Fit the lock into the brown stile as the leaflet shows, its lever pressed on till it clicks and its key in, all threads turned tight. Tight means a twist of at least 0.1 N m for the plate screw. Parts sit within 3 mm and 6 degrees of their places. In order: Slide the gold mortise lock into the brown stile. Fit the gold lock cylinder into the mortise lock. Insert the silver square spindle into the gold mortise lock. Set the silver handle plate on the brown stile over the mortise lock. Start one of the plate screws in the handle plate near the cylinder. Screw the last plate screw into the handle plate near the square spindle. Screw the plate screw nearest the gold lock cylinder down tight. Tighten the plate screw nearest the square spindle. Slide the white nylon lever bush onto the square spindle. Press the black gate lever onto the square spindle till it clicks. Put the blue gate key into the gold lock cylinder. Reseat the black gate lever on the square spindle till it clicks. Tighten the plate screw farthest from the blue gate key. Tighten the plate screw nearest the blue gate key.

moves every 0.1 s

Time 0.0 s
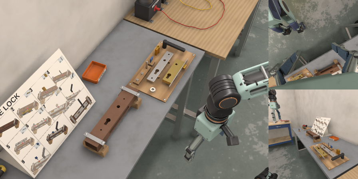C552 R561735376500600499424500435138e644637386

hold
B505500500
B516500500
B531501500
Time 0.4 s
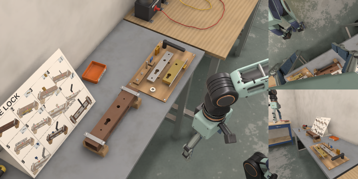C552 R558734379500600500424500435138e642637388

B545502500
B553502500
B556501500
B554501499
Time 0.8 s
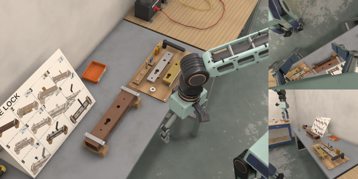C552 R542735396500600499424500435138e627637404

B546501499
B535501500
B519501500
hold
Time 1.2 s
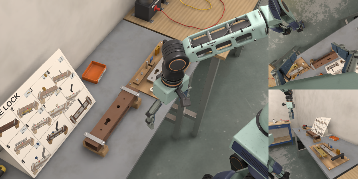C552 R533735407500600499424500435138e616637416

hold
hold
hold
hold
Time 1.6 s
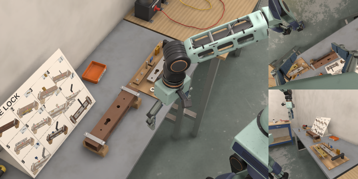C552 R534735406500600499424500435138e617637416

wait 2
R500503500e500503500
R500509500e500509500
R500516500e500516500
R500522500e499520500
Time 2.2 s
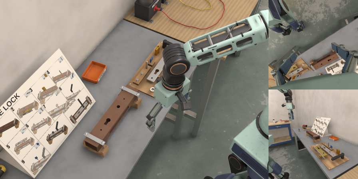C552 R534739406500600499424500435138e617641416

R500526500e498521500
R500524500e499521500
R500520500e500520500
R500519500e500520500
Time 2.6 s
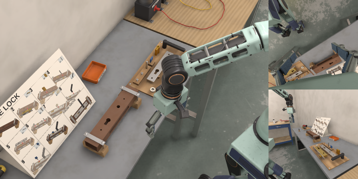C552 R534749406500600499424500435138e616650416

R500519500e500520500
R499519500e500520500
R499520500e500520500
R500521500e500521500
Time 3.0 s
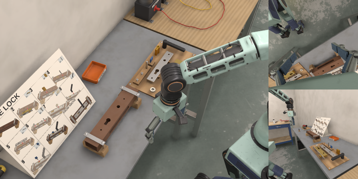C552 R534758406500600499424500435138e616659416

R500520500e501521500
R500519500e501520500
R500517500e501520500
R500511500e502517500
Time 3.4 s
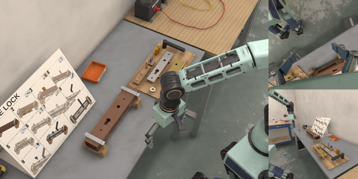C552 R534767406500600499424500435138e616668416

R500504500
hold
hold
hold
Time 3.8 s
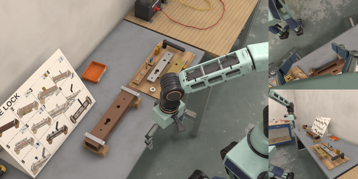C552 R534767406500600499424500435138e617670416

hold
R501504518500507501460
R502507536501513501460
R503508548501517502460
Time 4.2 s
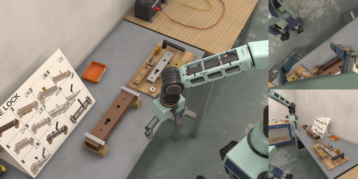C552 R534769416499600500416499445126e618670417

R504509551501519503460
R506510552501519504460
R507510553502519504460
R509510553502519505460
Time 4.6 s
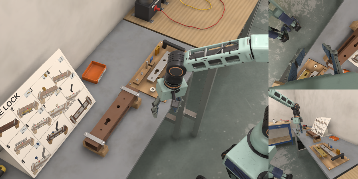C552 R537774439494600503404495472069e620670419

R510510551502519506460
R512510551502519507460
R513510552502519507500
R515510550502517508500
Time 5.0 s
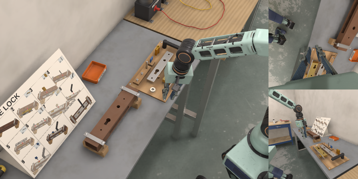C552 R543778462485599508401485500022e623669421

R517510550503517509500
R519510550502517511500
R520510549502516512500
R522510548502515512500
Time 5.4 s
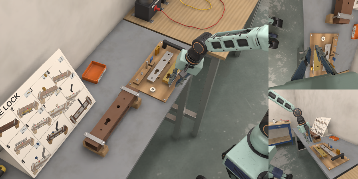C552 R551783484471594516408468524022e626669423

R523510546501515513500
R523510543501514513500
R524509540502512513500
R519507531502509510500
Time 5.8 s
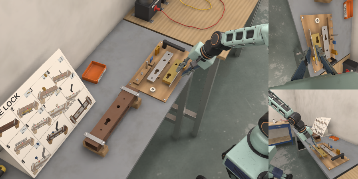C552 R562787502457587524423451540022e627669427

R512504520501506506500
R506502509501503503500
R503501504500502502500
R500500501500501501500
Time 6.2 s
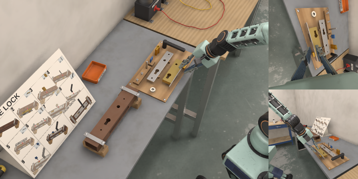C552 R564788506454585527427447544022e627670430

hold
hold
R500500500
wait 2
R492509501
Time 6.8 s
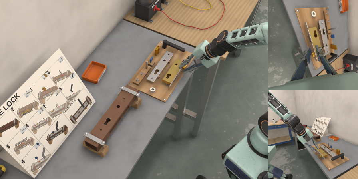C552 R564788506454585527427447543022e627670430

R486517501
R488519501
R496514501
R499508500
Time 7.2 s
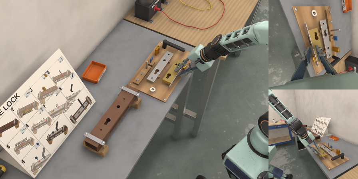C552 R560795507454585527427447543022e623672436

hold
hold
hold
R500500500500500500478
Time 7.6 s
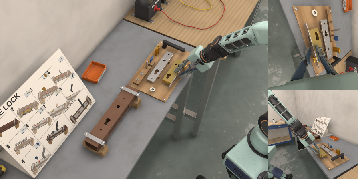C552 R560795507454585527427447543022e623672436

hold
hold
hold
hold
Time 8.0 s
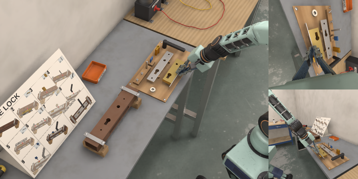C552 R560795507454585527427447543005e623672436

hold
R499496500499500499500
R499487500499500497500
R496479495498500495500
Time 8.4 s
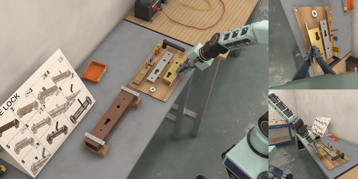C552 R560792506457587525425451544004e623671434

R491477484496500493500
R484481473496501492500
R478490463498501495500
R475496456499500499500
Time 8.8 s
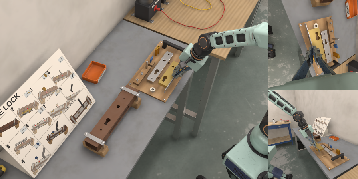C552 R552786493466592521421461547003e623670427

R473498453499500500500
R473498454499500499500
R472499454499499499500
R473499454498499500500
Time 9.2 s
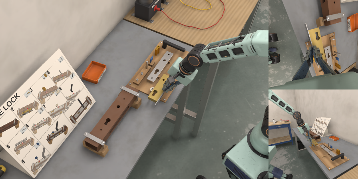C552 R540786473468593520420463547003e623669422

R474499454498500500500
R474498454499500499500
R473498454499500499500
R474499455499500499500
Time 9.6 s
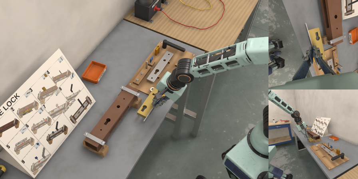C552 R528786453471594518419466548003e619670419

R474500455498500499500
R473499454
R474498455499500500500
R472498462499499499500
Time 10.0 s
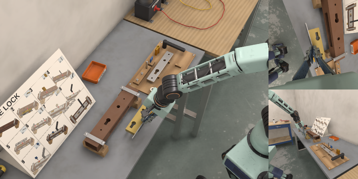C552 R517786434473595517419468548003e610672416

R470499476
R472499490
R479499500
R487498505
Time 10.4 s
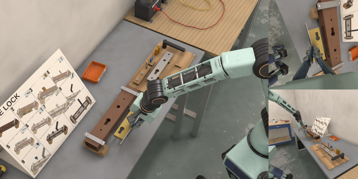C552 R506786430474595516418469548003e601676415

R493498505
R497498502
hold
R500499500
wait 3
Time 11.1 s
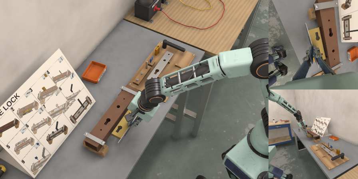C552 R504786431473595516418469548003e599676416

hold
hold
R497498502500500500500
R494498503
R493498504
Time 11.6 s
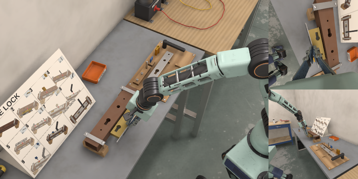C552 R502786432474595515418470548003e598677416

R495498503
R497499502
hold
R500498500500500500500
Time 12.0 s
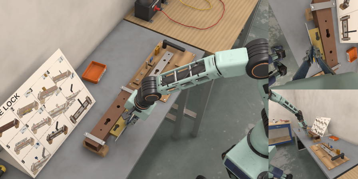C552 R501786433474595515418469548003e597677417

hold
hold
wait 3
R501499499
hold
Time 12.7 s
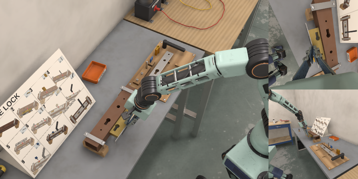C552 R501786432474595515418470548003e597677417

hold
hold
R496498503
R491498506
R490499506
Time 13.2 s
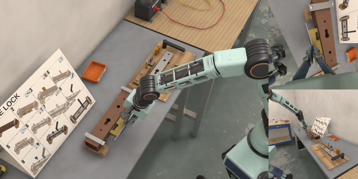C552 R500786434474595515418470548003e595678417

R491499505
hold
R499499501500500501510
R500499500500500500508
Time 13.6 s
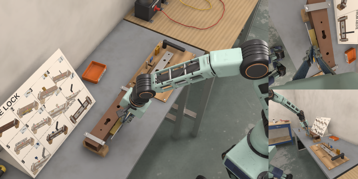C552 R497786435474595515418470548006e593679418

R500499500500500500500
hold
R502500499
R508495496
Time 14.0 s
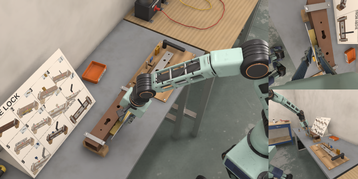C552 R497786435474595515418470548014e594679418

R512493493500500500486
R508502495
R500515500
R492514505
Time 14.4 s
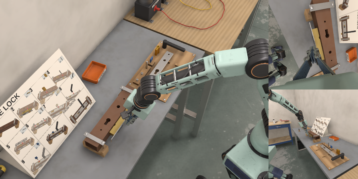C552 R500787433474595515418470548000e595678417

R487505508
R486499509
R487500508
R492500505
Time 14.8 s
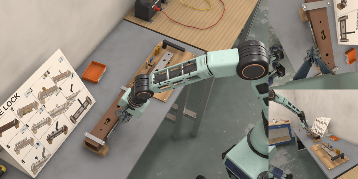C552 R495788436474595515418470548000e591681419

hold
hold
R509495494
R518487490500500500500
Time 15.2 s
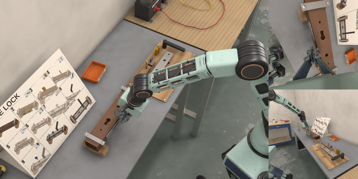C552 R496788436474595515418470548000e592680418

R519472497499500498500
R512464513498500495524
R510473532497500495500
R513487545497500495500
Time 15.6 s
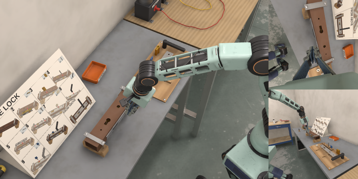C552 R502775440478597512416475549005e599677420

R516496552498500496500
R516500553498500496500
R516501553498500497500
R515501553498500497500
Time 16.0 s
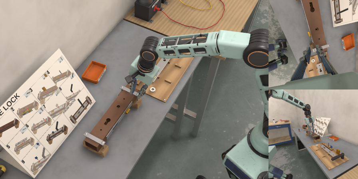C552 R509775463484598509415482550024e599678428

R515502552499500496500
R515503551499500496500
R516504552499500497500
R516505553498500497500
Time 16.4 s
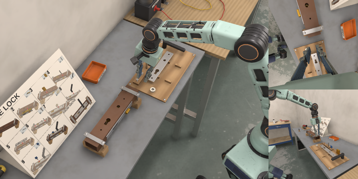C552 R516776486489599506414487550024e596681438

R515506552498500497500
R515507553499501497500
R516506551499501497500
R516506551499500497500
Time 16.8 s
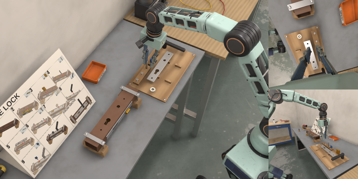C552 R523778509493600503414493551024e592689450

R515506552499500497500
R515506552499500497500
R514506549499500497500
R513506545499500497500
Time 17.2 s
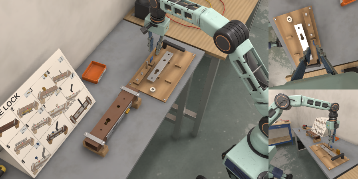C552 R530781531498600500414498550024e588701465

R510505533499500498500
R506503521500500499500
R503501511
R501500506
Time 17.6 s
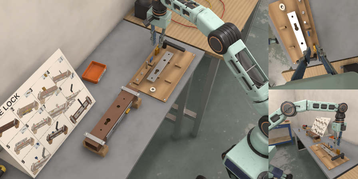C552 R533782542500600499414501550024e587711473

R501500503
R500500501500500499500
R500500500
hold
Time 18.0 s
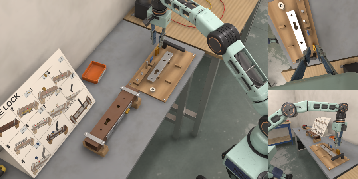C552 R533782542501600499414501550024e587712474

hold
hold
hold
R499512500
R498524500
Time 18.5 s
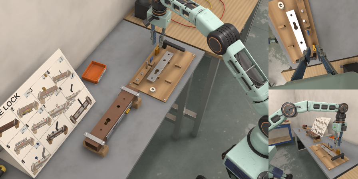C552 R533784542501600499414501550024e587712474

R499526500
R500519499
R500510499
hold
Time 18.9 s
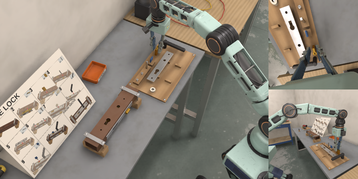C552 R533792542501600499414501550024e586713474

hold
hold
R500500500500500500476
hold
hold
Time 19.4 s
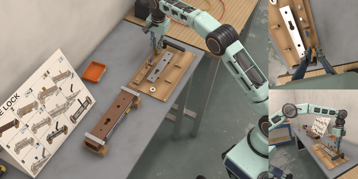C552 R533793542501600499414501550012e586713474

hold
hold
hold
R500491500
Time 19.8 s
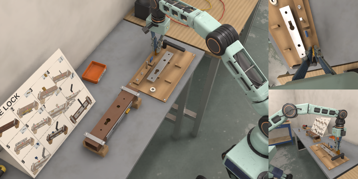C552 R533792542501600499414501550009e586713474

R500474500
R498458496
R495452489
R489459477
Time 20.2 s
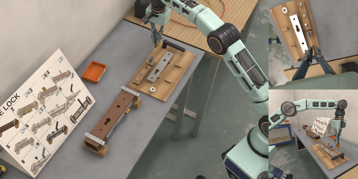C552 R531775539501600499414501550009e586711472

R483472464500500500500
R478486456
R476494452
R477499452
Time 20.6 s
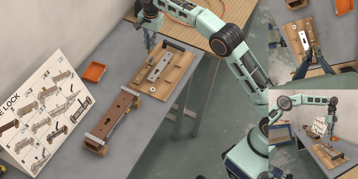C552 R522769520501600500414501550009e585701461

R477500451
R476500452
R476501451
R476501451
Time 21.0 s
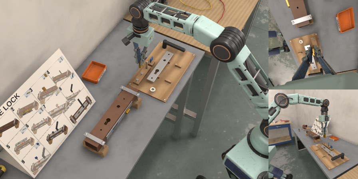C552 R511770498501600500414501550009e583695450

R477500452
R476500452
R477500452
R476500452
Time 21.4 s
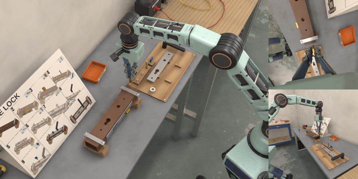C552 R501770477501600499414501550009e579694440

R476500451
R477501452
R477500452500500501500
R476500451
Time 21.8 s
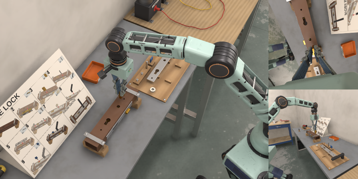C552 R490770456501600500414501550009e574695432

R476500451
R477501454
R478501456
R483501464
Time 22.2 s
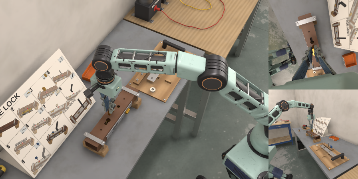C552 R480771436501600500414501550009e567701424

R488500476
R493499486
R496500493
R499500496
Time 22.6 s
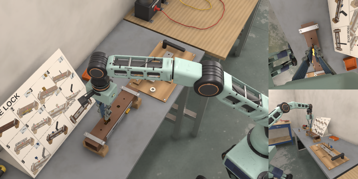C552 R477771430501600499414501550009e564705421

hold
hold
R500500500500501500500
hold
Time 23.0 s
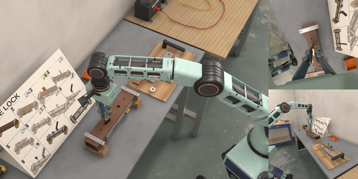C552 R477771430501600499414501551009e564705421

hold
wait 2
R500501500500499500500
R500504499
R500508499
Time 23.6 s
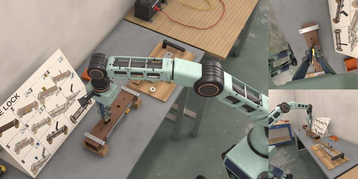C552 R477772430501600499414501550009e564705421

R500510500
R500511500
R500510500
R500510500
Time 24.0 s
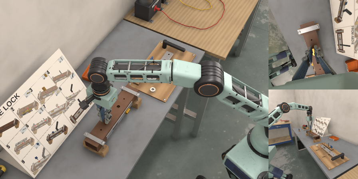C552 R477777430501600499414501550009e564705421

R500510500
R500512500
R500511500
R500506500
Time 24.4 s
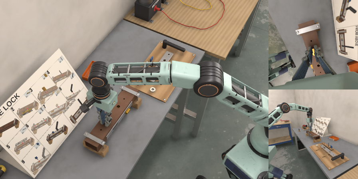C552 R477782430501600499414501550009e564705421

hold
R500500500
hold
R500501500500500500515
hold
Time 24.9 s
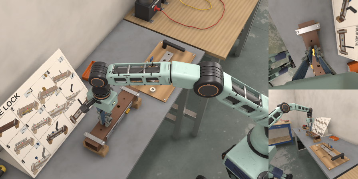C552 R477782430501600499414501550013e564705421

hold
hold
R500497500
R501483503500498501500
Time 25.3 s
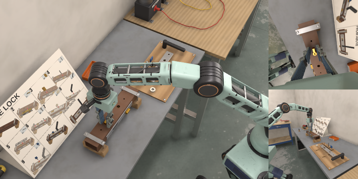C552 R477782430501600499414501550024e564705421

R504470509500495501500
R512475524500488500500
R518489539500480499497
R522497547499477499500
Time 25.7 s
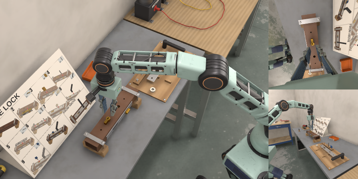C552 R482772440500600500406500534024e569700425

R523499549499476500500
R523500548500475500500
R522500547500475500500
R522500548500475500500
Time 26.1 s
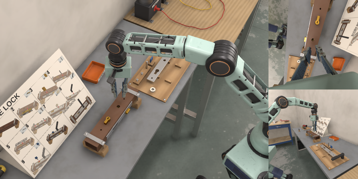C552 R492772461500600499400500497021e576695436

R522501549500475500500
R522501549501475500500
R522503547501476500500
R523505547500475499500
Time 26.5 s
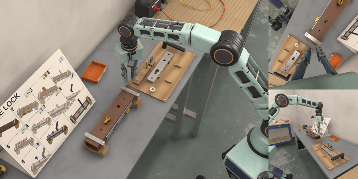C552 R502773482499600499408499461021e581694445

R522507548500475499500
R522508548500475500500
R522509546500476500500
R521510545501477500500
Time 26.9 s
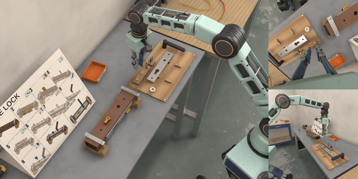C552 R512776503500600499429499430021e585697456

R518510540500479500500
R513507528500485500500
R509504518501491500500
R504502509501495500500
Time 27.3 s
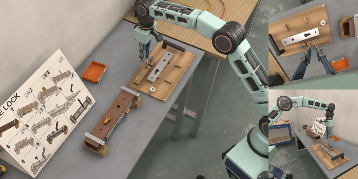C552 R518779516500600499447499415021e587701463

R502501505500497500500
hold
hold
hold
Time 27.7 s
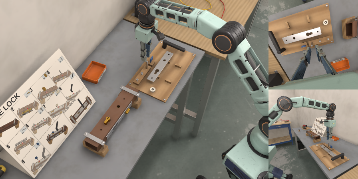C552 R519780517500600499450499414021e588701464

hold
hold
R503511501500499500500
R506522501
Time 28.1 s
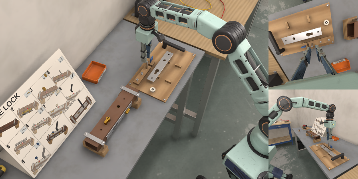C552 R520783517500600499450499413021e588701464

R505525501
R502520500
R500512500
hold
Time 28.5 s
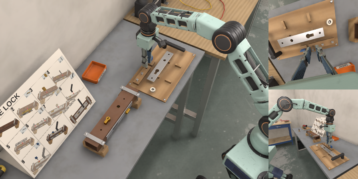C552 R520790517500600499450499413021e588702465

hold
hold
R500500500500499500479
hold
hold
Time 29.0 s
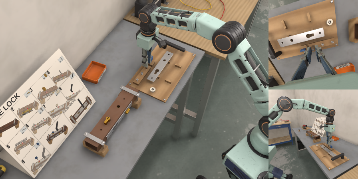C552 R520790517500600499451499413013e588702465

hold
hold
hold
R500493500
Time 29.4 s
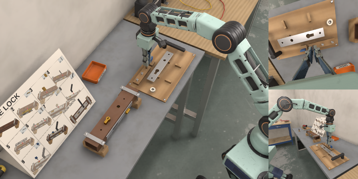C552 R520790517500600499451499413007e588702465

R500482500
R499469498
R497459494
R493458484500501500500
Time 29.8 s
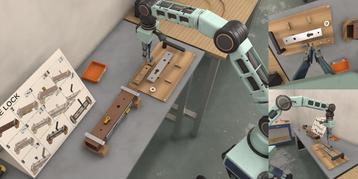C552 R520778516500600499451499413007e589699463

R487466470
R482478460
R479490454
R478498453
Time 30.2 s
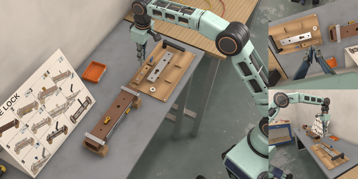C552 R513767500500600499450499413007e587695455

R478501452e495494484
R479501452e495496485
R479501452
R478501452
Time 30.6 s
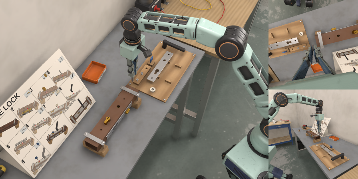C552 R503768479500600499450499413007e584693447

R478501452
R479501454500501500500
R480500456
R483500464
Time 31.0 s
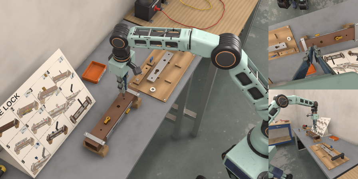C552 R494768459501600499450500414007e579694440

R489501476
R494500487
R497499493
R498500496
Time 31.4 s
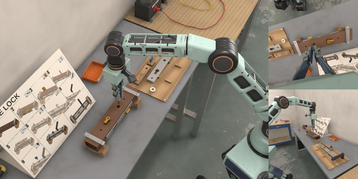C552 R490768451500600499450499414007e576695437

hold
hold
hold
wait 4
R500502500
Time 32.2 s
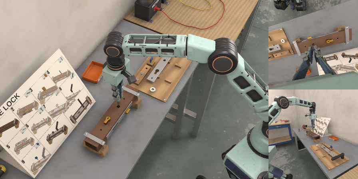C552 R490768451500600499450499414007e576695437

R499505500
R499509500
R500513500
R500513500
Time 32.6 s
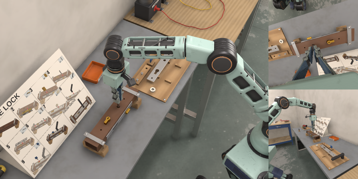C552 R490773451501600499450499414007e576696437

R500512501
R500510501
R500510500
R500510500501500500500
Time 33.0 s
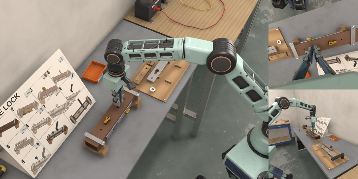C552 R490777451500600499450499414007e575696437

R500509500
R500505500
R500502500
hold
hold
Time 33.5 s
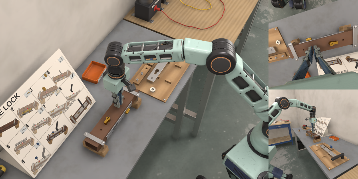C552 R490779451500600500450500414007e575696437

R500501500500500500515
hold
R500500500
hold
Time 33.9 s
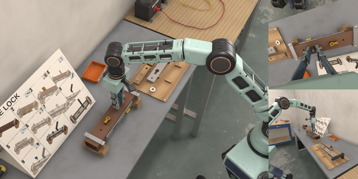C552 R490780451500600500450500414022e575696437

R501490501
R501474502500501500500
R508469512500508500524
R519479528500519500500
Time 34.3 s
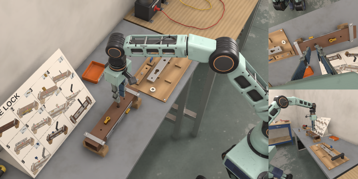C552 R492770455500600500442500418028e577695437

R528492541500526500500
R531498545500529500500
R530502545500529500500
R530504544500528500500
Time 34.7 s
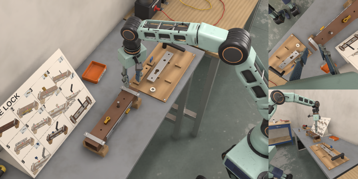C552 R505769474500600500413500450046e585689441

R530507544500529500500
R530509543500529499500
R529513543500528499500
R528516543500527500500
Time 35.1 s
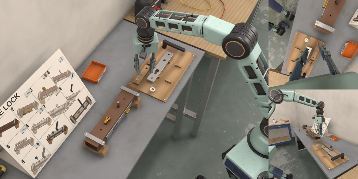C552 R519774493500600499400500492046e590688446

R528517542501527500500
R528517541501527500500
R528517541500526499500
R527516539500525500500
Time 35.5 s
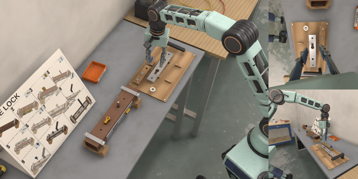C552 R531782512500600499405501532046e592690452

R521514532501520500500
R515509521501514500500
R508505512500508500500
R505503507500504500500
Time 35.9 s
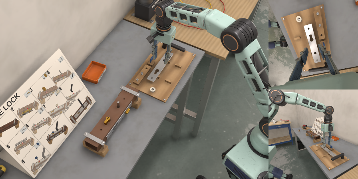C552 R537785520500600499413500550046e592692456

hold
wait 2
R500500500
hold
hold
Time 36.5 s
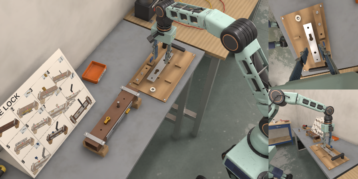C552 R537785520500600499414500550046e592692457

R501514500
R501528501
R501529501500501499500
R500520500
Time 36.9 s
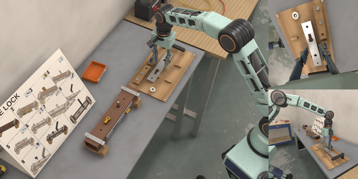C552 R537794521501600499414501551046e591694458

R500511499
hold
hold
hold
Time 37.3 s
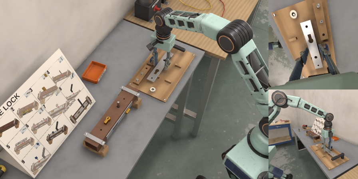C552 R538797520501600499414501551046e590695459

R500500500500500501460
R500500500500500501460
R500500500500500500460
R500500500500500499462
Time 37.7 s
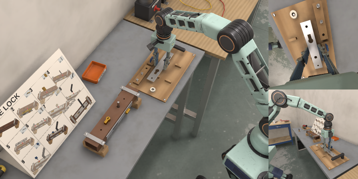C552 R537797520500600499414500551038e590695459

hold
hold
R500497500
R500483500
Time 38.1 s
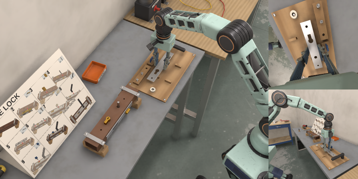C552 R538797520501600499414501551037e590695459

R499466500
R498454496
R494453490
R486459480
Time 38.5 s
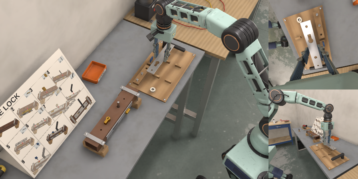C552 R536779519500600499414500551037e593690455

R479469470500500500500
R474483461
R472494458
R471499457
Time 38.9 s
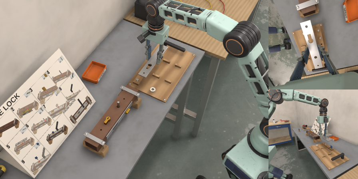C552 R525771503500600500414501551037e591687447

R471500457
R471500457
R470500456
R471500457
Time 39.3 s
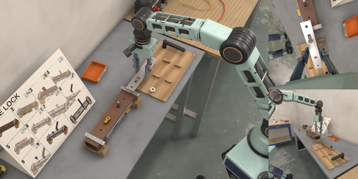C552 R512771484501600500414501551037e586688439

R471500457
R471500457
R471500457500499501500
R472500457
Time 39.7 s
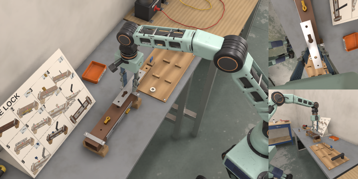C552 R500771465501600500414501551037e580690433

R471500456
R473500460
R476500464
R482500474
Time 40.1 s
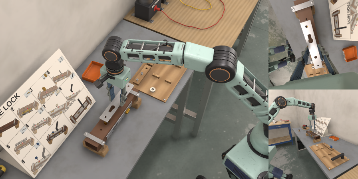C552 R488771447501600500414501550037e573696427

R488500483
R494499491
R498499496
hold
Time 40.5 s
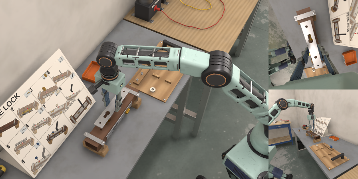C552 R484771442500600500414500550037e570698425

hold
R500500500
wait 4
R500501500
R500504500499501500500
R500508500
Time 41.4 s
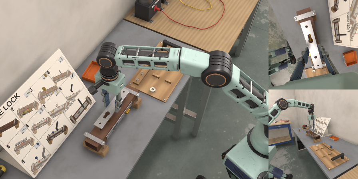C552 R484772442500600499414501551037e570698425

R500511501
R500511500
R500511500
R500509500
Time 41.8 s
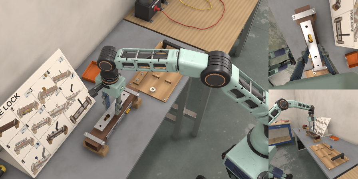C552 R484777442500600499414501551037e570699426

R500508500
R501508500
R500508500
R499507500
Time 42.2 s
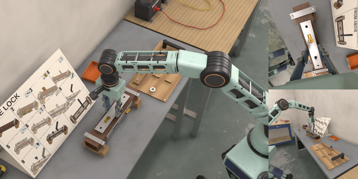C552 R484780442500600499414501551037e569699426

R500507500
hold
R500501500
hold
hold
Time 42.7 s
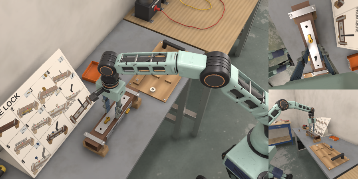C552 R484782442500600499414500551037e569699426

R500501500500500500513
hold
hold
hold
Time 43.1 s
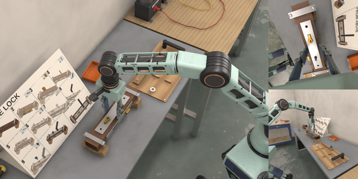C552 R484782442500600499414500551050e569699426

R500492500
R500476500
R503467507500490500500
R509470520500474500500
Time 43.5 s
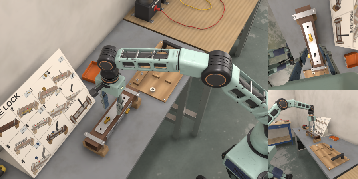C552 R485774443500600499411500546050e571698426

R513481531500461500471
R515492535500454500500
R516499536500452500500
R516501537500451500500
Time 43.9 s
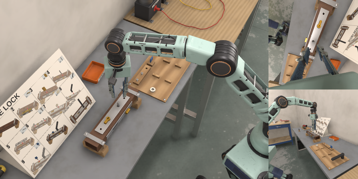C552 R491769458500600499402499482026e576695435

R517500538500450500500
R517500538500449500500
R516503537500450500500e511501526
R516507537501450500500
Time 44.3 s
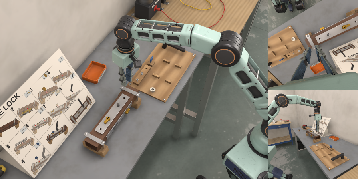C552 R498769474499600499441499419021e581694445

R516513537501450500500
R516518536500450500500
R515523536500452499500
R514526533500457500500
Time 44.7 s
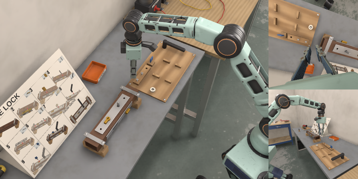C552 R506777490500600499511499401021e585696456

R511524525501466500500
R508517515501478500500
R503510508500487500500
R502505505500494500500
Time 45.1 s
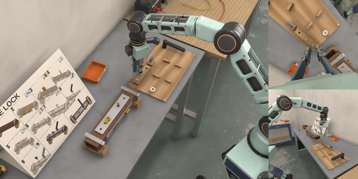C552 R509785498500600499547499412021e587699461

R501503502
R500501500501499500500
hold
R500500500500500500500
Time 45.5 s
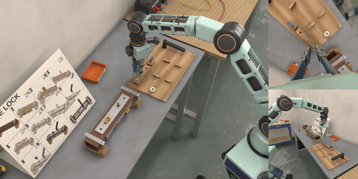C552 R509785499500600500549500413021e587699462

hold
hold
hold
R500513499
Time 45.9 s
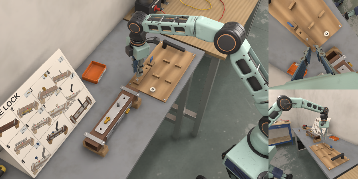C552 R509786499500600500549500413021e587699462

R500525498
R500526498
R500518499
R500509500
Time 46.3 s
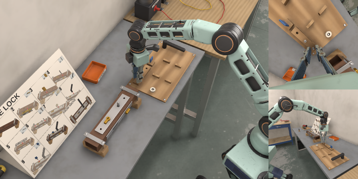C552 R509796498500600499549499413021e586701463

hold
hold
R500500500500500500479
hold
hold
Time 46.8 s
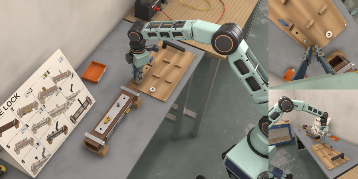C552 R509796498500600499549500413011e586701463

hold
hold
hold
R500498500
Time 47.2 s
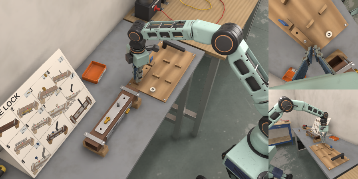C552 R509796498500600499549500413009e586701463

R500487500
R500474499
R499461496500496500500
R495453491500491500500
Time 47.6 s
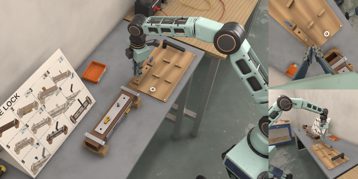C552 R509785498500600500551500414009e588699461

R491455481500482499500
R486461471500472499500
R482473463500462500500
R479484456499455500500
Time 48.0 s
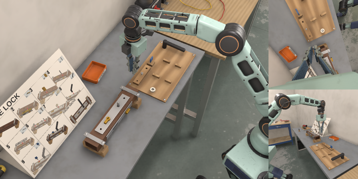C552 R503768486500600500581500442009e586696456

R477494453499453500500
R476499451500451500500
R476501451500450500500
R477500452500451500500
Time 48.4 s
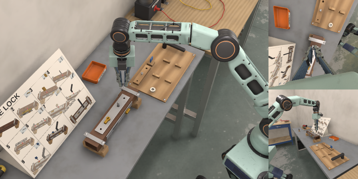C552 R493767465501600500599500511009e580699451

R477501452499451500500
R476501451499451501500
R477502452500452501500
R478503452500452501500
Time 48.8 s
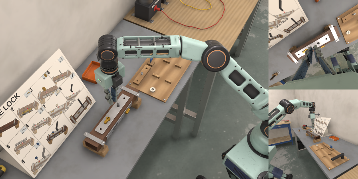C552 R483767444500600499565500576009e570705444

R478506454500454500500
R480507459500458500500
R485506470499469500500
R491504480499479501500
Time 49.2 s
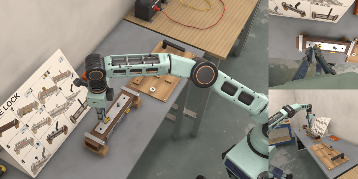C552 R475770426501600499510501600009e561714434

R495502490500489501500
R498501495500495500500
hold
hold
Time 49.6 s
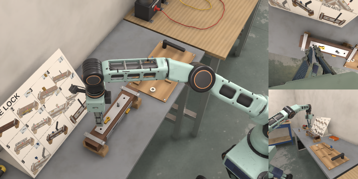C552 R473771423501600499499501600009e559715432

R500499500500500500500
hold
hold
hold
hold
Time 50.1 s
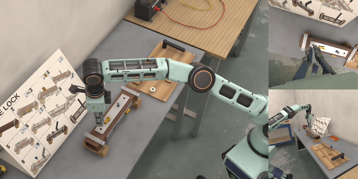C552 R473770423501600499499501600009e559715432

R499510500
R499518500
R499518500
R500511500
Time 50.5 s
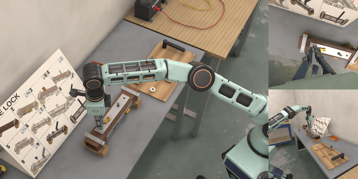C552 R473776423501600499499501600009e559716433

R500505500
hold
hold
R500503500
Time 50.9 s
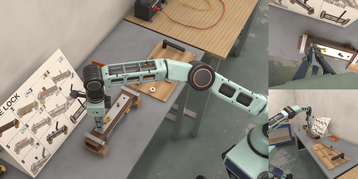C552 R473777423500600499499501600009e560716434

R501506500
R501508500
R500507500500503500500
R500505500500524500500e500501503
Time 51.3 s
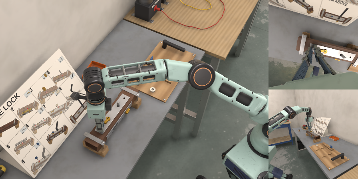C552 R473780423501600499506501600009e560716435

R501502499500547500500
R501502500500556500500
R500502499500558500500
R500502499500558499500
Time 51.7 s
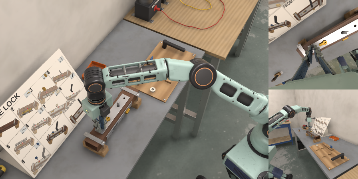C552 R473780423500600499578501563009e561714434

R500501499500559499500
R500501499500559500500
R500501499500559500500
R500501499500558499500
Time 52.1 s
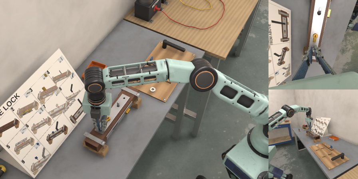C552 R473780423500600499598500479009e561712432

R500501499500559499500
R500501499500559500500
R500501499500558500500
R500501499500558500500
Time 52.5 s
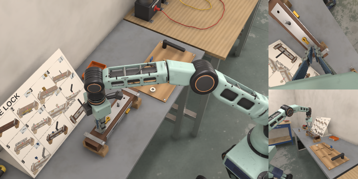C552 R473780423500600499545499411009e561711428

R500501499500559500500
R500501499500559500500
R500501499500558500500
R500501499500558500500
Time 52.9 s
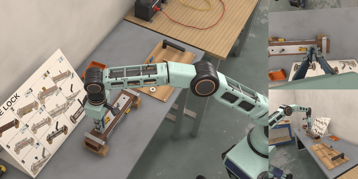C552 R473781423500600499459499409009e561710425

R500501500500558500500
R500501500500558500500e499501496
R500501500500558499500
R500501500500559500500
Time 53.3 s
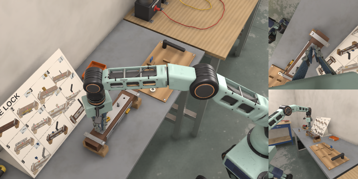C552 R473781423500600499404500474009e561710423

R500501500500559500500
R501501500500559500500
R501501500500559500500
R501501500500558499500
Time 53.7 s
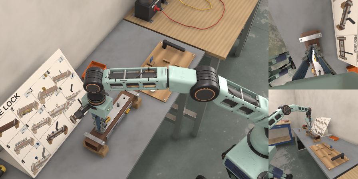C552 R473781423500600499419500559009e561709419

R501501499500559499500
R501501499501558499500
R501501499501554499500
R501501499500533500500
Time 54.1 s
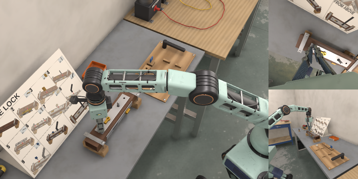C552 R473781423500600499487501599009e560710416

R501501499500512500500
hold
hold
R501501499500500499511
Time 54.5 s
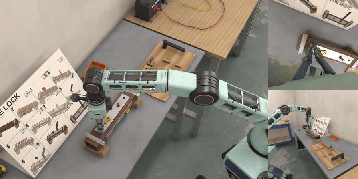C552 R473781423500600499492501600009e561710416

hold
hold
hold
R501499500500496500497
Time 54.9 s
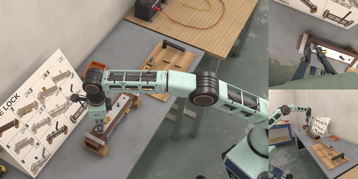C552 R473780422500600499492501600020e560710416

R501487503500481500500
R503474507500464500500
R509472518499454500500
R515480531499451500503
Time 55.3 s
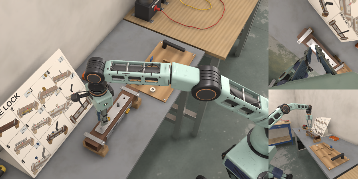C552 R476771428500600499440501580018e562708419

R520490542500453500500
R523496547500455500500
R524499549500455499500
R524500550500456499500
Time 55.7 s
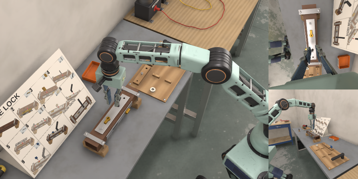C552 R486769448500600499403501524021e571699429

R524501550500456500500
R524500550500456500500
R524500549500456500500
R523502549500456500500e516496529
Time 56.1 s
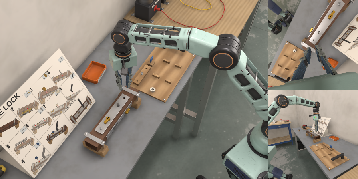C552 R497770470500600499409499459021e579694440

R524506550500457500500
R524511548500458499500
R523517547500458499500
R521520545500459500500
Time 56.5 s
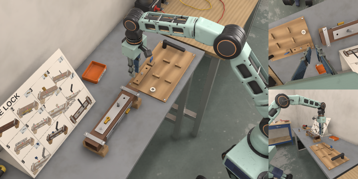C552 R507775491500600499451499413021e585695453

R520523542500463500500
R518524537500467500500
R514519528501475500500
R509512517501484500500
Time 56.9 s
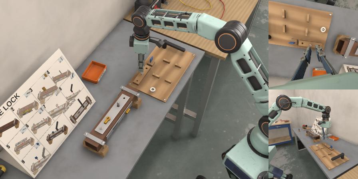C552 R514784506500600499492499400021e589699462

R505506509500491500500
R502503505500495500500
R500501502
R500500500
hold
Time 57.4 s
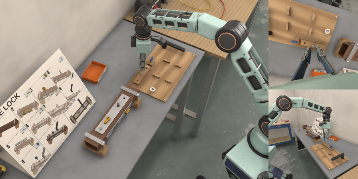C552 R515785508501600499499499400021e589700464

hold
hold
R499513501
R499525501
R500526501
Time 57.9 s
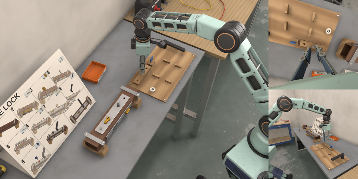C552 R515791508501600499499499400021e588701465

R500518500
R500510500
hold
hold
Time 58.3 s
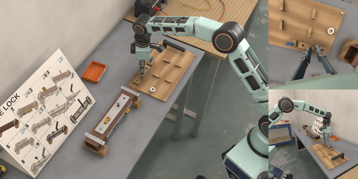C552 R515796508501600499499499400021e588702466

hold
R500500500500500500479
hold
hold
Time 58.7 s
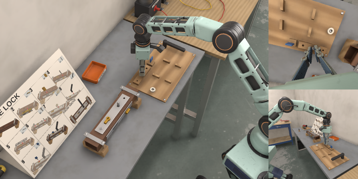C552 R515796508501600499499499400011e588702466

hold
hold
hold
R500493501
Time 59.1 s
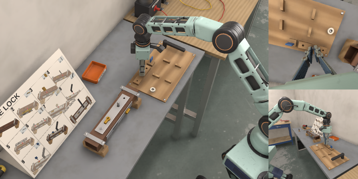C552 R515796508501600499499499400009e588702466

R500482501
R500469498500496500500
R498459493500488500500
R494458486500476500500
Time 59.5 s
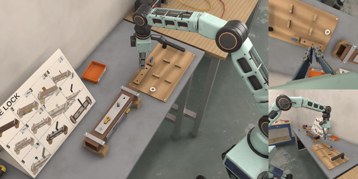C552 R514781506500600500512500401009e590699464

R490464478499462500500
R489476473499453500500
R489486472500450500500
R489493472500450500500
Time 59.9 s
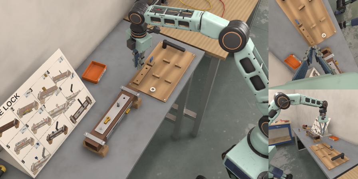C552 R510771495500600500574500432009e590696461

R488497471499449500500
R488499471499449500500
R488500472500450500500e498503502
R488500472500449501500e497504502
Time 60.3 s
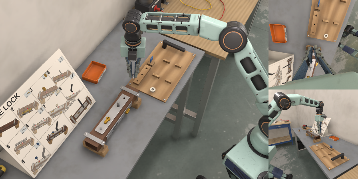C552 R504771482500600500600500503009e589697460

R489500473499450500500e496504500
R489499472499449500500e494504499
R488499472500449500500e493505499
R489500473500451501500
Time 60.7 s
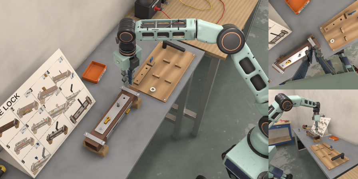C552 R499770470500600500569500573009e587699460

R489500474499454501500
R491500479499463500500
R494500486500475500500
R497500492500485500500
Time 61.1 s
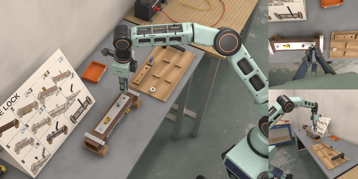C552 R496770462500600499526501597009e584701459

R499500495500491500500
R499500498
R499500500500499500500
R500500500
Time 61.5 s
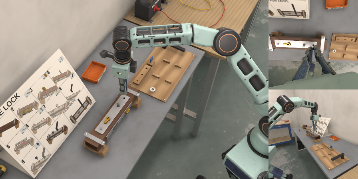C552 R495770461500600499521501598009e583701459

hold
hold
hold
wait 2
R500509501
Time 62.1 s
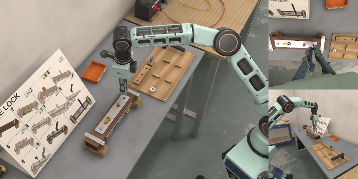C552 R495771461500600499521501598009e583701459

R499518501
R499518501
R500511500
R500505500
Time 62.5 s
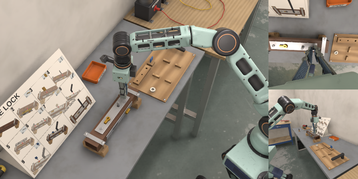C552 R495777461500600499521501598009e583702460

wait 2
R500500500
hold
R500503500
R500506500
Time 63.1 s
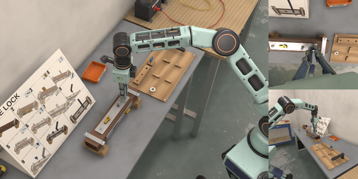C552 R495778461500600499521501598009e583702461

R500508500
R500507500500503500500
R500505500500524500500
R500502500500547500500
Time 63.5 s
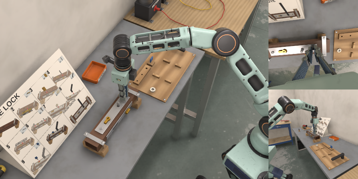C552 R495780461500600499544501590009e583702460

R500502500500557500500
R500502500500559500500
R500502500500559499500
R500502500500559499500
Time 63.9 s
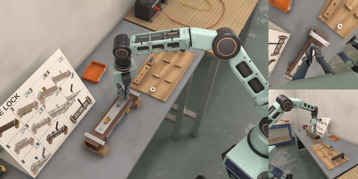C552 R495780461500600499597500523009e582699455

R500502500500559499500
R500502500500560499500
R500502500500559499500
R500502500501559499500e498497491
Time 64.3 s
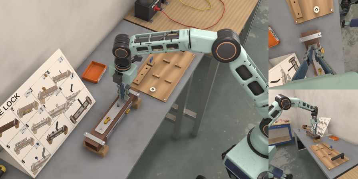C552 R495780461500600499580499439009e581697450

R500502500501560499500
R500502500500560499500
R500502500500558500500
R501502500500559500500
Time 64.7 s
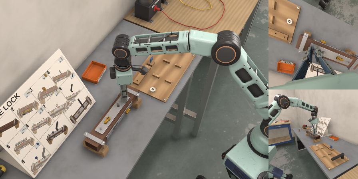C552 R495780461500600499503499400009e580695446

R501502500500559499500
R500502500500560499500
R501502499500560499500
R501502499500559499500
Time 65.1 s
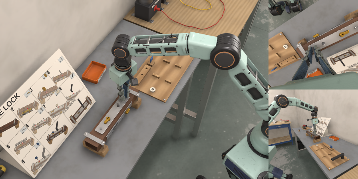C552 R495781461500600499424499435009e579694440

R501502499500559499500
R501502499500558499500
R501502499500559499500
R501502499500559499500
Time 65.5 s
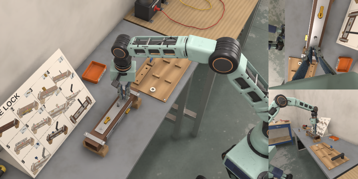C552 R495781461500600499402500518009e577694436

R501502499500560499500
R501502499500559499500
R501502499500558499500
R501501499500558499500
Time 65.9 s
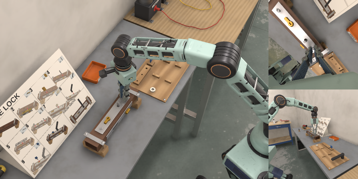C552 R495781461499600499452501588009e576694431

R501501499500558499500
R501501499500555499500
R501501499500535499500
hold
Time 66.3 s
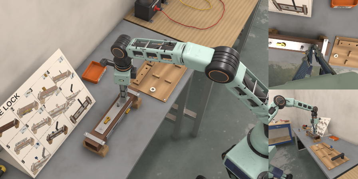C552 R495781461500600499514501599009e574694426

hold
hold
R500500500500475499510
R500499500500450499508
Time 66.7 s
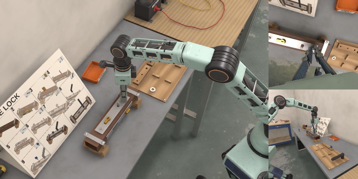C552 R495780461500600499489501599013e574695427

R500499500500441500500
R500499500499442500500
R500499501499442500500
R499500501499441500500
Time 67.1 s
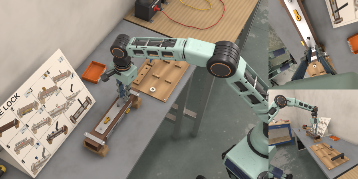C552 R495780461501600499416501554017e576694432

R500500500500441501500
R500500499500441501500
R500500500500441500500
R500500500499441500500
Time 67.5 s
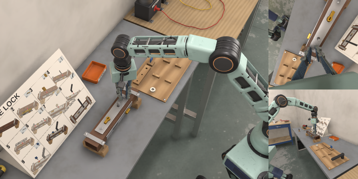C552 R495780461500600499405500468017e578694436

R500500500499442500500
R500500500500442500500
R500501500500441500500
R500500500500442500500e504503515
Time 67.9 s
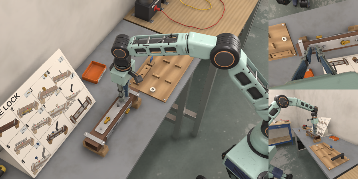C552 R495780461500600499464499407017e579694441

R500500500500442500500
R500500500499441500500
R500500500499441500500
R500500500500441500500
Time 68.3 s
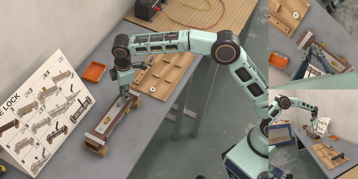C552 R495780461500600499550499413017e580696447

R500500500500441500500
R500500500499442500500
R500501500499441500500
R500501500500442501500
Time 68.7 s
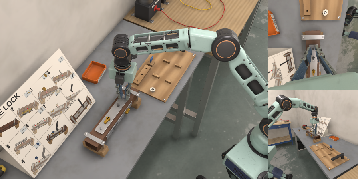C552 R495780461501600499599499484017e581698452

R500501499500441501500
R500502500500441500500
R500504500500441500500
R500503500499442500500
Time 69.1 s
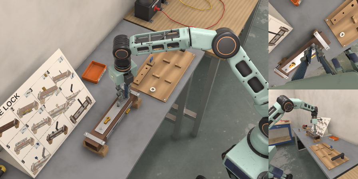C552 R495781461500600499574500567017e582700457

R501504499499441500500
R500504500500450500483
R499504500500490500500
R499503500499535499500
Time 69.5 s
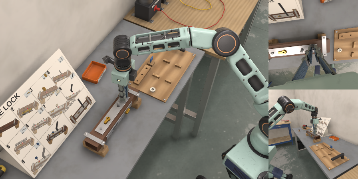C552 R495781461500600499544501590010e583702460

R500503500500555500500e498495492
R500503500500560500500
R500503500500560499500
R500503500500560499500
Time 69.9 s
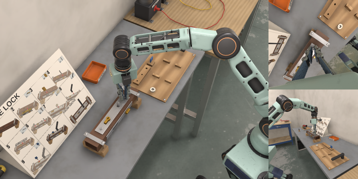C552 R495781461500600499597500524009e582699456

R500503500500560499500
R500503500500561499500
R500503500500561499500
R500503500500562500500
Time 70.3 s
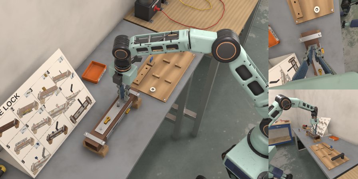C552 R495781461500600499580500440009e581697450

R500503500500561500500
R500503500500560500500
R500503500500560500500
R500503500500561500500
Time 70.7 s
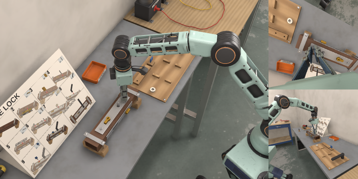C552 R495781461500600499504499400009e580695445

R500503500500561500500
R500503500500561500500
R500503500500561500500
R500503500500560500500
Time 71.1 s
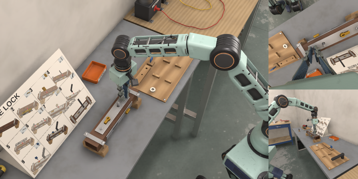C552 R495781461500600499425499434009e578694440

R500503500500561499500
R500503500500561499500
R500503500500561499500
R500503500500561499500
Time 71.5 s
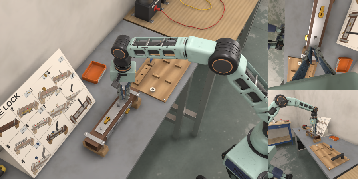C552 R495781461500600499401500516009e577694435

R500503500500561499500
R500503500500561499500e496501492
R500503500500561499500
R500503500500561499500
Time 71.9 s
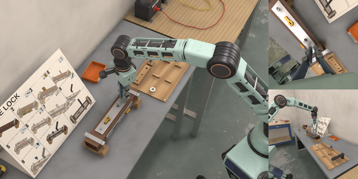C552 R495781461500600499450501587010e575694431

R500503500500561499500
R500503500500557499500
R500503500500536499500
hold
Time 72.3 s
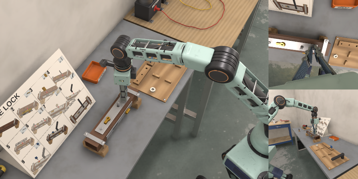C552 R495781461500600499512501599010e574695427

hold
R500503500500502500500
hold
hold
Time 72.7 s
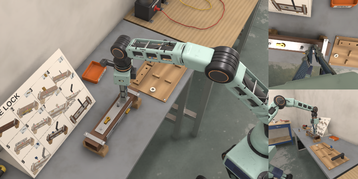C552 R495781461500600499513501599010e574695427

R500500500500476499510
R500498500500451499507
R500498501499443500500
R499499500499442501500
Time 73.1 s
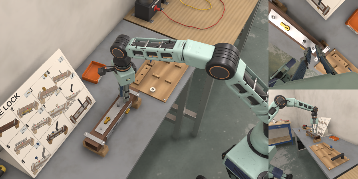C552 R495781461501600499447501585020e575694430

R500499500500441501500
R500499500500441500500
R500499501500441500500
R500500501499442500500
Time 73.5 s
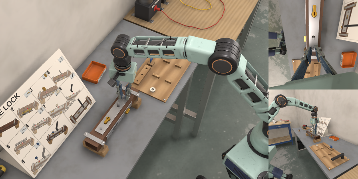C552 R495780461500600499401500512017e577694434

R500500500499442500500
R500501499500442500500
R500500499500441500500
R500499500499442500500
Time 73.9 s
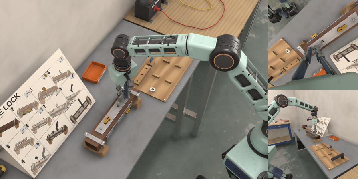C552 R495780461500600499428500431017e578694439

R500500501499441500500
R500501500500442501500
R500500499500442501500
R500500500500441500500
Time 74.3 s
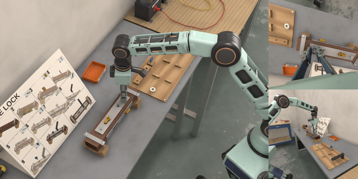C552 R495780461500600499508499400017e580694444

R500500501500442500500
R500500500499442500500
R500500500499442500500
R500501500500442500500e503506514
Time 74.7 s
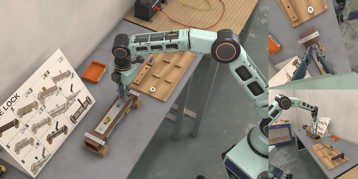C552 R495780461500600499582499443017e581696449

R500500500500442500500
R500500500500441500500
R500501500500443501500
R500503499499442501500
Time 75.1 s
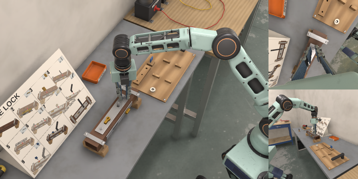C552 R495780461500600499596500528017e582699454

R500504500500441500500
R500504500500442500500
R500504499499441500500
R500504500499448500483
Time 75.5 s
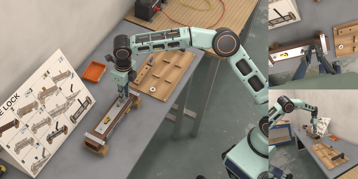C552 R496781461501600499540501592017e583702459

R499504500500491500500
R499503499500535500500
R499503500500555500500
R499503500500559500500
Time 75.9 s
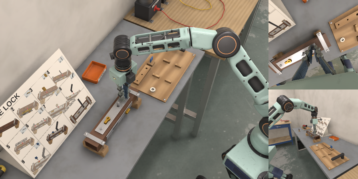C552 R495781461500600499577500563010e583700458

R500503500500561499500e498496491
R500503500500561499500
R500503501500561499500
R500503501500561499500
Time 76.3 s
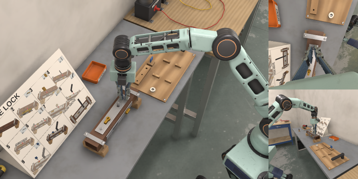C552 R495781461500600499598500480010e582698453

R500503501500561499500
R500503501500560500500
R500503500500560500500
R500503500500561499500
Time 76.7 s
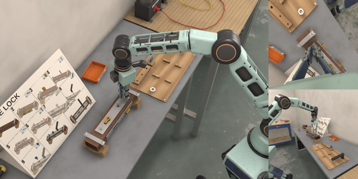C552 R495781461500600499546499411009e581696448

R501503500500560499500
R501503500500560499500
R501503500500560499500
R501503500500560499500
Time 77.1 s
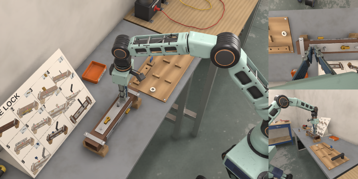C552 R495781461500600499460499408009e579695443

R501503500500561499500
R501503500500560499500
R501503500500560499500
R501503500500561499500
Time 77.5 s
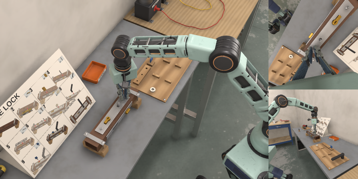C552 R495781461500600499404500472009e578694437

R500503500500561499500
R500503500500561500500
R500503500500560499500
R500503500500561499500
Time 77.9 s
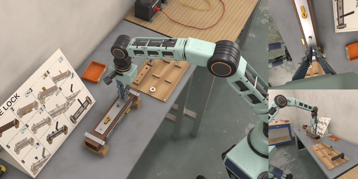C552 R495781461500600499418501558010e576694433

R500503500500561499500
R500503500500560499500
R500503500500560499500
R500503500500556499500
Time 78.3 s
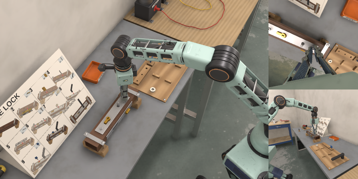C552 R495781461500600499492501600009e574695428

R500503500500537499500
R500503500500514499500
hold
hold
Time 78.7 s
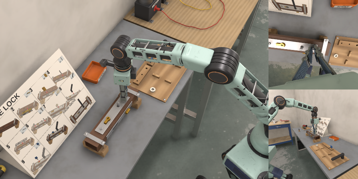C552 R495781461500600499513501599009e573695426

R500500500500477500510
R500498500500452500507
R499498501499442500500
R499499501499443500500
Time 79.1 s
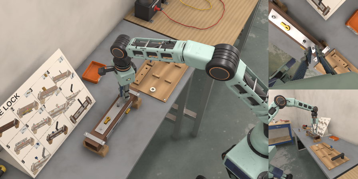C552 R495781461500600499447501585017e575694429

R500499500500442500500
R500499499500442500500
R500500500499441500500
R500500501499442500500
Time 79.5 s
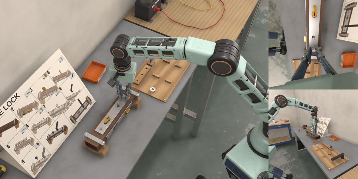C552 R495780461501600499401501513017e576694434

R500500500499442501500
R500500499500441501500
R500500500500442500500e504501514
R500500500500442500500
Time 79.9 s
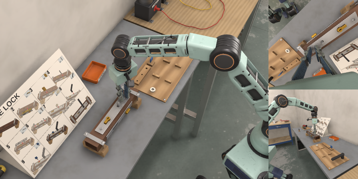C552 R495780461500600499427500431017e578694439

R500500501499441500500
R500500500499441500500
R500500500500441500500
R500500500500442500500
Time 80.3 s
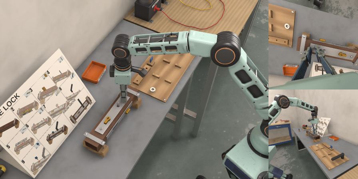C552 R495780461500600499508499400017e580695444

R500500499500441500500
R500501500499442500500
R500500500499441500500
R500500500500442501500
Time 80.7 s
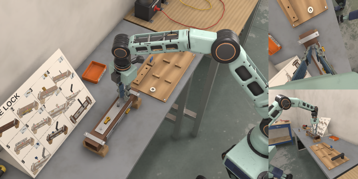C552 R495780461501600499582499443017e581696449

R500500500500442501500
R500501500500441500500
R499502500500441500500
R500502500500442500500
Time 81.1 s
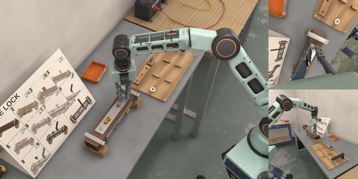C552 R495781461500600499596500528017e582698454

R501503500500442500500
R500504500499441500500e502509515
R500504499499442500500e502511515
R500504499500450500484e501509512
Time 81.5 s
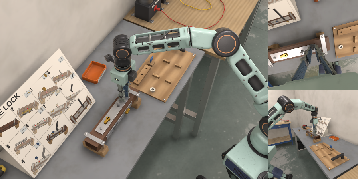C552 R495781461500600499541500591016e583702459

R499504500500491500500
R500503501499534500500
R500503500500555500500
R500503500500560499500
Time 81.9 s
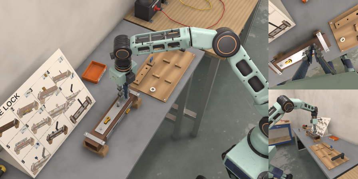C552 R495781461500600499577500564009e583701458

R500503500500560499500
R500503500500561499500
R500503500500560499500
R500503500500560499500
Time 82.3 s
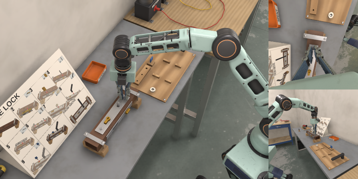C552 R495781461500600499598500480009e582698453

R500503500500560499500
R500503500500560499500
R500503500500560500500
R500503500500560499500
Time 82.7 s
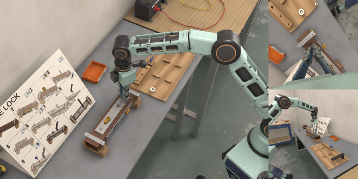C552 R495781461500600499546499411009e581696447

R500503500500560499500
R500503500500560500500
R500503500500561499500
R500503500500562499500
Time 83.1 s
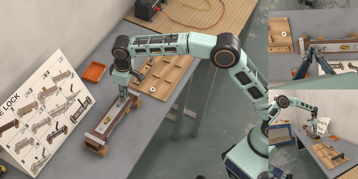C552 R495781461500600499461499408009e579695442

R500503500500560500500
R500503500500561500500
R500503500500560499500
R500503500500561499500
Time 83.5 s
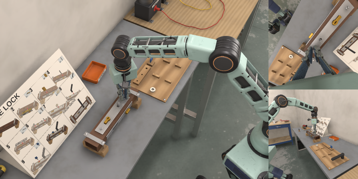C552 R495781461500600499404500473009e578694437

R500503500500561499500
R500503500500561499500
R500503500500561499500
R500503500500560499500
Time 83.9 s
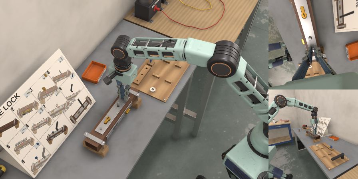C552 R495781461500600499418500557009e576694432

R500503500500560499500
R500503500500561499500
R500503500500561499500
R500503500500557499500
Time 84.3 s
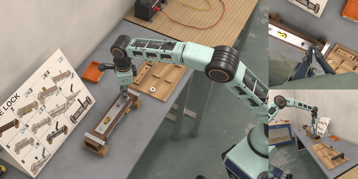C552 R495781461500600499493501600009e574695427

R500503500500536499500
R500503500500513499500
hold
hold
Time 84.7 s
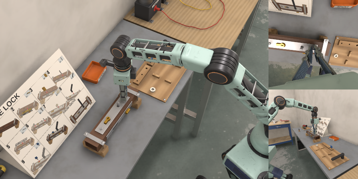C552 R495781461500600499513501599009e573695426

R500503500500501500511
hold
hold
hold
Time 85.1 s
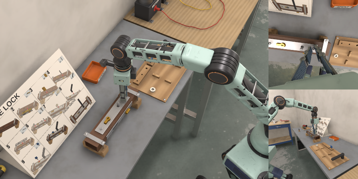C552 R495781461500600499513501599019e573695426

R500503501500498499500
R500498501500483499500
R500491501500466500500
R500484500499454501500
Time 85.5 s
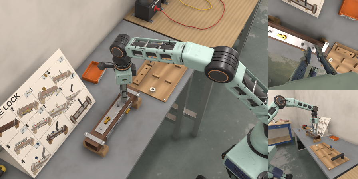C552 R495779461500600499478501597020e574695427

R500481499499447500500
R499482499500444500500
R498484498500444500500
R497487494499445500500
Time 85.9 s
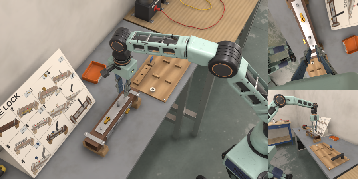C552 R495771460500600499412501548020e577693431

R494492490499445500500
R491496485500445500500
R490499482500444500500
R489501481499445500500
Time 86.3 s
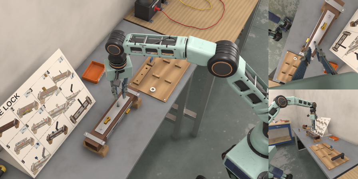C552 R491769453501600499406500467020e576694433

R489501481499444500500
R489500481500443501500
R490500481500444501500
R489500481499445500500
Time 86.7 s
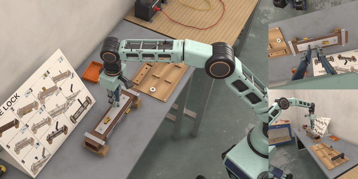C552 R486769445500600499462499407020e573697433

R489500481499445500500
R489501480500444500500
R490500481500444501500
R489501480499444500500
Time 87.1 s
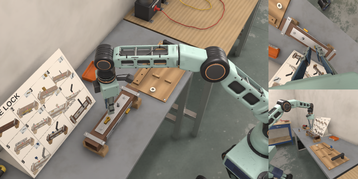C552 R481769437500600499545499411020e570701433

R489500481500444500500
R489501481500445501500
R489500481500444501500
R489500482500443500500
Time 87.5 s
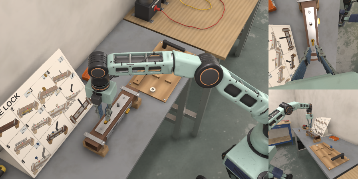C552 R476769428500600499597500474020e565707432

R490502483500445500500
R492505486500445500500
R495509491500445500500
R497513495499444500500e499507508
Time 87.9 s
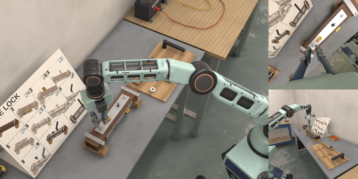C552 R473772423501600499584500555020e560713429

R499515498499445501500
R499516500499445501500
R500515500500448500497
R500515500500458500500
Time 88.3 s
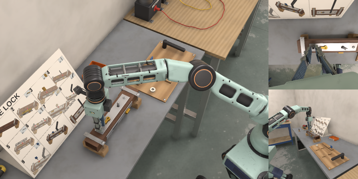C552 R473779423501600499519501598017e560715433

R500513500500470500500
R500507501500484501500
hold
hold
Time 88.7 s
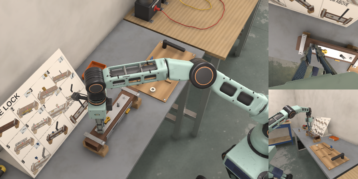C552 R473781423500600499498501600017e561714435

R499504499500525499492
R499504499500550499492
R500504499500559500485
R500503500500560500500
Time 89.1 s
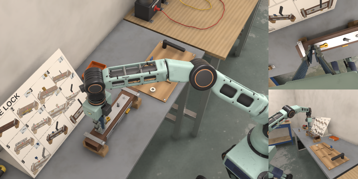C552 R473781423500600499563501578010e561714433

R500503500500559499500
R500503500500559500500
R500503500500561500500
R500503500500560500500
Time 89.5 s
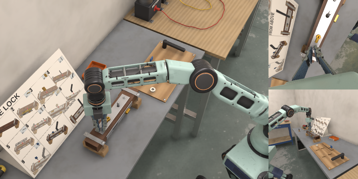C552 R473781423500600499600500502009e561712430

R500503500500560499500
R500503500500560499500
R500503500500560500500
R500503500500561500500
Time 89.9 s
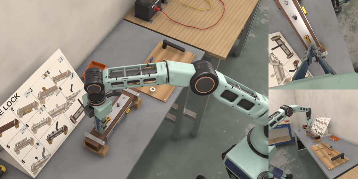C552 R473781423500600499565499424009e561711427

R500503500499561499500
R500503500499561499500
R500503500500560500500
R500503500500560500500
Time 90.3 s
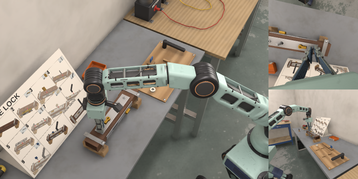C552 R473781423500600499482499402010e561710424

R500503500500560500500
R500503500500561500500
R500503500500561500500
R500503500500561500500
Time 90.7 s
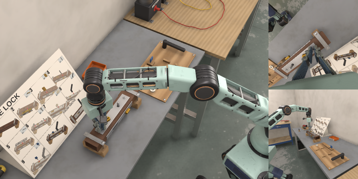C552 R473781423500600499412500453010e561710421

R500503500500560500500e499500497
R500503500500560499500
R500503500500560499500
R500503500500560500500
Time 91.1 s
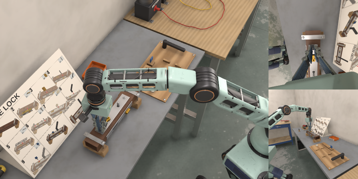C552 R473781423500600499408500538010e561710419

R500503500500560500500
R500503500500560499500
R500503500500561499500
R500503500500556500500
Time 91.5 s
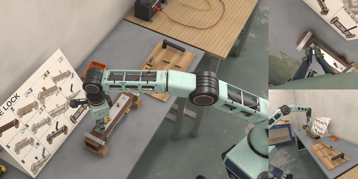C552 R473781423500600499471501596010e560710416

R500503500500535500500
R500503500500514499500
hold
hold
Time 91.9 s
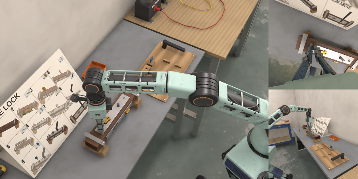C552 R473781423500600499491501600010e560711415

R500500500500476500510
R500498500500451500507
R500498500500442500500
R500498500500442500500
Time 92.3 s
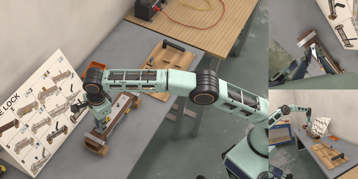C552 R473781423500600499430500571017e561710417

R500499500500441500500
R500500500499442500500
R500500500500441500500
R500499500500441500500
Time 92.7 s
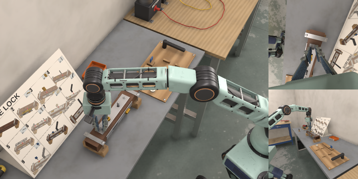C552 R473780423500600499400500490017e561710420

R500499500500442500500
R500500500500441500500
R500501500500442500500
R500500500499442500500
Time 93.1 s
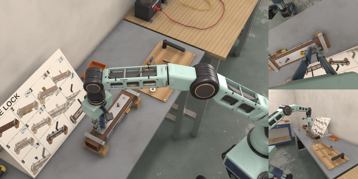C552 R473780423500600499444499417017e561710423

R500500500499442500500
R500500500500441500500
R500501499500442500500
R500501500500441500500
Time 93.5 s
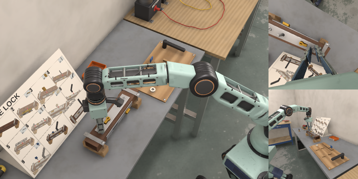C552 R473780423500600499529499404017e561711426

R500500500500442500500
R500500500500441500500
R500500500500441500500
R500500500500442500500
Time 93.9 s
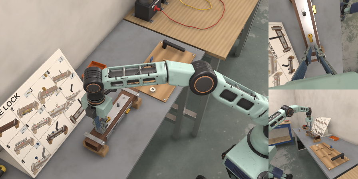C552 R473780423501600499592499462017e561712428

R500500500500441501500
R500500500499441501500
R500501500500442500500
R500503500500441500500
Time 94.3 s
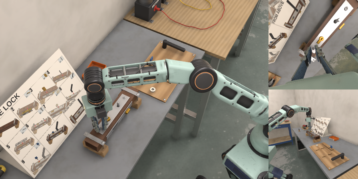C552 R473781423500600499587500549017e561713431

R500504499500442500500
R500503500500442500500
R500504500500441500500
R500504500499449500483
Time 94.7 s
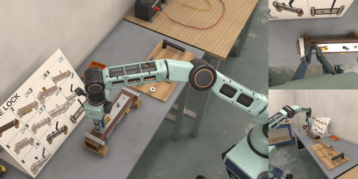C552 R473781423500600499519501598016e560714433

R500504500499490500500
R499503500500534500500e500500500
R500503500500555499500
R500503500500560499500
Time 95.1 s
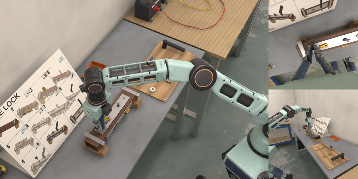C552 R473781423500600499562501578010e561714434

R500503500500560499500
R500503500500560500500
R500503500500560500500
R500503500500560499500
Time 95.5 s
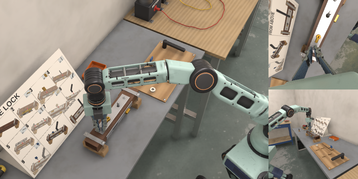C552 R473781423500600499600500501010e561712431

R500503500500561500500
R500503500500560500500
R500503500500560500500
R500503500500560500500
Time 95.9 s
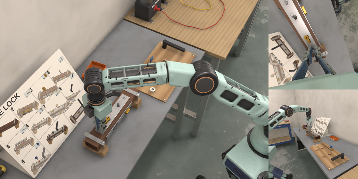C552 R473781423500600499564499423010e561711427

R500503500500561500500
R500503500500560500500
R500503500500561499500
R500503500500561499500
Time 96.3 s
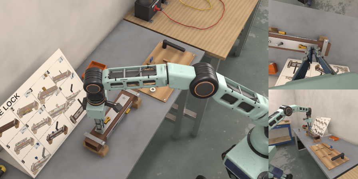C552 R473781423500600499481499402009e561711424

R500503500500559500500
R500503500500560500500
R500503500500560500500
R500503500500561500500
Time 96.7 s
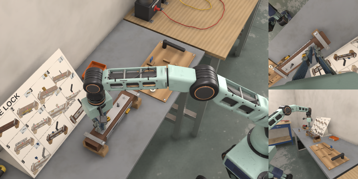C552 R473781423500600499412500452009e561710421

R500503500500561500500
R500503500500561500500
R500503500500560500500
R500503500500560500500
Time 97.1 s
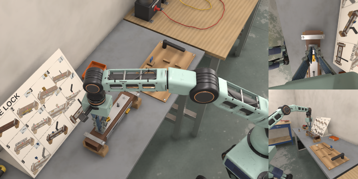C552 R473781423500600499408500538009e561710418

R500503500500560500500
R500503500500560499500
R499503500500560499500
R499503500500556499500
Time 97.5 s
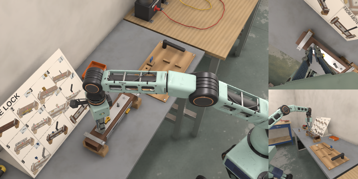C552 R473781423500600499470501596009e560711415

R499503500500537500500
hold
hold
hold
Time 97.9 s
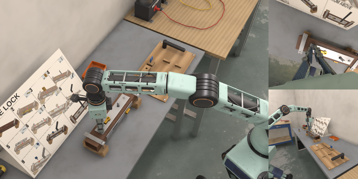C552 R473781423500600499491501600009e560711414

R499500500500477500510
R499498500500452500508
R499498500500442500500
R500499500500441500500
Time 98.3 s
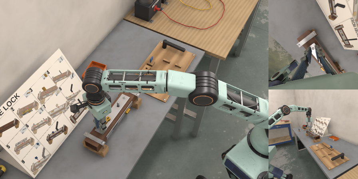C552 R473781423500600499430501572017e560711416

R500499500500442500500
R500499500499441500500
R500499500499441500500
R500500500500441500500
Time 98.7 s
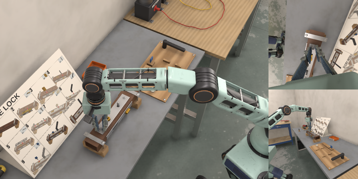C552 R473780423500600499400500491017e560710419

R500500500500441500500
R500500500500440500500
R500500500499442500500
R500500499499442500500
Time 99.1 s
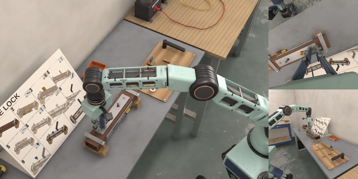C552 R473780423501600499445499417017e561710422

R500501500500441500500
R500500500500442501500
R500500500500441500500
R501500501500441500500e500502511
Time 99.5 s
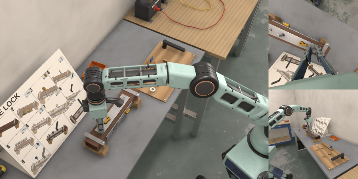C552 R473780423500600499529499404017e561711425

R500501500500441500500
R500500500499441500500
R500500499500441500500
R500500500500442500500
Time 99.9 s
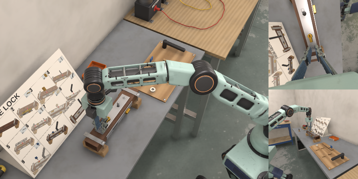C552 R473780423501600499593499462017e561712428

R500500500500442500500
R500501500500441500500
R500502500500442500500
R500502500499441500500
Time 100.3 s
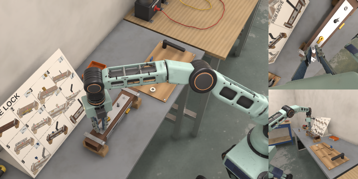C552 R473781423501600499588500548017e560713431

R500503500499441500500
R500503500500442501500
R500504500500442501500
R499504500500449500483
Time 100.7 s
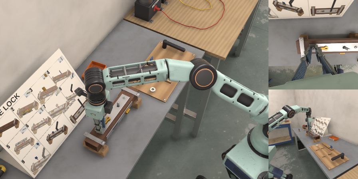C552 R474781423500600499520501598017e561714434

R499504500500491500500
R499503501500534500500
R499503500500555500500
R499503500500560499500
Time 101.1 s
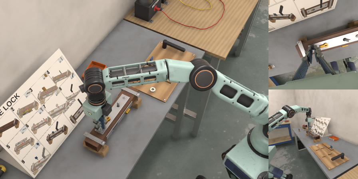C552 R473781423500600499562501579010e561713433

R499503500500560500500
R500503500500561500500
R500503500500561499500
R500503500500560499500
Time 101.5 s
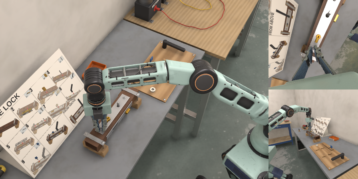C552 R473781423500600499600500502010e561712430

R500503500500560500500
R500503500500561500500
R500503500500560500500
R500503500500561500500e500499497
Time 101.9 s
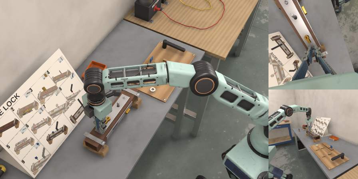C552 R473781423500600499564499424010e561711427

R500503500500561500500
R500503500500560500500
R501503500500561500500
R501503500500561500500
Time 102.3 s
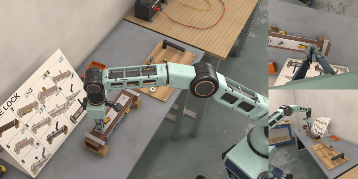C552 R473781423500600499481499402010e561711425

R501503500500561499500
R500503500500560499500
R500503500500559500500
R500503500500560500500
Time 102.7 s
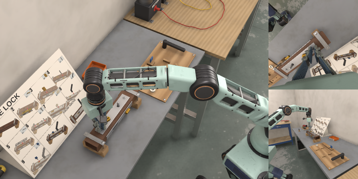C552 R473781423500600499412500453010e561710421

R500503499500561500500
R500503499500560500500
R500503499500560500500
R500503500500561500500
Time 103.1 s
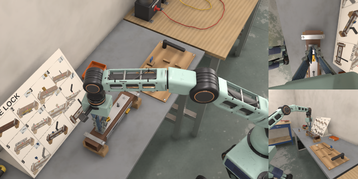C552 R473781423500600499407500538010e561710418

R500503500500560500500
R500503500500561499500
R499503500500561499500
R499503500500556500500
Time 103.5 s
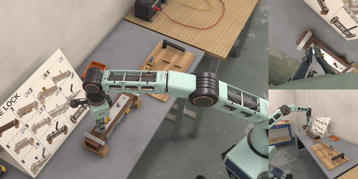C552 R473781423500600499471501596010e560711415

R499503500500535500500
hold
hold
R499503500500502500500
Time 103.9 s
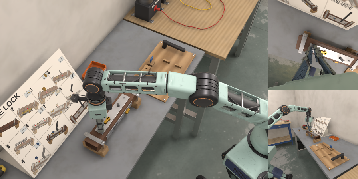C552 R473781423500600499490501600010e560711414

hold
hold
R499500500500476500510
R499498500500452500507
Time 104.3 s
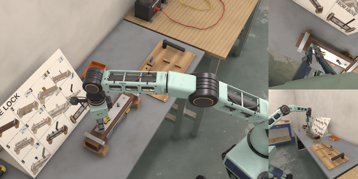C552 R473781423500600499467501594014e560710415

R499498500500443500500
R500499500499441500500
R500499500499441500500
R500499500500442500500
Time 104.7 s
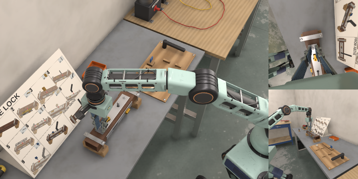C552 R473780423501600499406501534017e560711418

R500499500500442501500
R500500500500441500500
R500500500500442500500
R500501500499441500500
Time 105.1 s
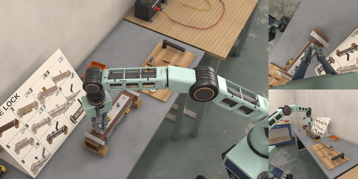C552 R473780423500600499414500449017e561710420

R500500500499441500500
R500500500500442500500
R500500500500442500500
R500500500500441500500
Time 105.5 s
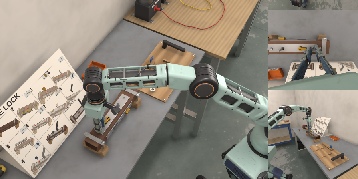C552 R473780423501600499486499401017e561711423

R500500500500441500500
R500501499500442500500
R500502500499441500500
R500503500499441500500
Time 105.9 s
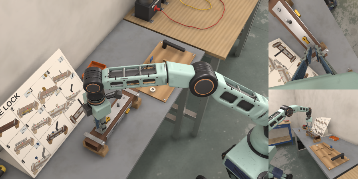C552 R473781423501600499568498426017e561712426

R500503500500441501500
R500504500500442501500
R500504499500441500500
R499504501500450500483
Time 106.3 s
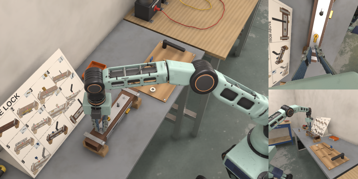C552 R473781423500600499600500505017e561712429

R499504500499491500500
R500504500500535500500
R500504499500555499500
R500504499500559499500
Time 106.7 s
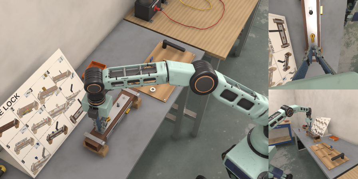C552 R473781423500600499591499459009e561712428

R500504499500560500500
R500504500500561500500
R500504500500560499500
R500504500500560499500
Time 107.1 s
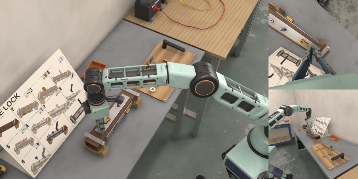C552 R473781423500600499525499403009e561711425

R500504500500561500500
R500504500500559500500
R500504500500560499500e499500496
R500504500500561499500e499501496
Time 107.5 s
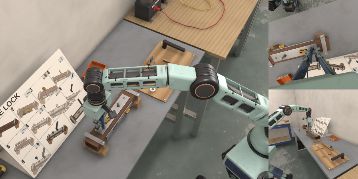C552 R473781423500600499441499419009e561710423

R500504500500560500500
R500504500500560499500
R500504500500561499500
R500504500500561499500
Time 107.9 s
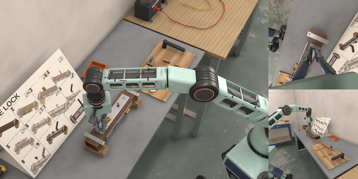C552 R473781423500600499400500495010e561710420

R500504500501561500500
R500504500501560499500
R500504500500561499500
R500504500500560500500
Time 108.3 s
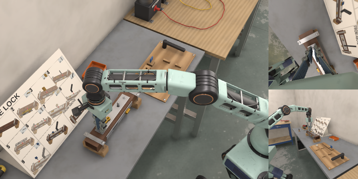C552 R473781423500600499433501574009e560711417

R500504500500561500500
R500504500500557499500
R499504500500536499500
R499504500501514500500
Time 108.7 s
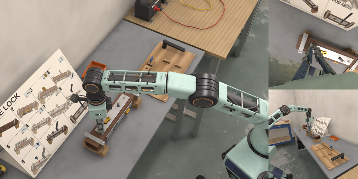C552 R473781423500600499490501599009e560711414

hold
hold
R500504500500501499511
hold
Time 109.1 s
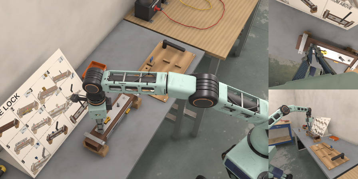C552 R473781423500600499491501600014e560711414

hold
R500504500500501500500
R500503500500498500500
R499496500500483500500
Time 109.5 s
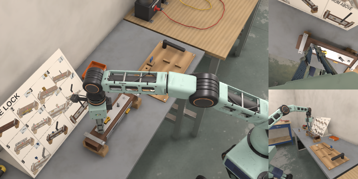C552 R473781423500600499486501599019e560710414

R499487501500466500500
R500478501500454500500
R501475502500448500500
R503480506500445500500
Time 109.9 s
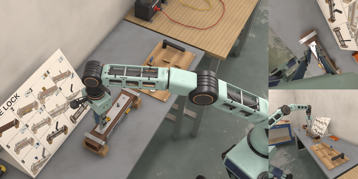C552 R473772424500600499425500566020e560710417

R507487512500445500500
R512493519499445500500
R514498524500445499500
R515500527500444500500
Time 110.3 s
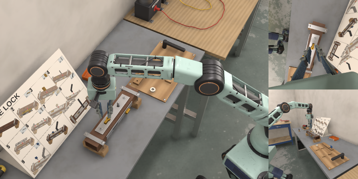C552 R478770432500600499401500489020e565705422

R515500526500444500500
R515499527500444500500
R515500526500445500500
R516500527500444500500
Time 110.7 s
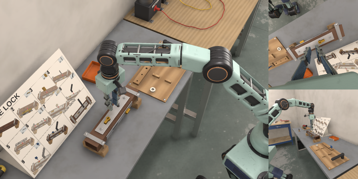C552 R485769444500600499442499418020e571698430

R515500526500445500500
R514500525500445499500
R515500526500444499500
R515502525500445500500
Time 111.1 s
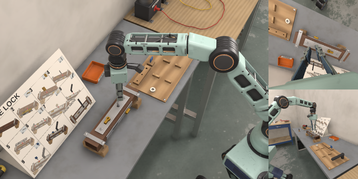C552 R492770455500600499522499402020e577695438

R512504522500446500500
R508509515500445500500
R504516508500446500500
R502520503500447500500
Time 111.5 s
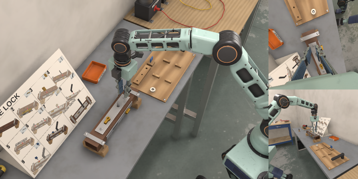C552 R495775461500600499586499450020e581694445

R501520501500452500497
R500518500500462500500
R500514500500474500500
R500508500500487500500
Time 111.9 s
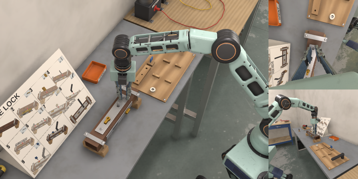C552 R495781461500600499600500498017e581697449

R500504499500496500500
hold
hold
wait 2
R500504499499525499491
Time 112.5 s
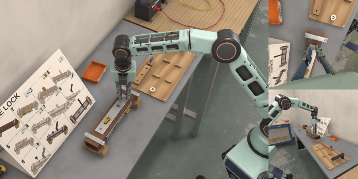C552 R495781461500600499600500499017e581697449

R500504499499550499491
R501504500500559499485
R501504501501560499500
R501504501500561499500
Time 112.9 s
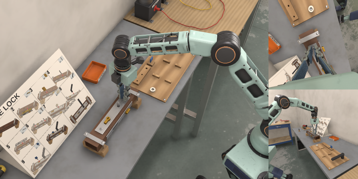C552 R495781461500600499569499428010e580695445

R501504501500560499500
R501504501500561499500
R501504500500560499500
R501504500500561499500
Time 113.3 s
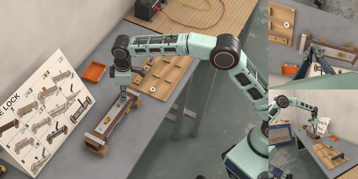C552 R495781461500600499489499401009e578694440

R501504500500561499500
R501504500500560499500
R500504500500560499500
R500504500500561499500
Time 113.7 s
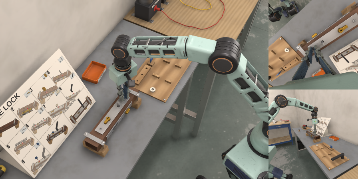C552 R495781461500600499416499446010e577694435

R500504500500560499500
R501504499500562500500
R500504499501561499500
R500504499500561499500
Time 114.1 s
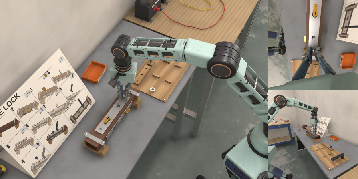C552 R495781461500600499405500531009e575694430

R500504500500561499500
R500504500500561500500
R500504500501561499500
R500504500500560499500
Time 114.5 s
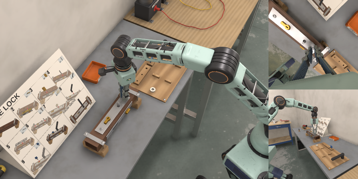C552 R495781461500600499464501593010e573695426

R500504500500557499500
R500504500500537499500
hold
hold
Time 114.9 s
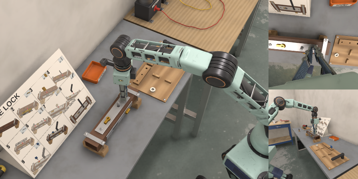C552 R495781461500600499516501599009e572696423

hold
R500504500500502500511
hold
hold
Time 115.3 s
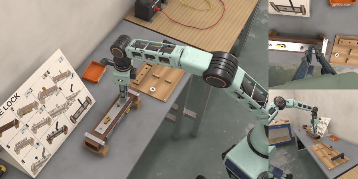C552 R495781461500600499517501598018e572696423

hold
hold
hold
R501496500500498499500
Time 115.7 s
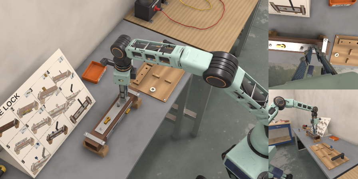C552 R495781461500600499517501599019e572696423

R502480501500494499500
R510469508500488500500
R523472519500482501500
R532485527500479500518
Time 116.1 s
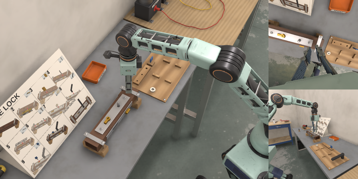C552 R502770467500600499495501600020e577692425

R537498530500479500500
R537510529499480500500
R537518529499480499500
R533524527500482499500
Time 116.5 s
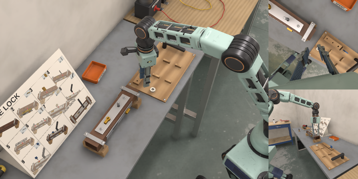C552 R518776479500600499465501594038e586685430

R527526522500485500500
R521523516500489500500
R513516510501493500500
R507510506501496500500
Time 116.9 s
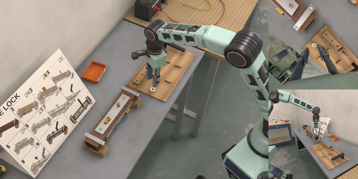C552 R526784486500600499452501588038e589684433

R503505503500498500500
R502503501
hold
R500500500
hold
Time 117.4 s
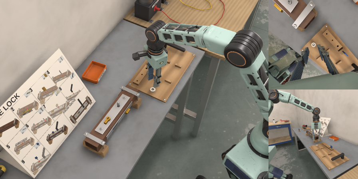C552 R527785486500600499451501587038e589684434

hold
hold
R500512501
R501523501
R500528501
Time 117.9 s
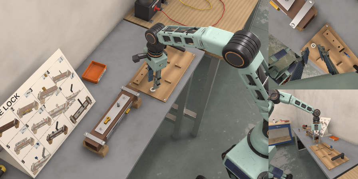C552 R527790486500600499451501587038e588686434

R500525501
R500521500
R500514500
R500507500
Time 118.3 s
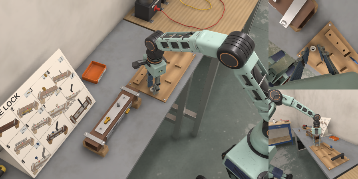C552 R527799487500600499451501587038e585688436

hold
R500500500
hold
R500500500500499500462
hold
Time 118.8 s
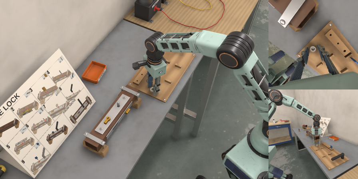C552 R527800487500600499450501587036e584688436

hold
hold
hold
hold
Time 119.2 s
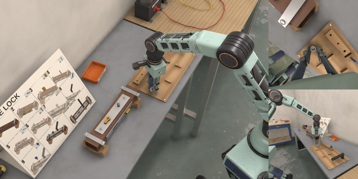C552 R527800487500600499450501587024e584688436

R500497500
R500484500
R500468500
R499456498
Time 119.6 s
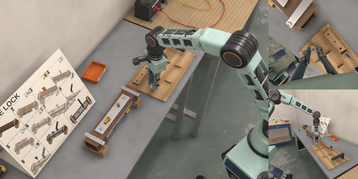C552 R527791487500600499450501587024e587686435

R496451496
R490453490500499499500
R483458484500498499500
R475468476500497499500
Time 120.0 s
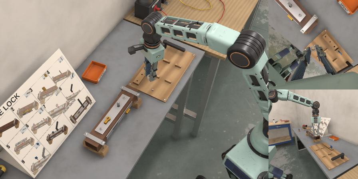C552 R521771481500600499449501586024e591683431

R469477471500496500500
R466486467500495500500
R465492466500495500500
R464496465499495500500
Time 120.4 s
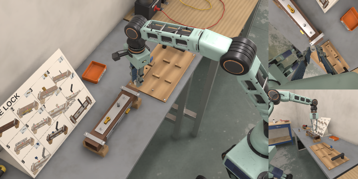C552 R506765467501600500442501582024e585686428

R464497465499495501500
R466496467500495501500
R470496471500496501500
R478498480
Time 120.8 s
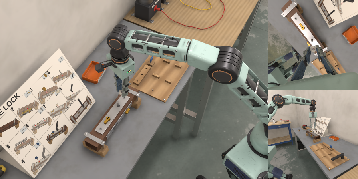C552 R492763453501600499437501578024e576693425

R487499488499498501500
R493499494
R496499497
R498500498
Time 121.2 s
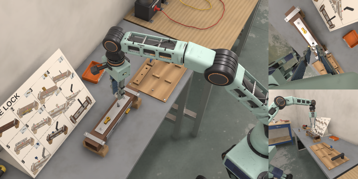C552 R489763451500600499436501577024e573695425

hold
hold
hold
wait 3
R500513501
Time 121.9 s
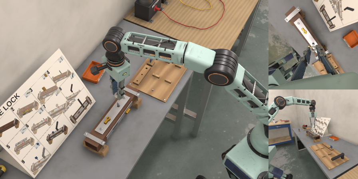C552 R489763451500600499436501577024e573695425

R500525501500500499500
R500526500
R500520500
R501513500
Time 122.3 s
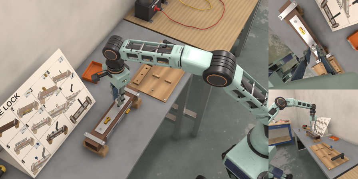C552 R490773451501600499436502577024e572696424

R500509500
R500504500
R500502500
R500500500
hold
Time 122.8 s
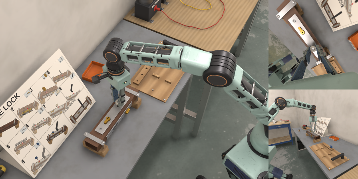C552 R490775451501600499436501577024e572696424

R500501500
R500506500
R500511500
R500512500
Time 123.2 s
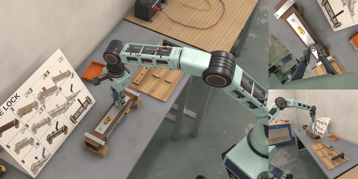C552 R490779451501600499436502577024e572697424

R500510500
R500506500
hold
hold
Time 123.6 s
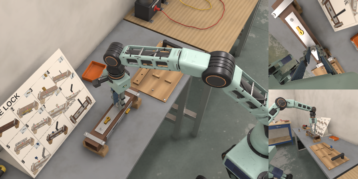C552 R490781451501600499436502577024e571697424

hold
hold
hold
R499501500
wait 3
R500501500500500500512
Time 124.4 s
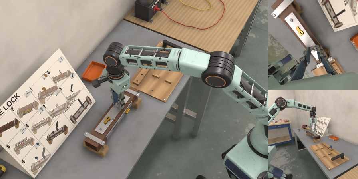C552 R489781451501600499436501577024e571697424

hold
hold
hold
R500491501
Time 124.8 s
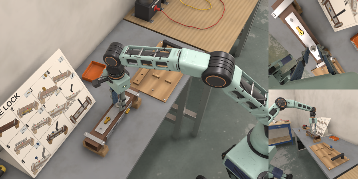C552 R490780451501600499436502577036e571697424

R501475502
R506468512500504501500
R515475528500510501500
R521487541500513500500
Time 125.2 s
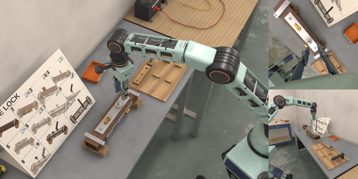C552 R494769460500600499444501583036e574694426

R524496546500515500500
R525501547500516500500
R526502548501516500500
R524503547501516500500
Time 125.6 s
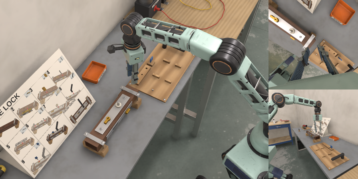C552 R505769480499600499465500594036e579692433

R524504546500516500500
R524506546500515500500
R525508546501515500500
R524509545501515501500
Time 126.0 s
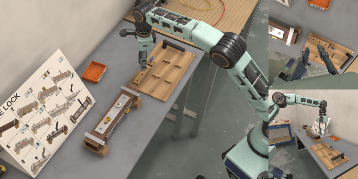C552 R516772500499600500488500599036e580693440

R525509547501515501500
R524509546500515500500
R524509546500516500500
R524509547501516500500
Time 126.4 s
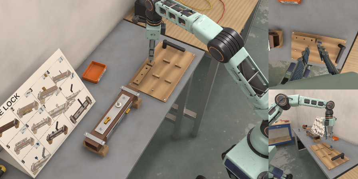C552 R527776521498600500512500599036e581697450

R524508546501515501500
R524509545500515501500
R524509545500516501500
R524510546501515500500
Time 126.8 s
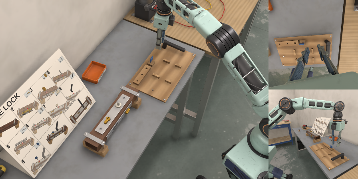C552 R537780541497600500535501594036e583705463

R522509542500514500500
R518507534500512501500
R512505523501508501500
R506502513501504500500
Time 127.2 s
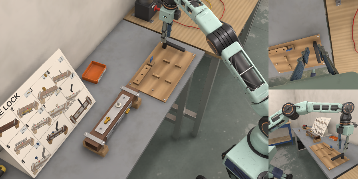C552 R544783554497600501549501587036e586714475

R503501507501502500500
R502501504
hold
hold
hold
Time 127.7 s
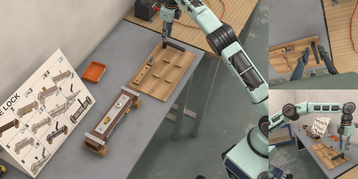C552 R545783555497600501550500587036e587715476

hold
hold
R498509501499500500500
R497519502
R498523503
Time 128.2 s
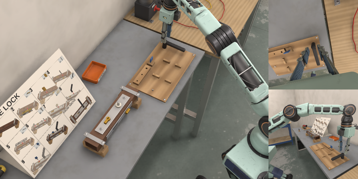C552 R544787556497600500550501586036e586718477

R499520501500500501500
R499518500
R499515500
R499509500
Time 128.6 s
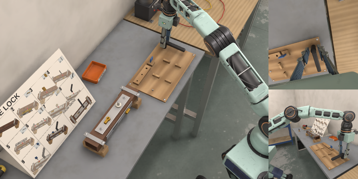C552 R544795556496600500550502586036e585719477

hold
hold
hold
R500500500500500500464
hold
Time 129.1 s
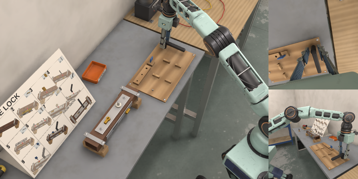C552 R544796556496600500550502586036e585719477

hold
hold
hold
hold
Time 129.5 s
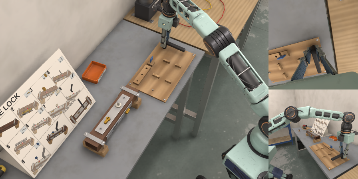C552 R544796556496600501550502586021e585719477

R500498500
R501488500
R501476499
R501463497500499500500
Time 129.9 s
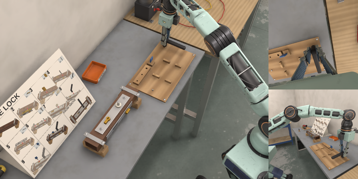C552 R544791556496600501550502586020e586718477

R499455494500496499500
R495452485500488499500
R490457475500479499500
R483468464500470499500
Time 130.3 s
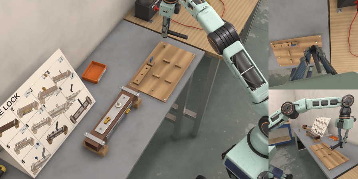C552 R542771550496600501534501594020e587712473

R478479457500464499500
R476489453501460499500
R476496452501459499500
R475500452500459499500
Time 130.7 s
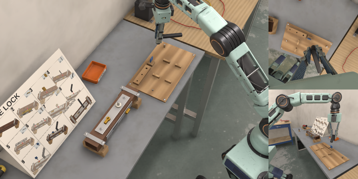C552 R532766530497600501476499597020e585699459

R475501452500458499500
R475500452500458499500
R475499452500459499500
R474500451500458499500
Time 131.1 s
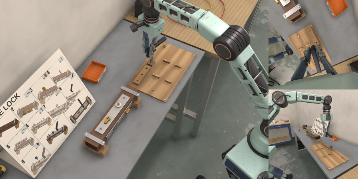C552 R520766509498600500423499563020e585693448

R474500453500459499500
R475500452500459500500
R475500452500459500500
R475499452500459499500
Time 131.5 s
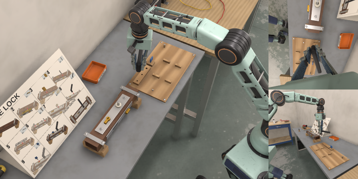C552 R509766487499600500400499505020e584690441

R474500453499459499500
R474501452499458500500
R475500452499459500500
R476499454499461500500
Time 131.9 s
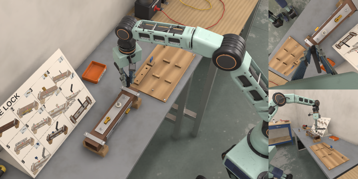C552 R498766467500600499416499445020e580692436

R478501458500464500500
R484500470500474500500
R490500480499483500500
R494500490499491500500
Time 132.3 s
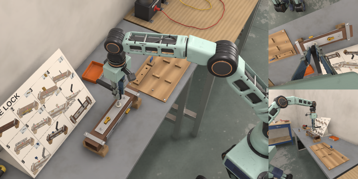C552 R490766453501600499446500416020e575695433

R497499495500496501500
R499500498500498501500
hold
hold
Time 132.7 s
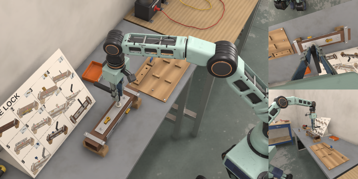C552 R489766451500600499450499414020e575695433

hold
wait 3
R500508500500500499500
R500517500
R500521500500500499500
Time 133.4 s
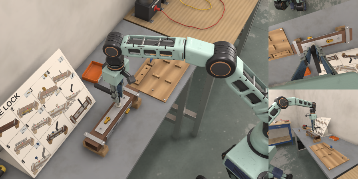C552 R489770451501600499450499414020e574696433

R500518500
R500523500
R499528500
R500522499
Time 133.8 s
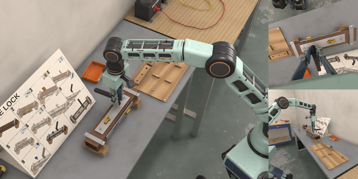C552 R489775451501600499449499414021e574696433

hold
hold
R501504500
R501498500
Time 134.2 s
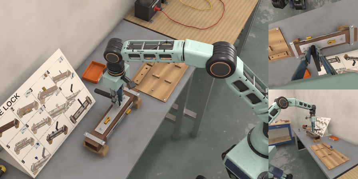C552 R489775451500600499449499414020e574696433

R501497500
hold
hold
R501504500
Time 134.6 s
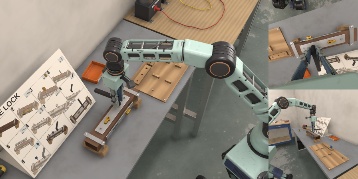C552 R489775451501600499449499414020e574696433

R501509500
R501513500
R501516500
R501517500
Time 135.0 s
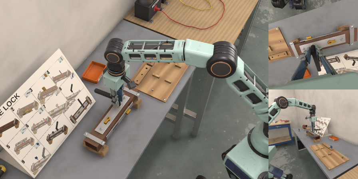C552 R489775451499600499449499414020e574696433

hold
hold
R501512500
R501506500
R501502500
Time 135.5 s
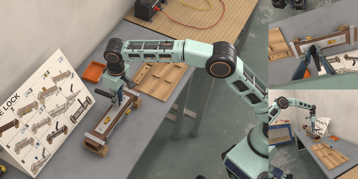C552 R489775451500600499449499414020e574696433

R501498500
R501497500
hold
hold
R501503500
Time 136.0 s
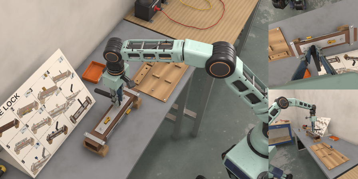C552 R489775451501600499449499414020e574696433

R501507500
R501510500
R501513500
hold
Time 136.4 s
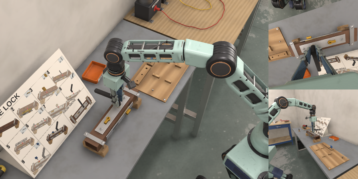C552 R489775451500600499449499414020e574696433

hold
R501507500
R501502500499500498516
R501501500
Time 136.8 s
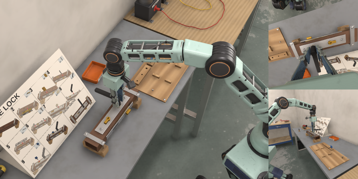C552 R490776451501600498449499414029e574696433

R500499500
hold
R499497500
R499488500
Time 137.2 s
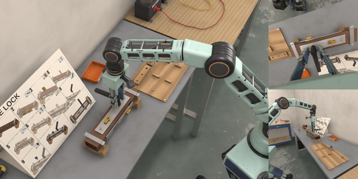C552 R489775451502600498449499414036e574697434

R500478500
R500475500
R500480500
R500490500
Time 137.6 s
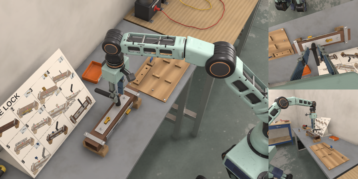C552 R489765451501600498450499414036e574696433

hold
R500500500
R500500500500500500464
hold
hold
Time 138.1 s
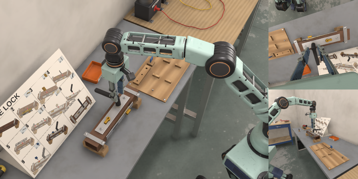C552 R489765451501600498450499414031e574696433

hold
hold
hold
R500501500
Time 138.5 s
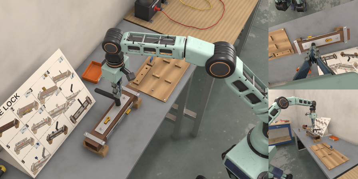C552 R489765451501600498450499414000e574696433

R500505500
R500509500
R500511500
R500511500
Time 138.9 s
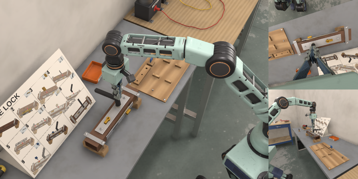C552 R489767451501600498450499414000e574696433

R500514500
R499518500
R498518501
hold
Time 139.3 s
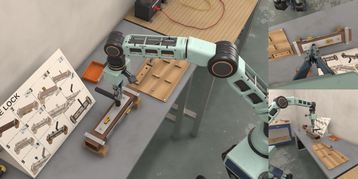C552 R490768451501600498450499414000e575696433

hold
R497500503500501499500
R499484507501504499516
R510478523501513500500
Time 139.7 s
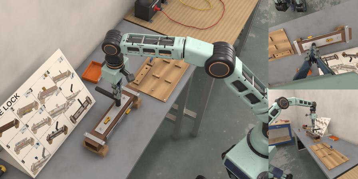C552 R490766452502600499447500415000e574696433

R520483539501522501500
R523495550500527501500
R523501549500527501500
R524504549501527501500
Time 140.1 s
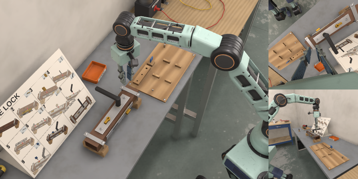C552 R499762471500600499420500440022e580692439

R523507549501527501500
R523511548501528500500
R522515547500527500500
R522519545500525501500
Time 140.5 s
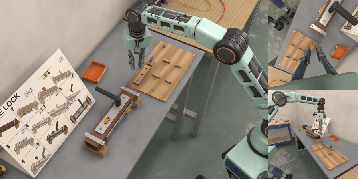C552 R509766492499600499402499478022e584692445

R522522547501526501500
R522522545501526500500
R521522544500525500500
R520522543500523501500
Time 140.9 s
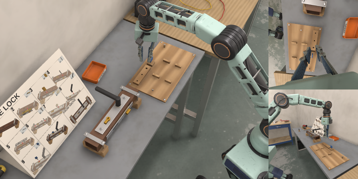C552 R519776512499600500402499517022e584696453

R519520539501521501500
R514515529501517501500
R508509518501511501500
R505505510501505500500
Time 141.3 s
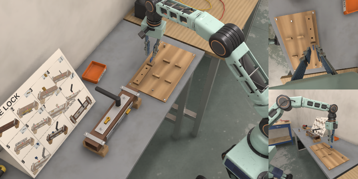C552 R526783526497600501409497542022e584700460

R502502505500502500500
R501500502500501500500
hold
R500500500
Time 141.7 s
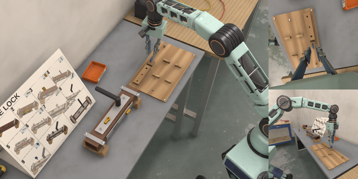C552 R526783527497600501410497544022e584701460

hold
hold
R501511500500504500500
R501522500500508501500
R500525501500506501500
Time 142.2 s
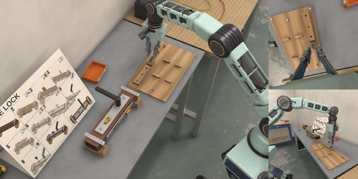C552 R527788527497600501413497549022e584702460

R499519500
R499511500
hold
R500500500
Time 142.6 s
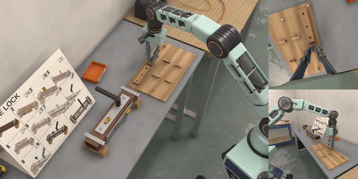C552 R526793527497600501414497551022e583703461

hold
R500500500500500500478
hold
hold
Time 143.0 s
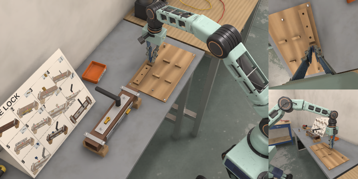C552 R526793527497600501414497551007e583703461

hold
hold
hold
R500498500
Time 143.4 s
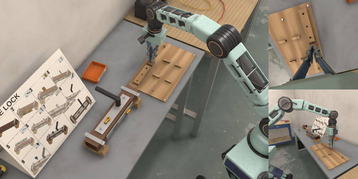C552 R526793527497600501414497551005e583703461

R500487500
R501474499
R500460497
R499452493
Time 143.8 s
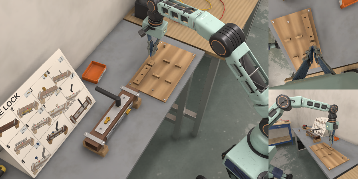C552 R526780527496600501414496551005e585700459

R495450485
R490454477500500499500
R485463468
R481470461
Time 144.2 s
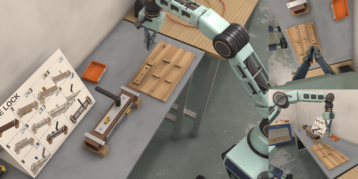C552 R521761515497600502414497551005e586695453

R479481456499500499500
R476489454
R475496453
R475499451
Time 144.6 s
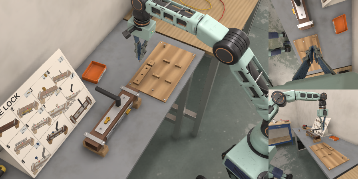C552 R511757494498600501414498551005e583692444

R476500452
R475501452499500499500
R475500452
R474500451
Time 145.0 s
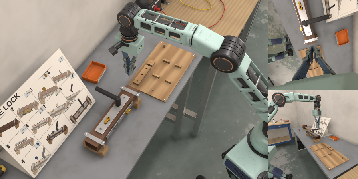C552 R500757473499600500414499551005e579692435

R475500452
R476501453499500500500
R475501451
R475503453
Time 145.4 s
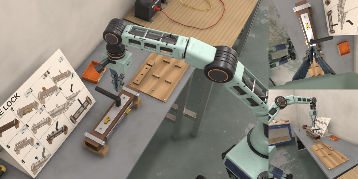C552 R489757452500600500414500551005e573696428

R476507454
R479512459
R485512470499500500500
R490509482
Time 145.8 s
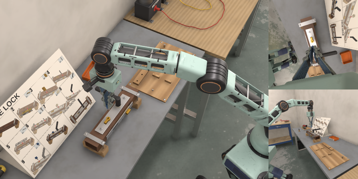C552 R481762437500600499414500551005e567702422

R495506491
R497503495
R499501498
hold
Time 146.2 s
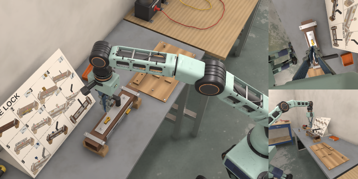C552 R479763435500600499414500551005e565703421

hold
hold
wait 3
R501511499
R501521499
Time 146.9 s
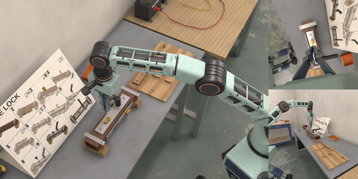C552 R480765435500600499414500551005e566703421

R501520499
R501515500
R500511500
R499508500
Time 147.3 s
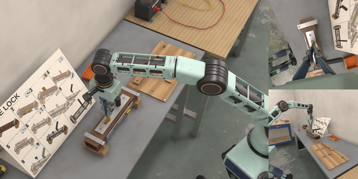C552 R480772435500600499414500551005e566702420

R500504499
hold
R500500500
hold
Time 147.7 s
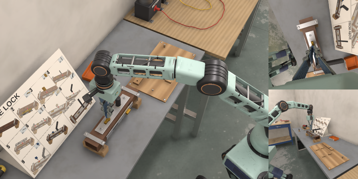C552 R480773434500600499414500551005e566702420

R500501500
R500504500
R500508500
R500510500
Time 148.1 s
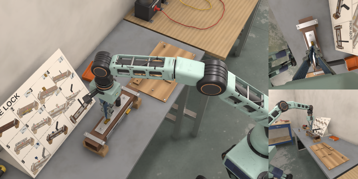C552 R480775434500600499414500551005e566702420

R500508500
R500505500
hold
hold
R500501500
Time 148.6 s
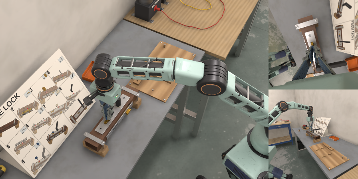C552 R480777434500600499414500551005e566702420

R500500500500500499516
hold
hold
hold
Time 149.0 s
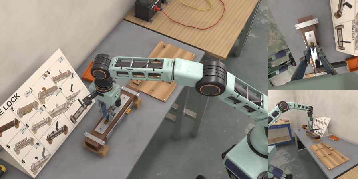C552 R480777434501600499414501551022e566703420

R500496500
R500481499
R503465498
R514458493
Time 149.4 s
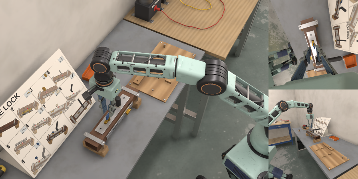C552 R481767434500600499414501551022e567702420

R526461486500500500540
R534466480500500500540
R536474480500500500540
R529483484500500499537
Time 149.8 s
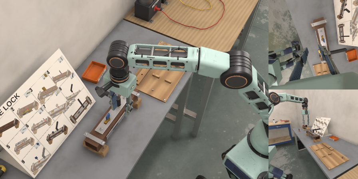C552 R495753426499600499414500551053e581688415

R518490490
R509496494
R505498497
R502499499500500500500
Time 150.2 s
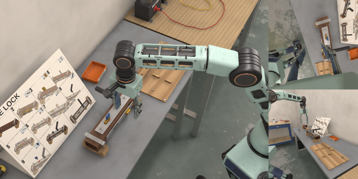C552 R499751423500600499414501551070e586684414

hold
hold
R500500500
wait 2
R496505510500483500466
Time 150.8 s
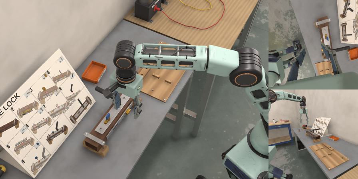C552 R499751424500600499412500547070e586684414

R492509521500466500500
R490513529500457500500
R490514531500452500500
R489513532500449500500
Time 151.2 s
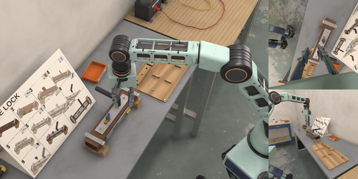C552 R495757436500600499402500482036e582687421

R489514531500449500500
R490513530500451500500
R491511527500457501500
R493508519500468501500
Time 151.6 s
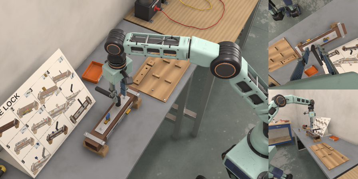C552 R491762449500600499435499424036e577693430

R496506512500480500500
R498503506501489500500
R499502503501494500500
hold
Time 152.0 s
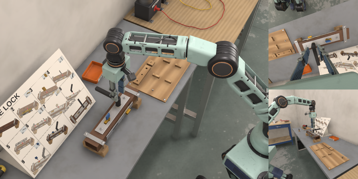C552 R490763451500600500448500415036e575695432

hold
hold
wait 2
R499508501
R498515501
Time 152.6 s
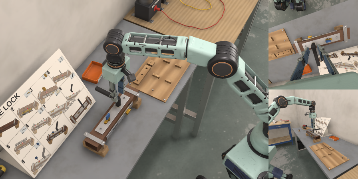C552 R490766451500600500448500415036e575695432

R498519501
R499518500
R500516500
R500513500
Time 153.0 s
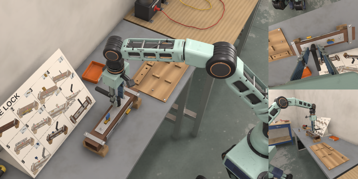C552 R489773451500600500447500415036e574696432

R501508500
hold
hold
R500499500500500500464
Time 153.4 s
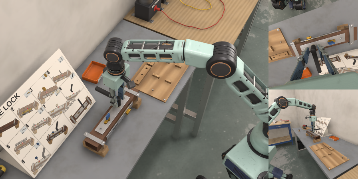C552 R489774451500600500447500415036e575696432

hold
hold
hold
hold
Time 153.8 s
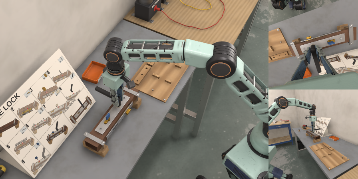C552 R489774451500600500447500415021e575696432

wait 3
R500499500
R500498500
hold
hold
R500497501
hold
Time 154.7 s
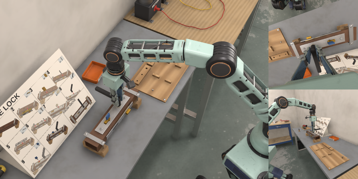C552 R489774451500600500447500415020e575695432

R500498500
hold
hold
hold
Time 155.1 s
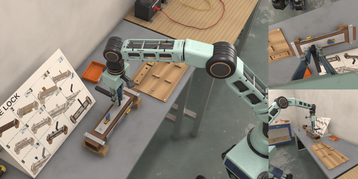C552 R489773451500600500447500415020e574696432

R500493500
R500487500
R500487500
R500491500
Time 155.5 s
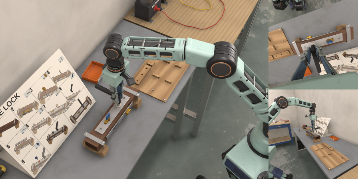C552 R489770451500600500447500415020e575695432

R500495500
R500497500
hold
hold
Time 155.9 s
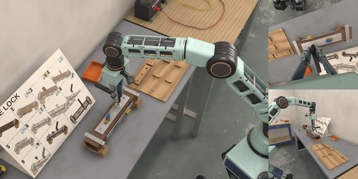C552 R489768451500600500448500415020e575695432

hold
R500503500
R500507500
R500509500
R500509500
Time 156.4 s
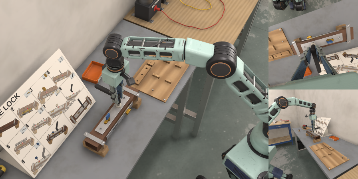C552 R489771451500600500447500415020e575696432

R500510500500500501500
R500510500
R500506500
hold
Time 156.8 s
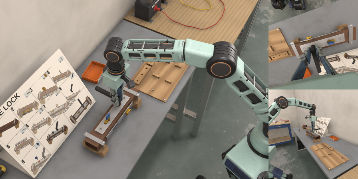C552 R489774451500600500447500415020e575695433

hold
R500506500
R500510500
R500514500
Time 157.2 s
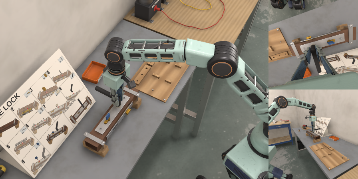C552 R489774451499600500447499415020e575695433

R500517500e496502497
hold
hold
hold
R500511500
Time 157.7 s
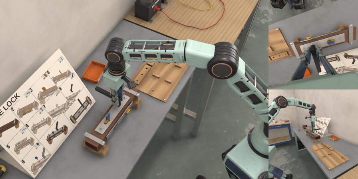C552 R489774451499600500447499415020e575695432

R500506501
R500501500
R500497500
R500496500
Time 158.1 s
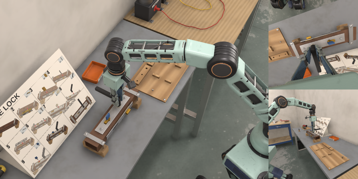C552 R489774451499600500447499415020e575695432

hold
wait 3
R500498501
R500500501500500499516
hold
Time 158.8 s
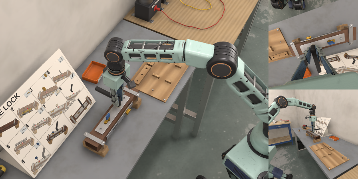C552 R489774451499600500447499415023e575695432

R500501500
hold
R500498499
R501483500
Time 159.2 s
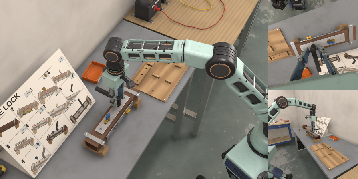C552 R489774451500600500447500415037e574696432

R503467499
R513461492
R525464485500500500524
R535471480
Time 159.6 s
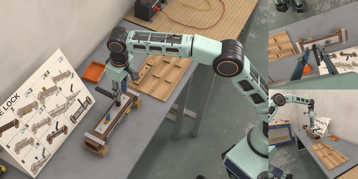C552 R495759448500600500448500415039e581689429

R537479479
R530486483
R519492489
R510496494
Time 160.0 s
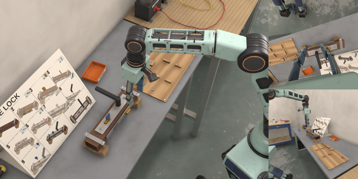C552 R507752441499600500447500415061e594679425

R505498497
hold
hold
hold
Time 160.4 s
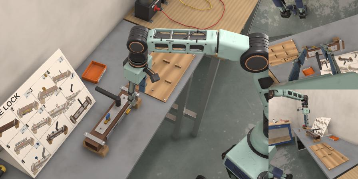C552 R509751440500600500447500415061e595679424

hold
hold
R495504508500484500460
R490509516500467500460
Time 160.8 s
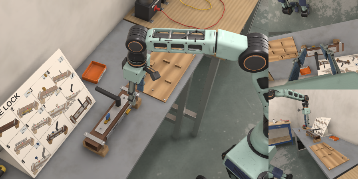C552 R507752442500600500463500407058e594680425

R486513521500459500460
R485514523500454500463
R484514524500451500500
R485514524500451500500
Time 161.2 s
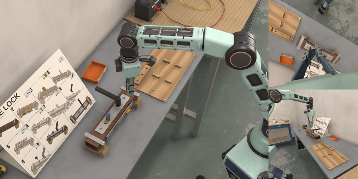C552 R501758452500600499530499405017e587685433

R485515523500452500500
R485519522500453500500
R489528516500463500500
R494534509500474501500
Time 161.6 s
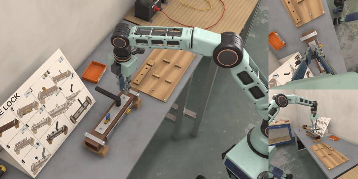C552 R496769460501600499580499440017e581693441

R498534504500485501500
R500531501500492501500
R500523500
R500515500501499500500
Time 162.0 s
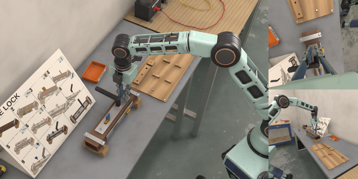C552 R495781461500600499586500449017e580694443

R500507500
hold
R500504500
hold
R500504500500500500492
R500504500500500500492
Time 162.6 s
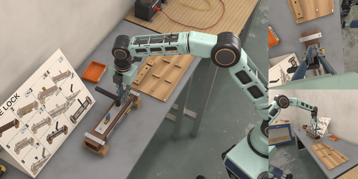C552 R495781461500600500587500450017e580695443

R500504500500500500484
hold
hold
hold
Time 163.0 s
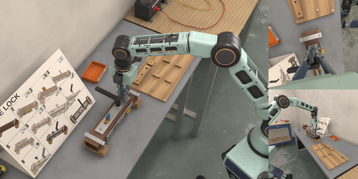C552 R495781461500600500587500450009e580695443

R500503500500504500500
R500503500500522500500
R500503500500542500500
R500503500500551499500
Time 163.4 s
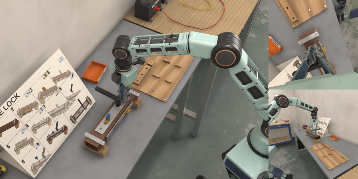C552 R495781461499600500567500426010e579694441

R499503499500553500500
R499504499500553500500
R499503500500554500500
R500504500500553500500
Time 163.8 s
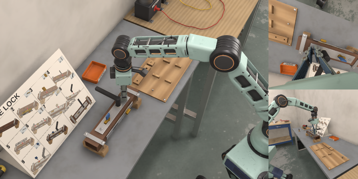C552 R495781461500600500495500400010e578694437

R500504500500550500500
R500504500500532500500
hold
hold
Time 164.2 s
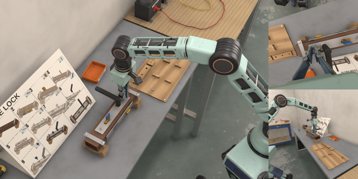C552 R495781461499600500450500413009e577694435

hold
R500504500500522499500
R500504500500544500500
R500504500500552500500
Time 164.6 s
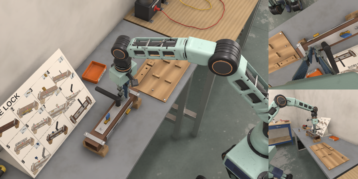C552 R495781461500600500426500433009e577694433

R500503500500550500500
R500504500500532499500
hold
hold
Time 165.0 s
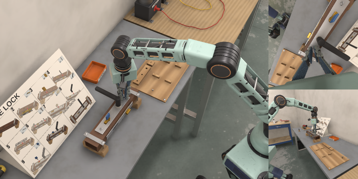C552 R495781461500600500404500473009e575694431

R500503499500501500500
hold
hold
R500503499500503499500
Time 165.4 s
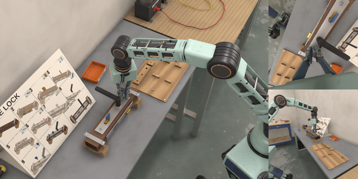C552 R495781461500600500403500474009e576694430

R500503499500505500500
R500503499499504500500
hold
hold
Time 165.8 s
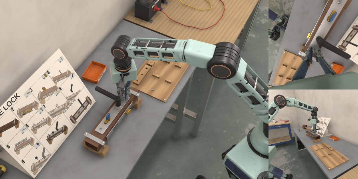C552 R495781461500600500402499478009e576694430

R500503499500522499500
R500503499500543499500
R500504499500550500500
R500504500500552500500
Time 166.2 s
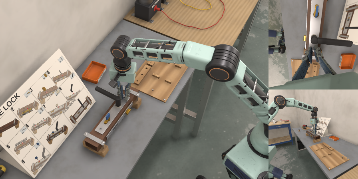C552 R495781461500600500404500527009e574694428

R500504500500552500500
R500504500500552499500
R500504500500552500500
R499504499501548500500
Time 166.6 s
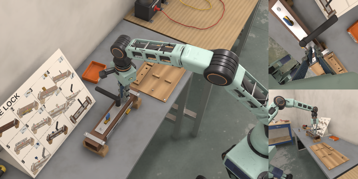C552 R495781461500600499449501586010e573695424

R499504500501531500500
hold
R499504500500503500500
hold
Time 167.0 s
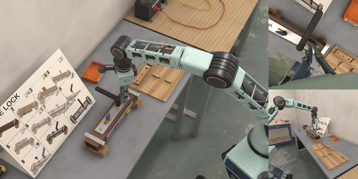C552 R495781461500600500474500597009e572696422

hold
R499504500500500500510
R499504500500500500509
hold
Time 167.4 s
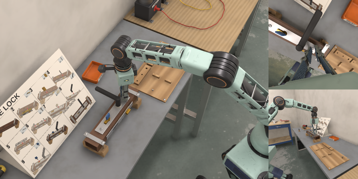C552 R495781461499600500474500597018e572696422

R500504499
R500501499
R500486499
R499468498
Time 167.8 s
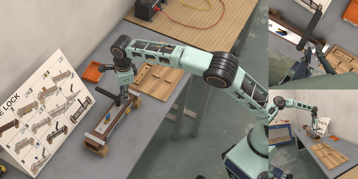C552 R495779461500600500474500597018e573695422

R498454497500496500500
R496454493500488499500
R491472483500470499500
R484490472499453500500
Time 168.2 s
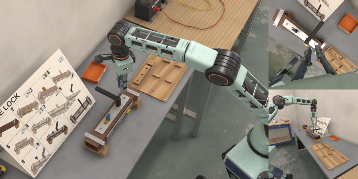C552 R493762458500600500453500588018e574694423

R481499467499446499500
R481501467500445499500
R482501467500444500500
R482500467499444500500
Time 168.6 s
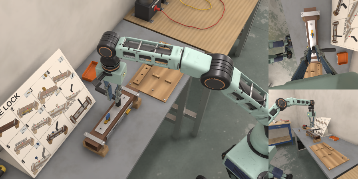C552 R485762443500600500403500524018e569699422

R482500468499445500500
R481501468499444500500
R482501468500445500500
R483504470500448500500
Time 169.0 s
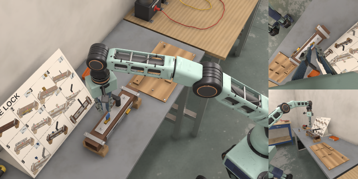C552 R477761429500600500417500444018e563707420

R488518478499461500500
R493533489499476500500
R497538496500487500500e504495494
R499535499500494501500
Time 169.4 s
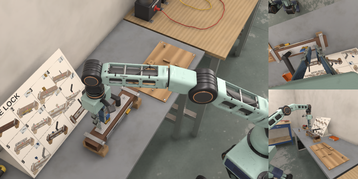C552 R473773423500600500448500415018e560711418

R500527500
R500517501
R500508500500500500500
R500504500500500500497
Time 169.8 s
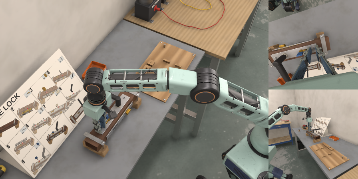C552 R473781423499600500450499414018e561709417

hold
hold
hold
hold
R500504500500500499492
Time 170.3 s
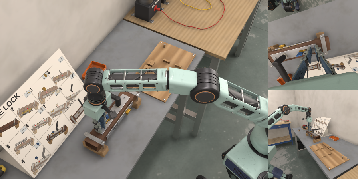C552 R473781423499600500450499414016e561709417

R500504500500500499492
R500504500500500500489
hold
hold
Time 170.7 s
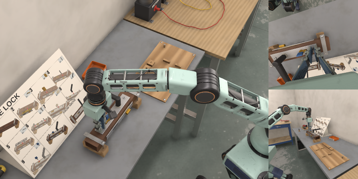C552 R473781423500600500450499413009e561709417

hold
hold
hold
R499503500500522500500
R499503500500544500500
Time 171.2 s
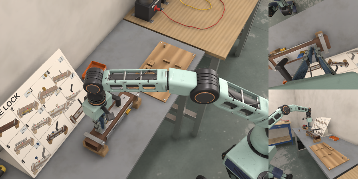C552 R473781423499600499432499427009e561709417

R500504500500552500500
R500504500500552500500
R500504500500553499500
R500504500500554499500
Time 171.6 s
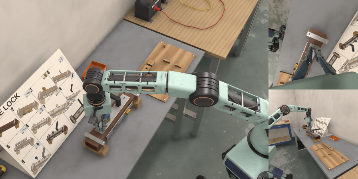C552 R473781423500600500400500495010e560710414

R500504499500554500500
R500504499500553500500
R500504499500553500500
R499504500500554500500
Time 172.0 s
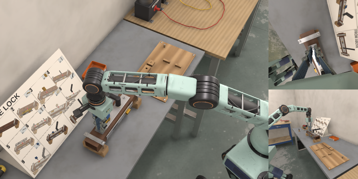C552 R473781423500600500426500567009e560710412

R500504500500553500500
R500504500500549499500
R500504500500532499500
hold
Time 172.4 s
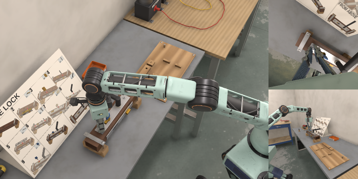C552 R473781423500600499473501596010e560712410

R499504500501503500500
hold
hold
R500504500500501500510
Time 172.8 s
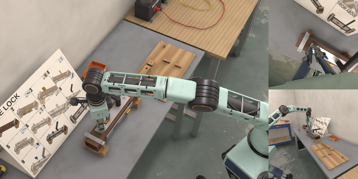C552 R473781423500600500474500597010e560712410

R500504500500501500508
hold
hold
hold
hold
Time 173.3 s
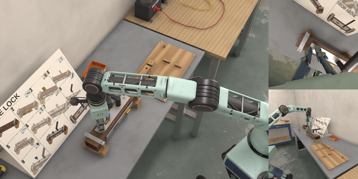C552 R473781423500600500474500597017e560711410

R499488500
R500471500
R504456499
R509454495500500500540
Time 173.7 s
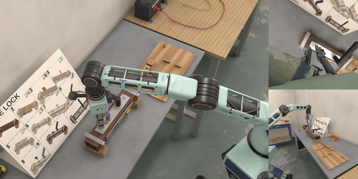C552 R474770423500600500475500597018e560711411

R519460489500500500540
R529469483500500499540
R534475480500500499537
R532482482
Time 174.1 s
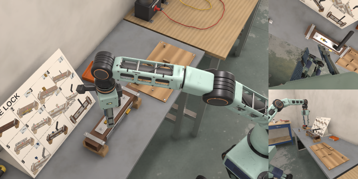C552 R485755416500600500474500597049e571697406

R523489487500500500500
R514493493
R507497496
R504498498
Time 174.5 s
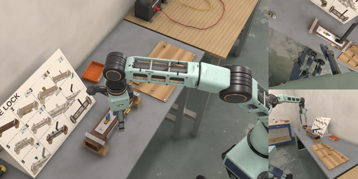C552 R492752412500600500475500597060e579690403

R502499499
hold
hold
hold
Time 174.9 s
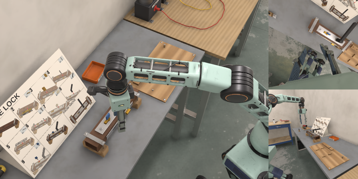C552 R493751412500600500474500597060e579689403

hold
hold
hold
hold
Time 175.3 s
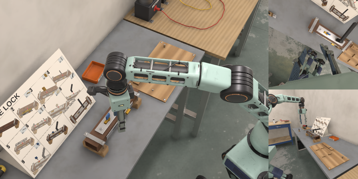C552 R493751412500600500474500597060e579690403

done
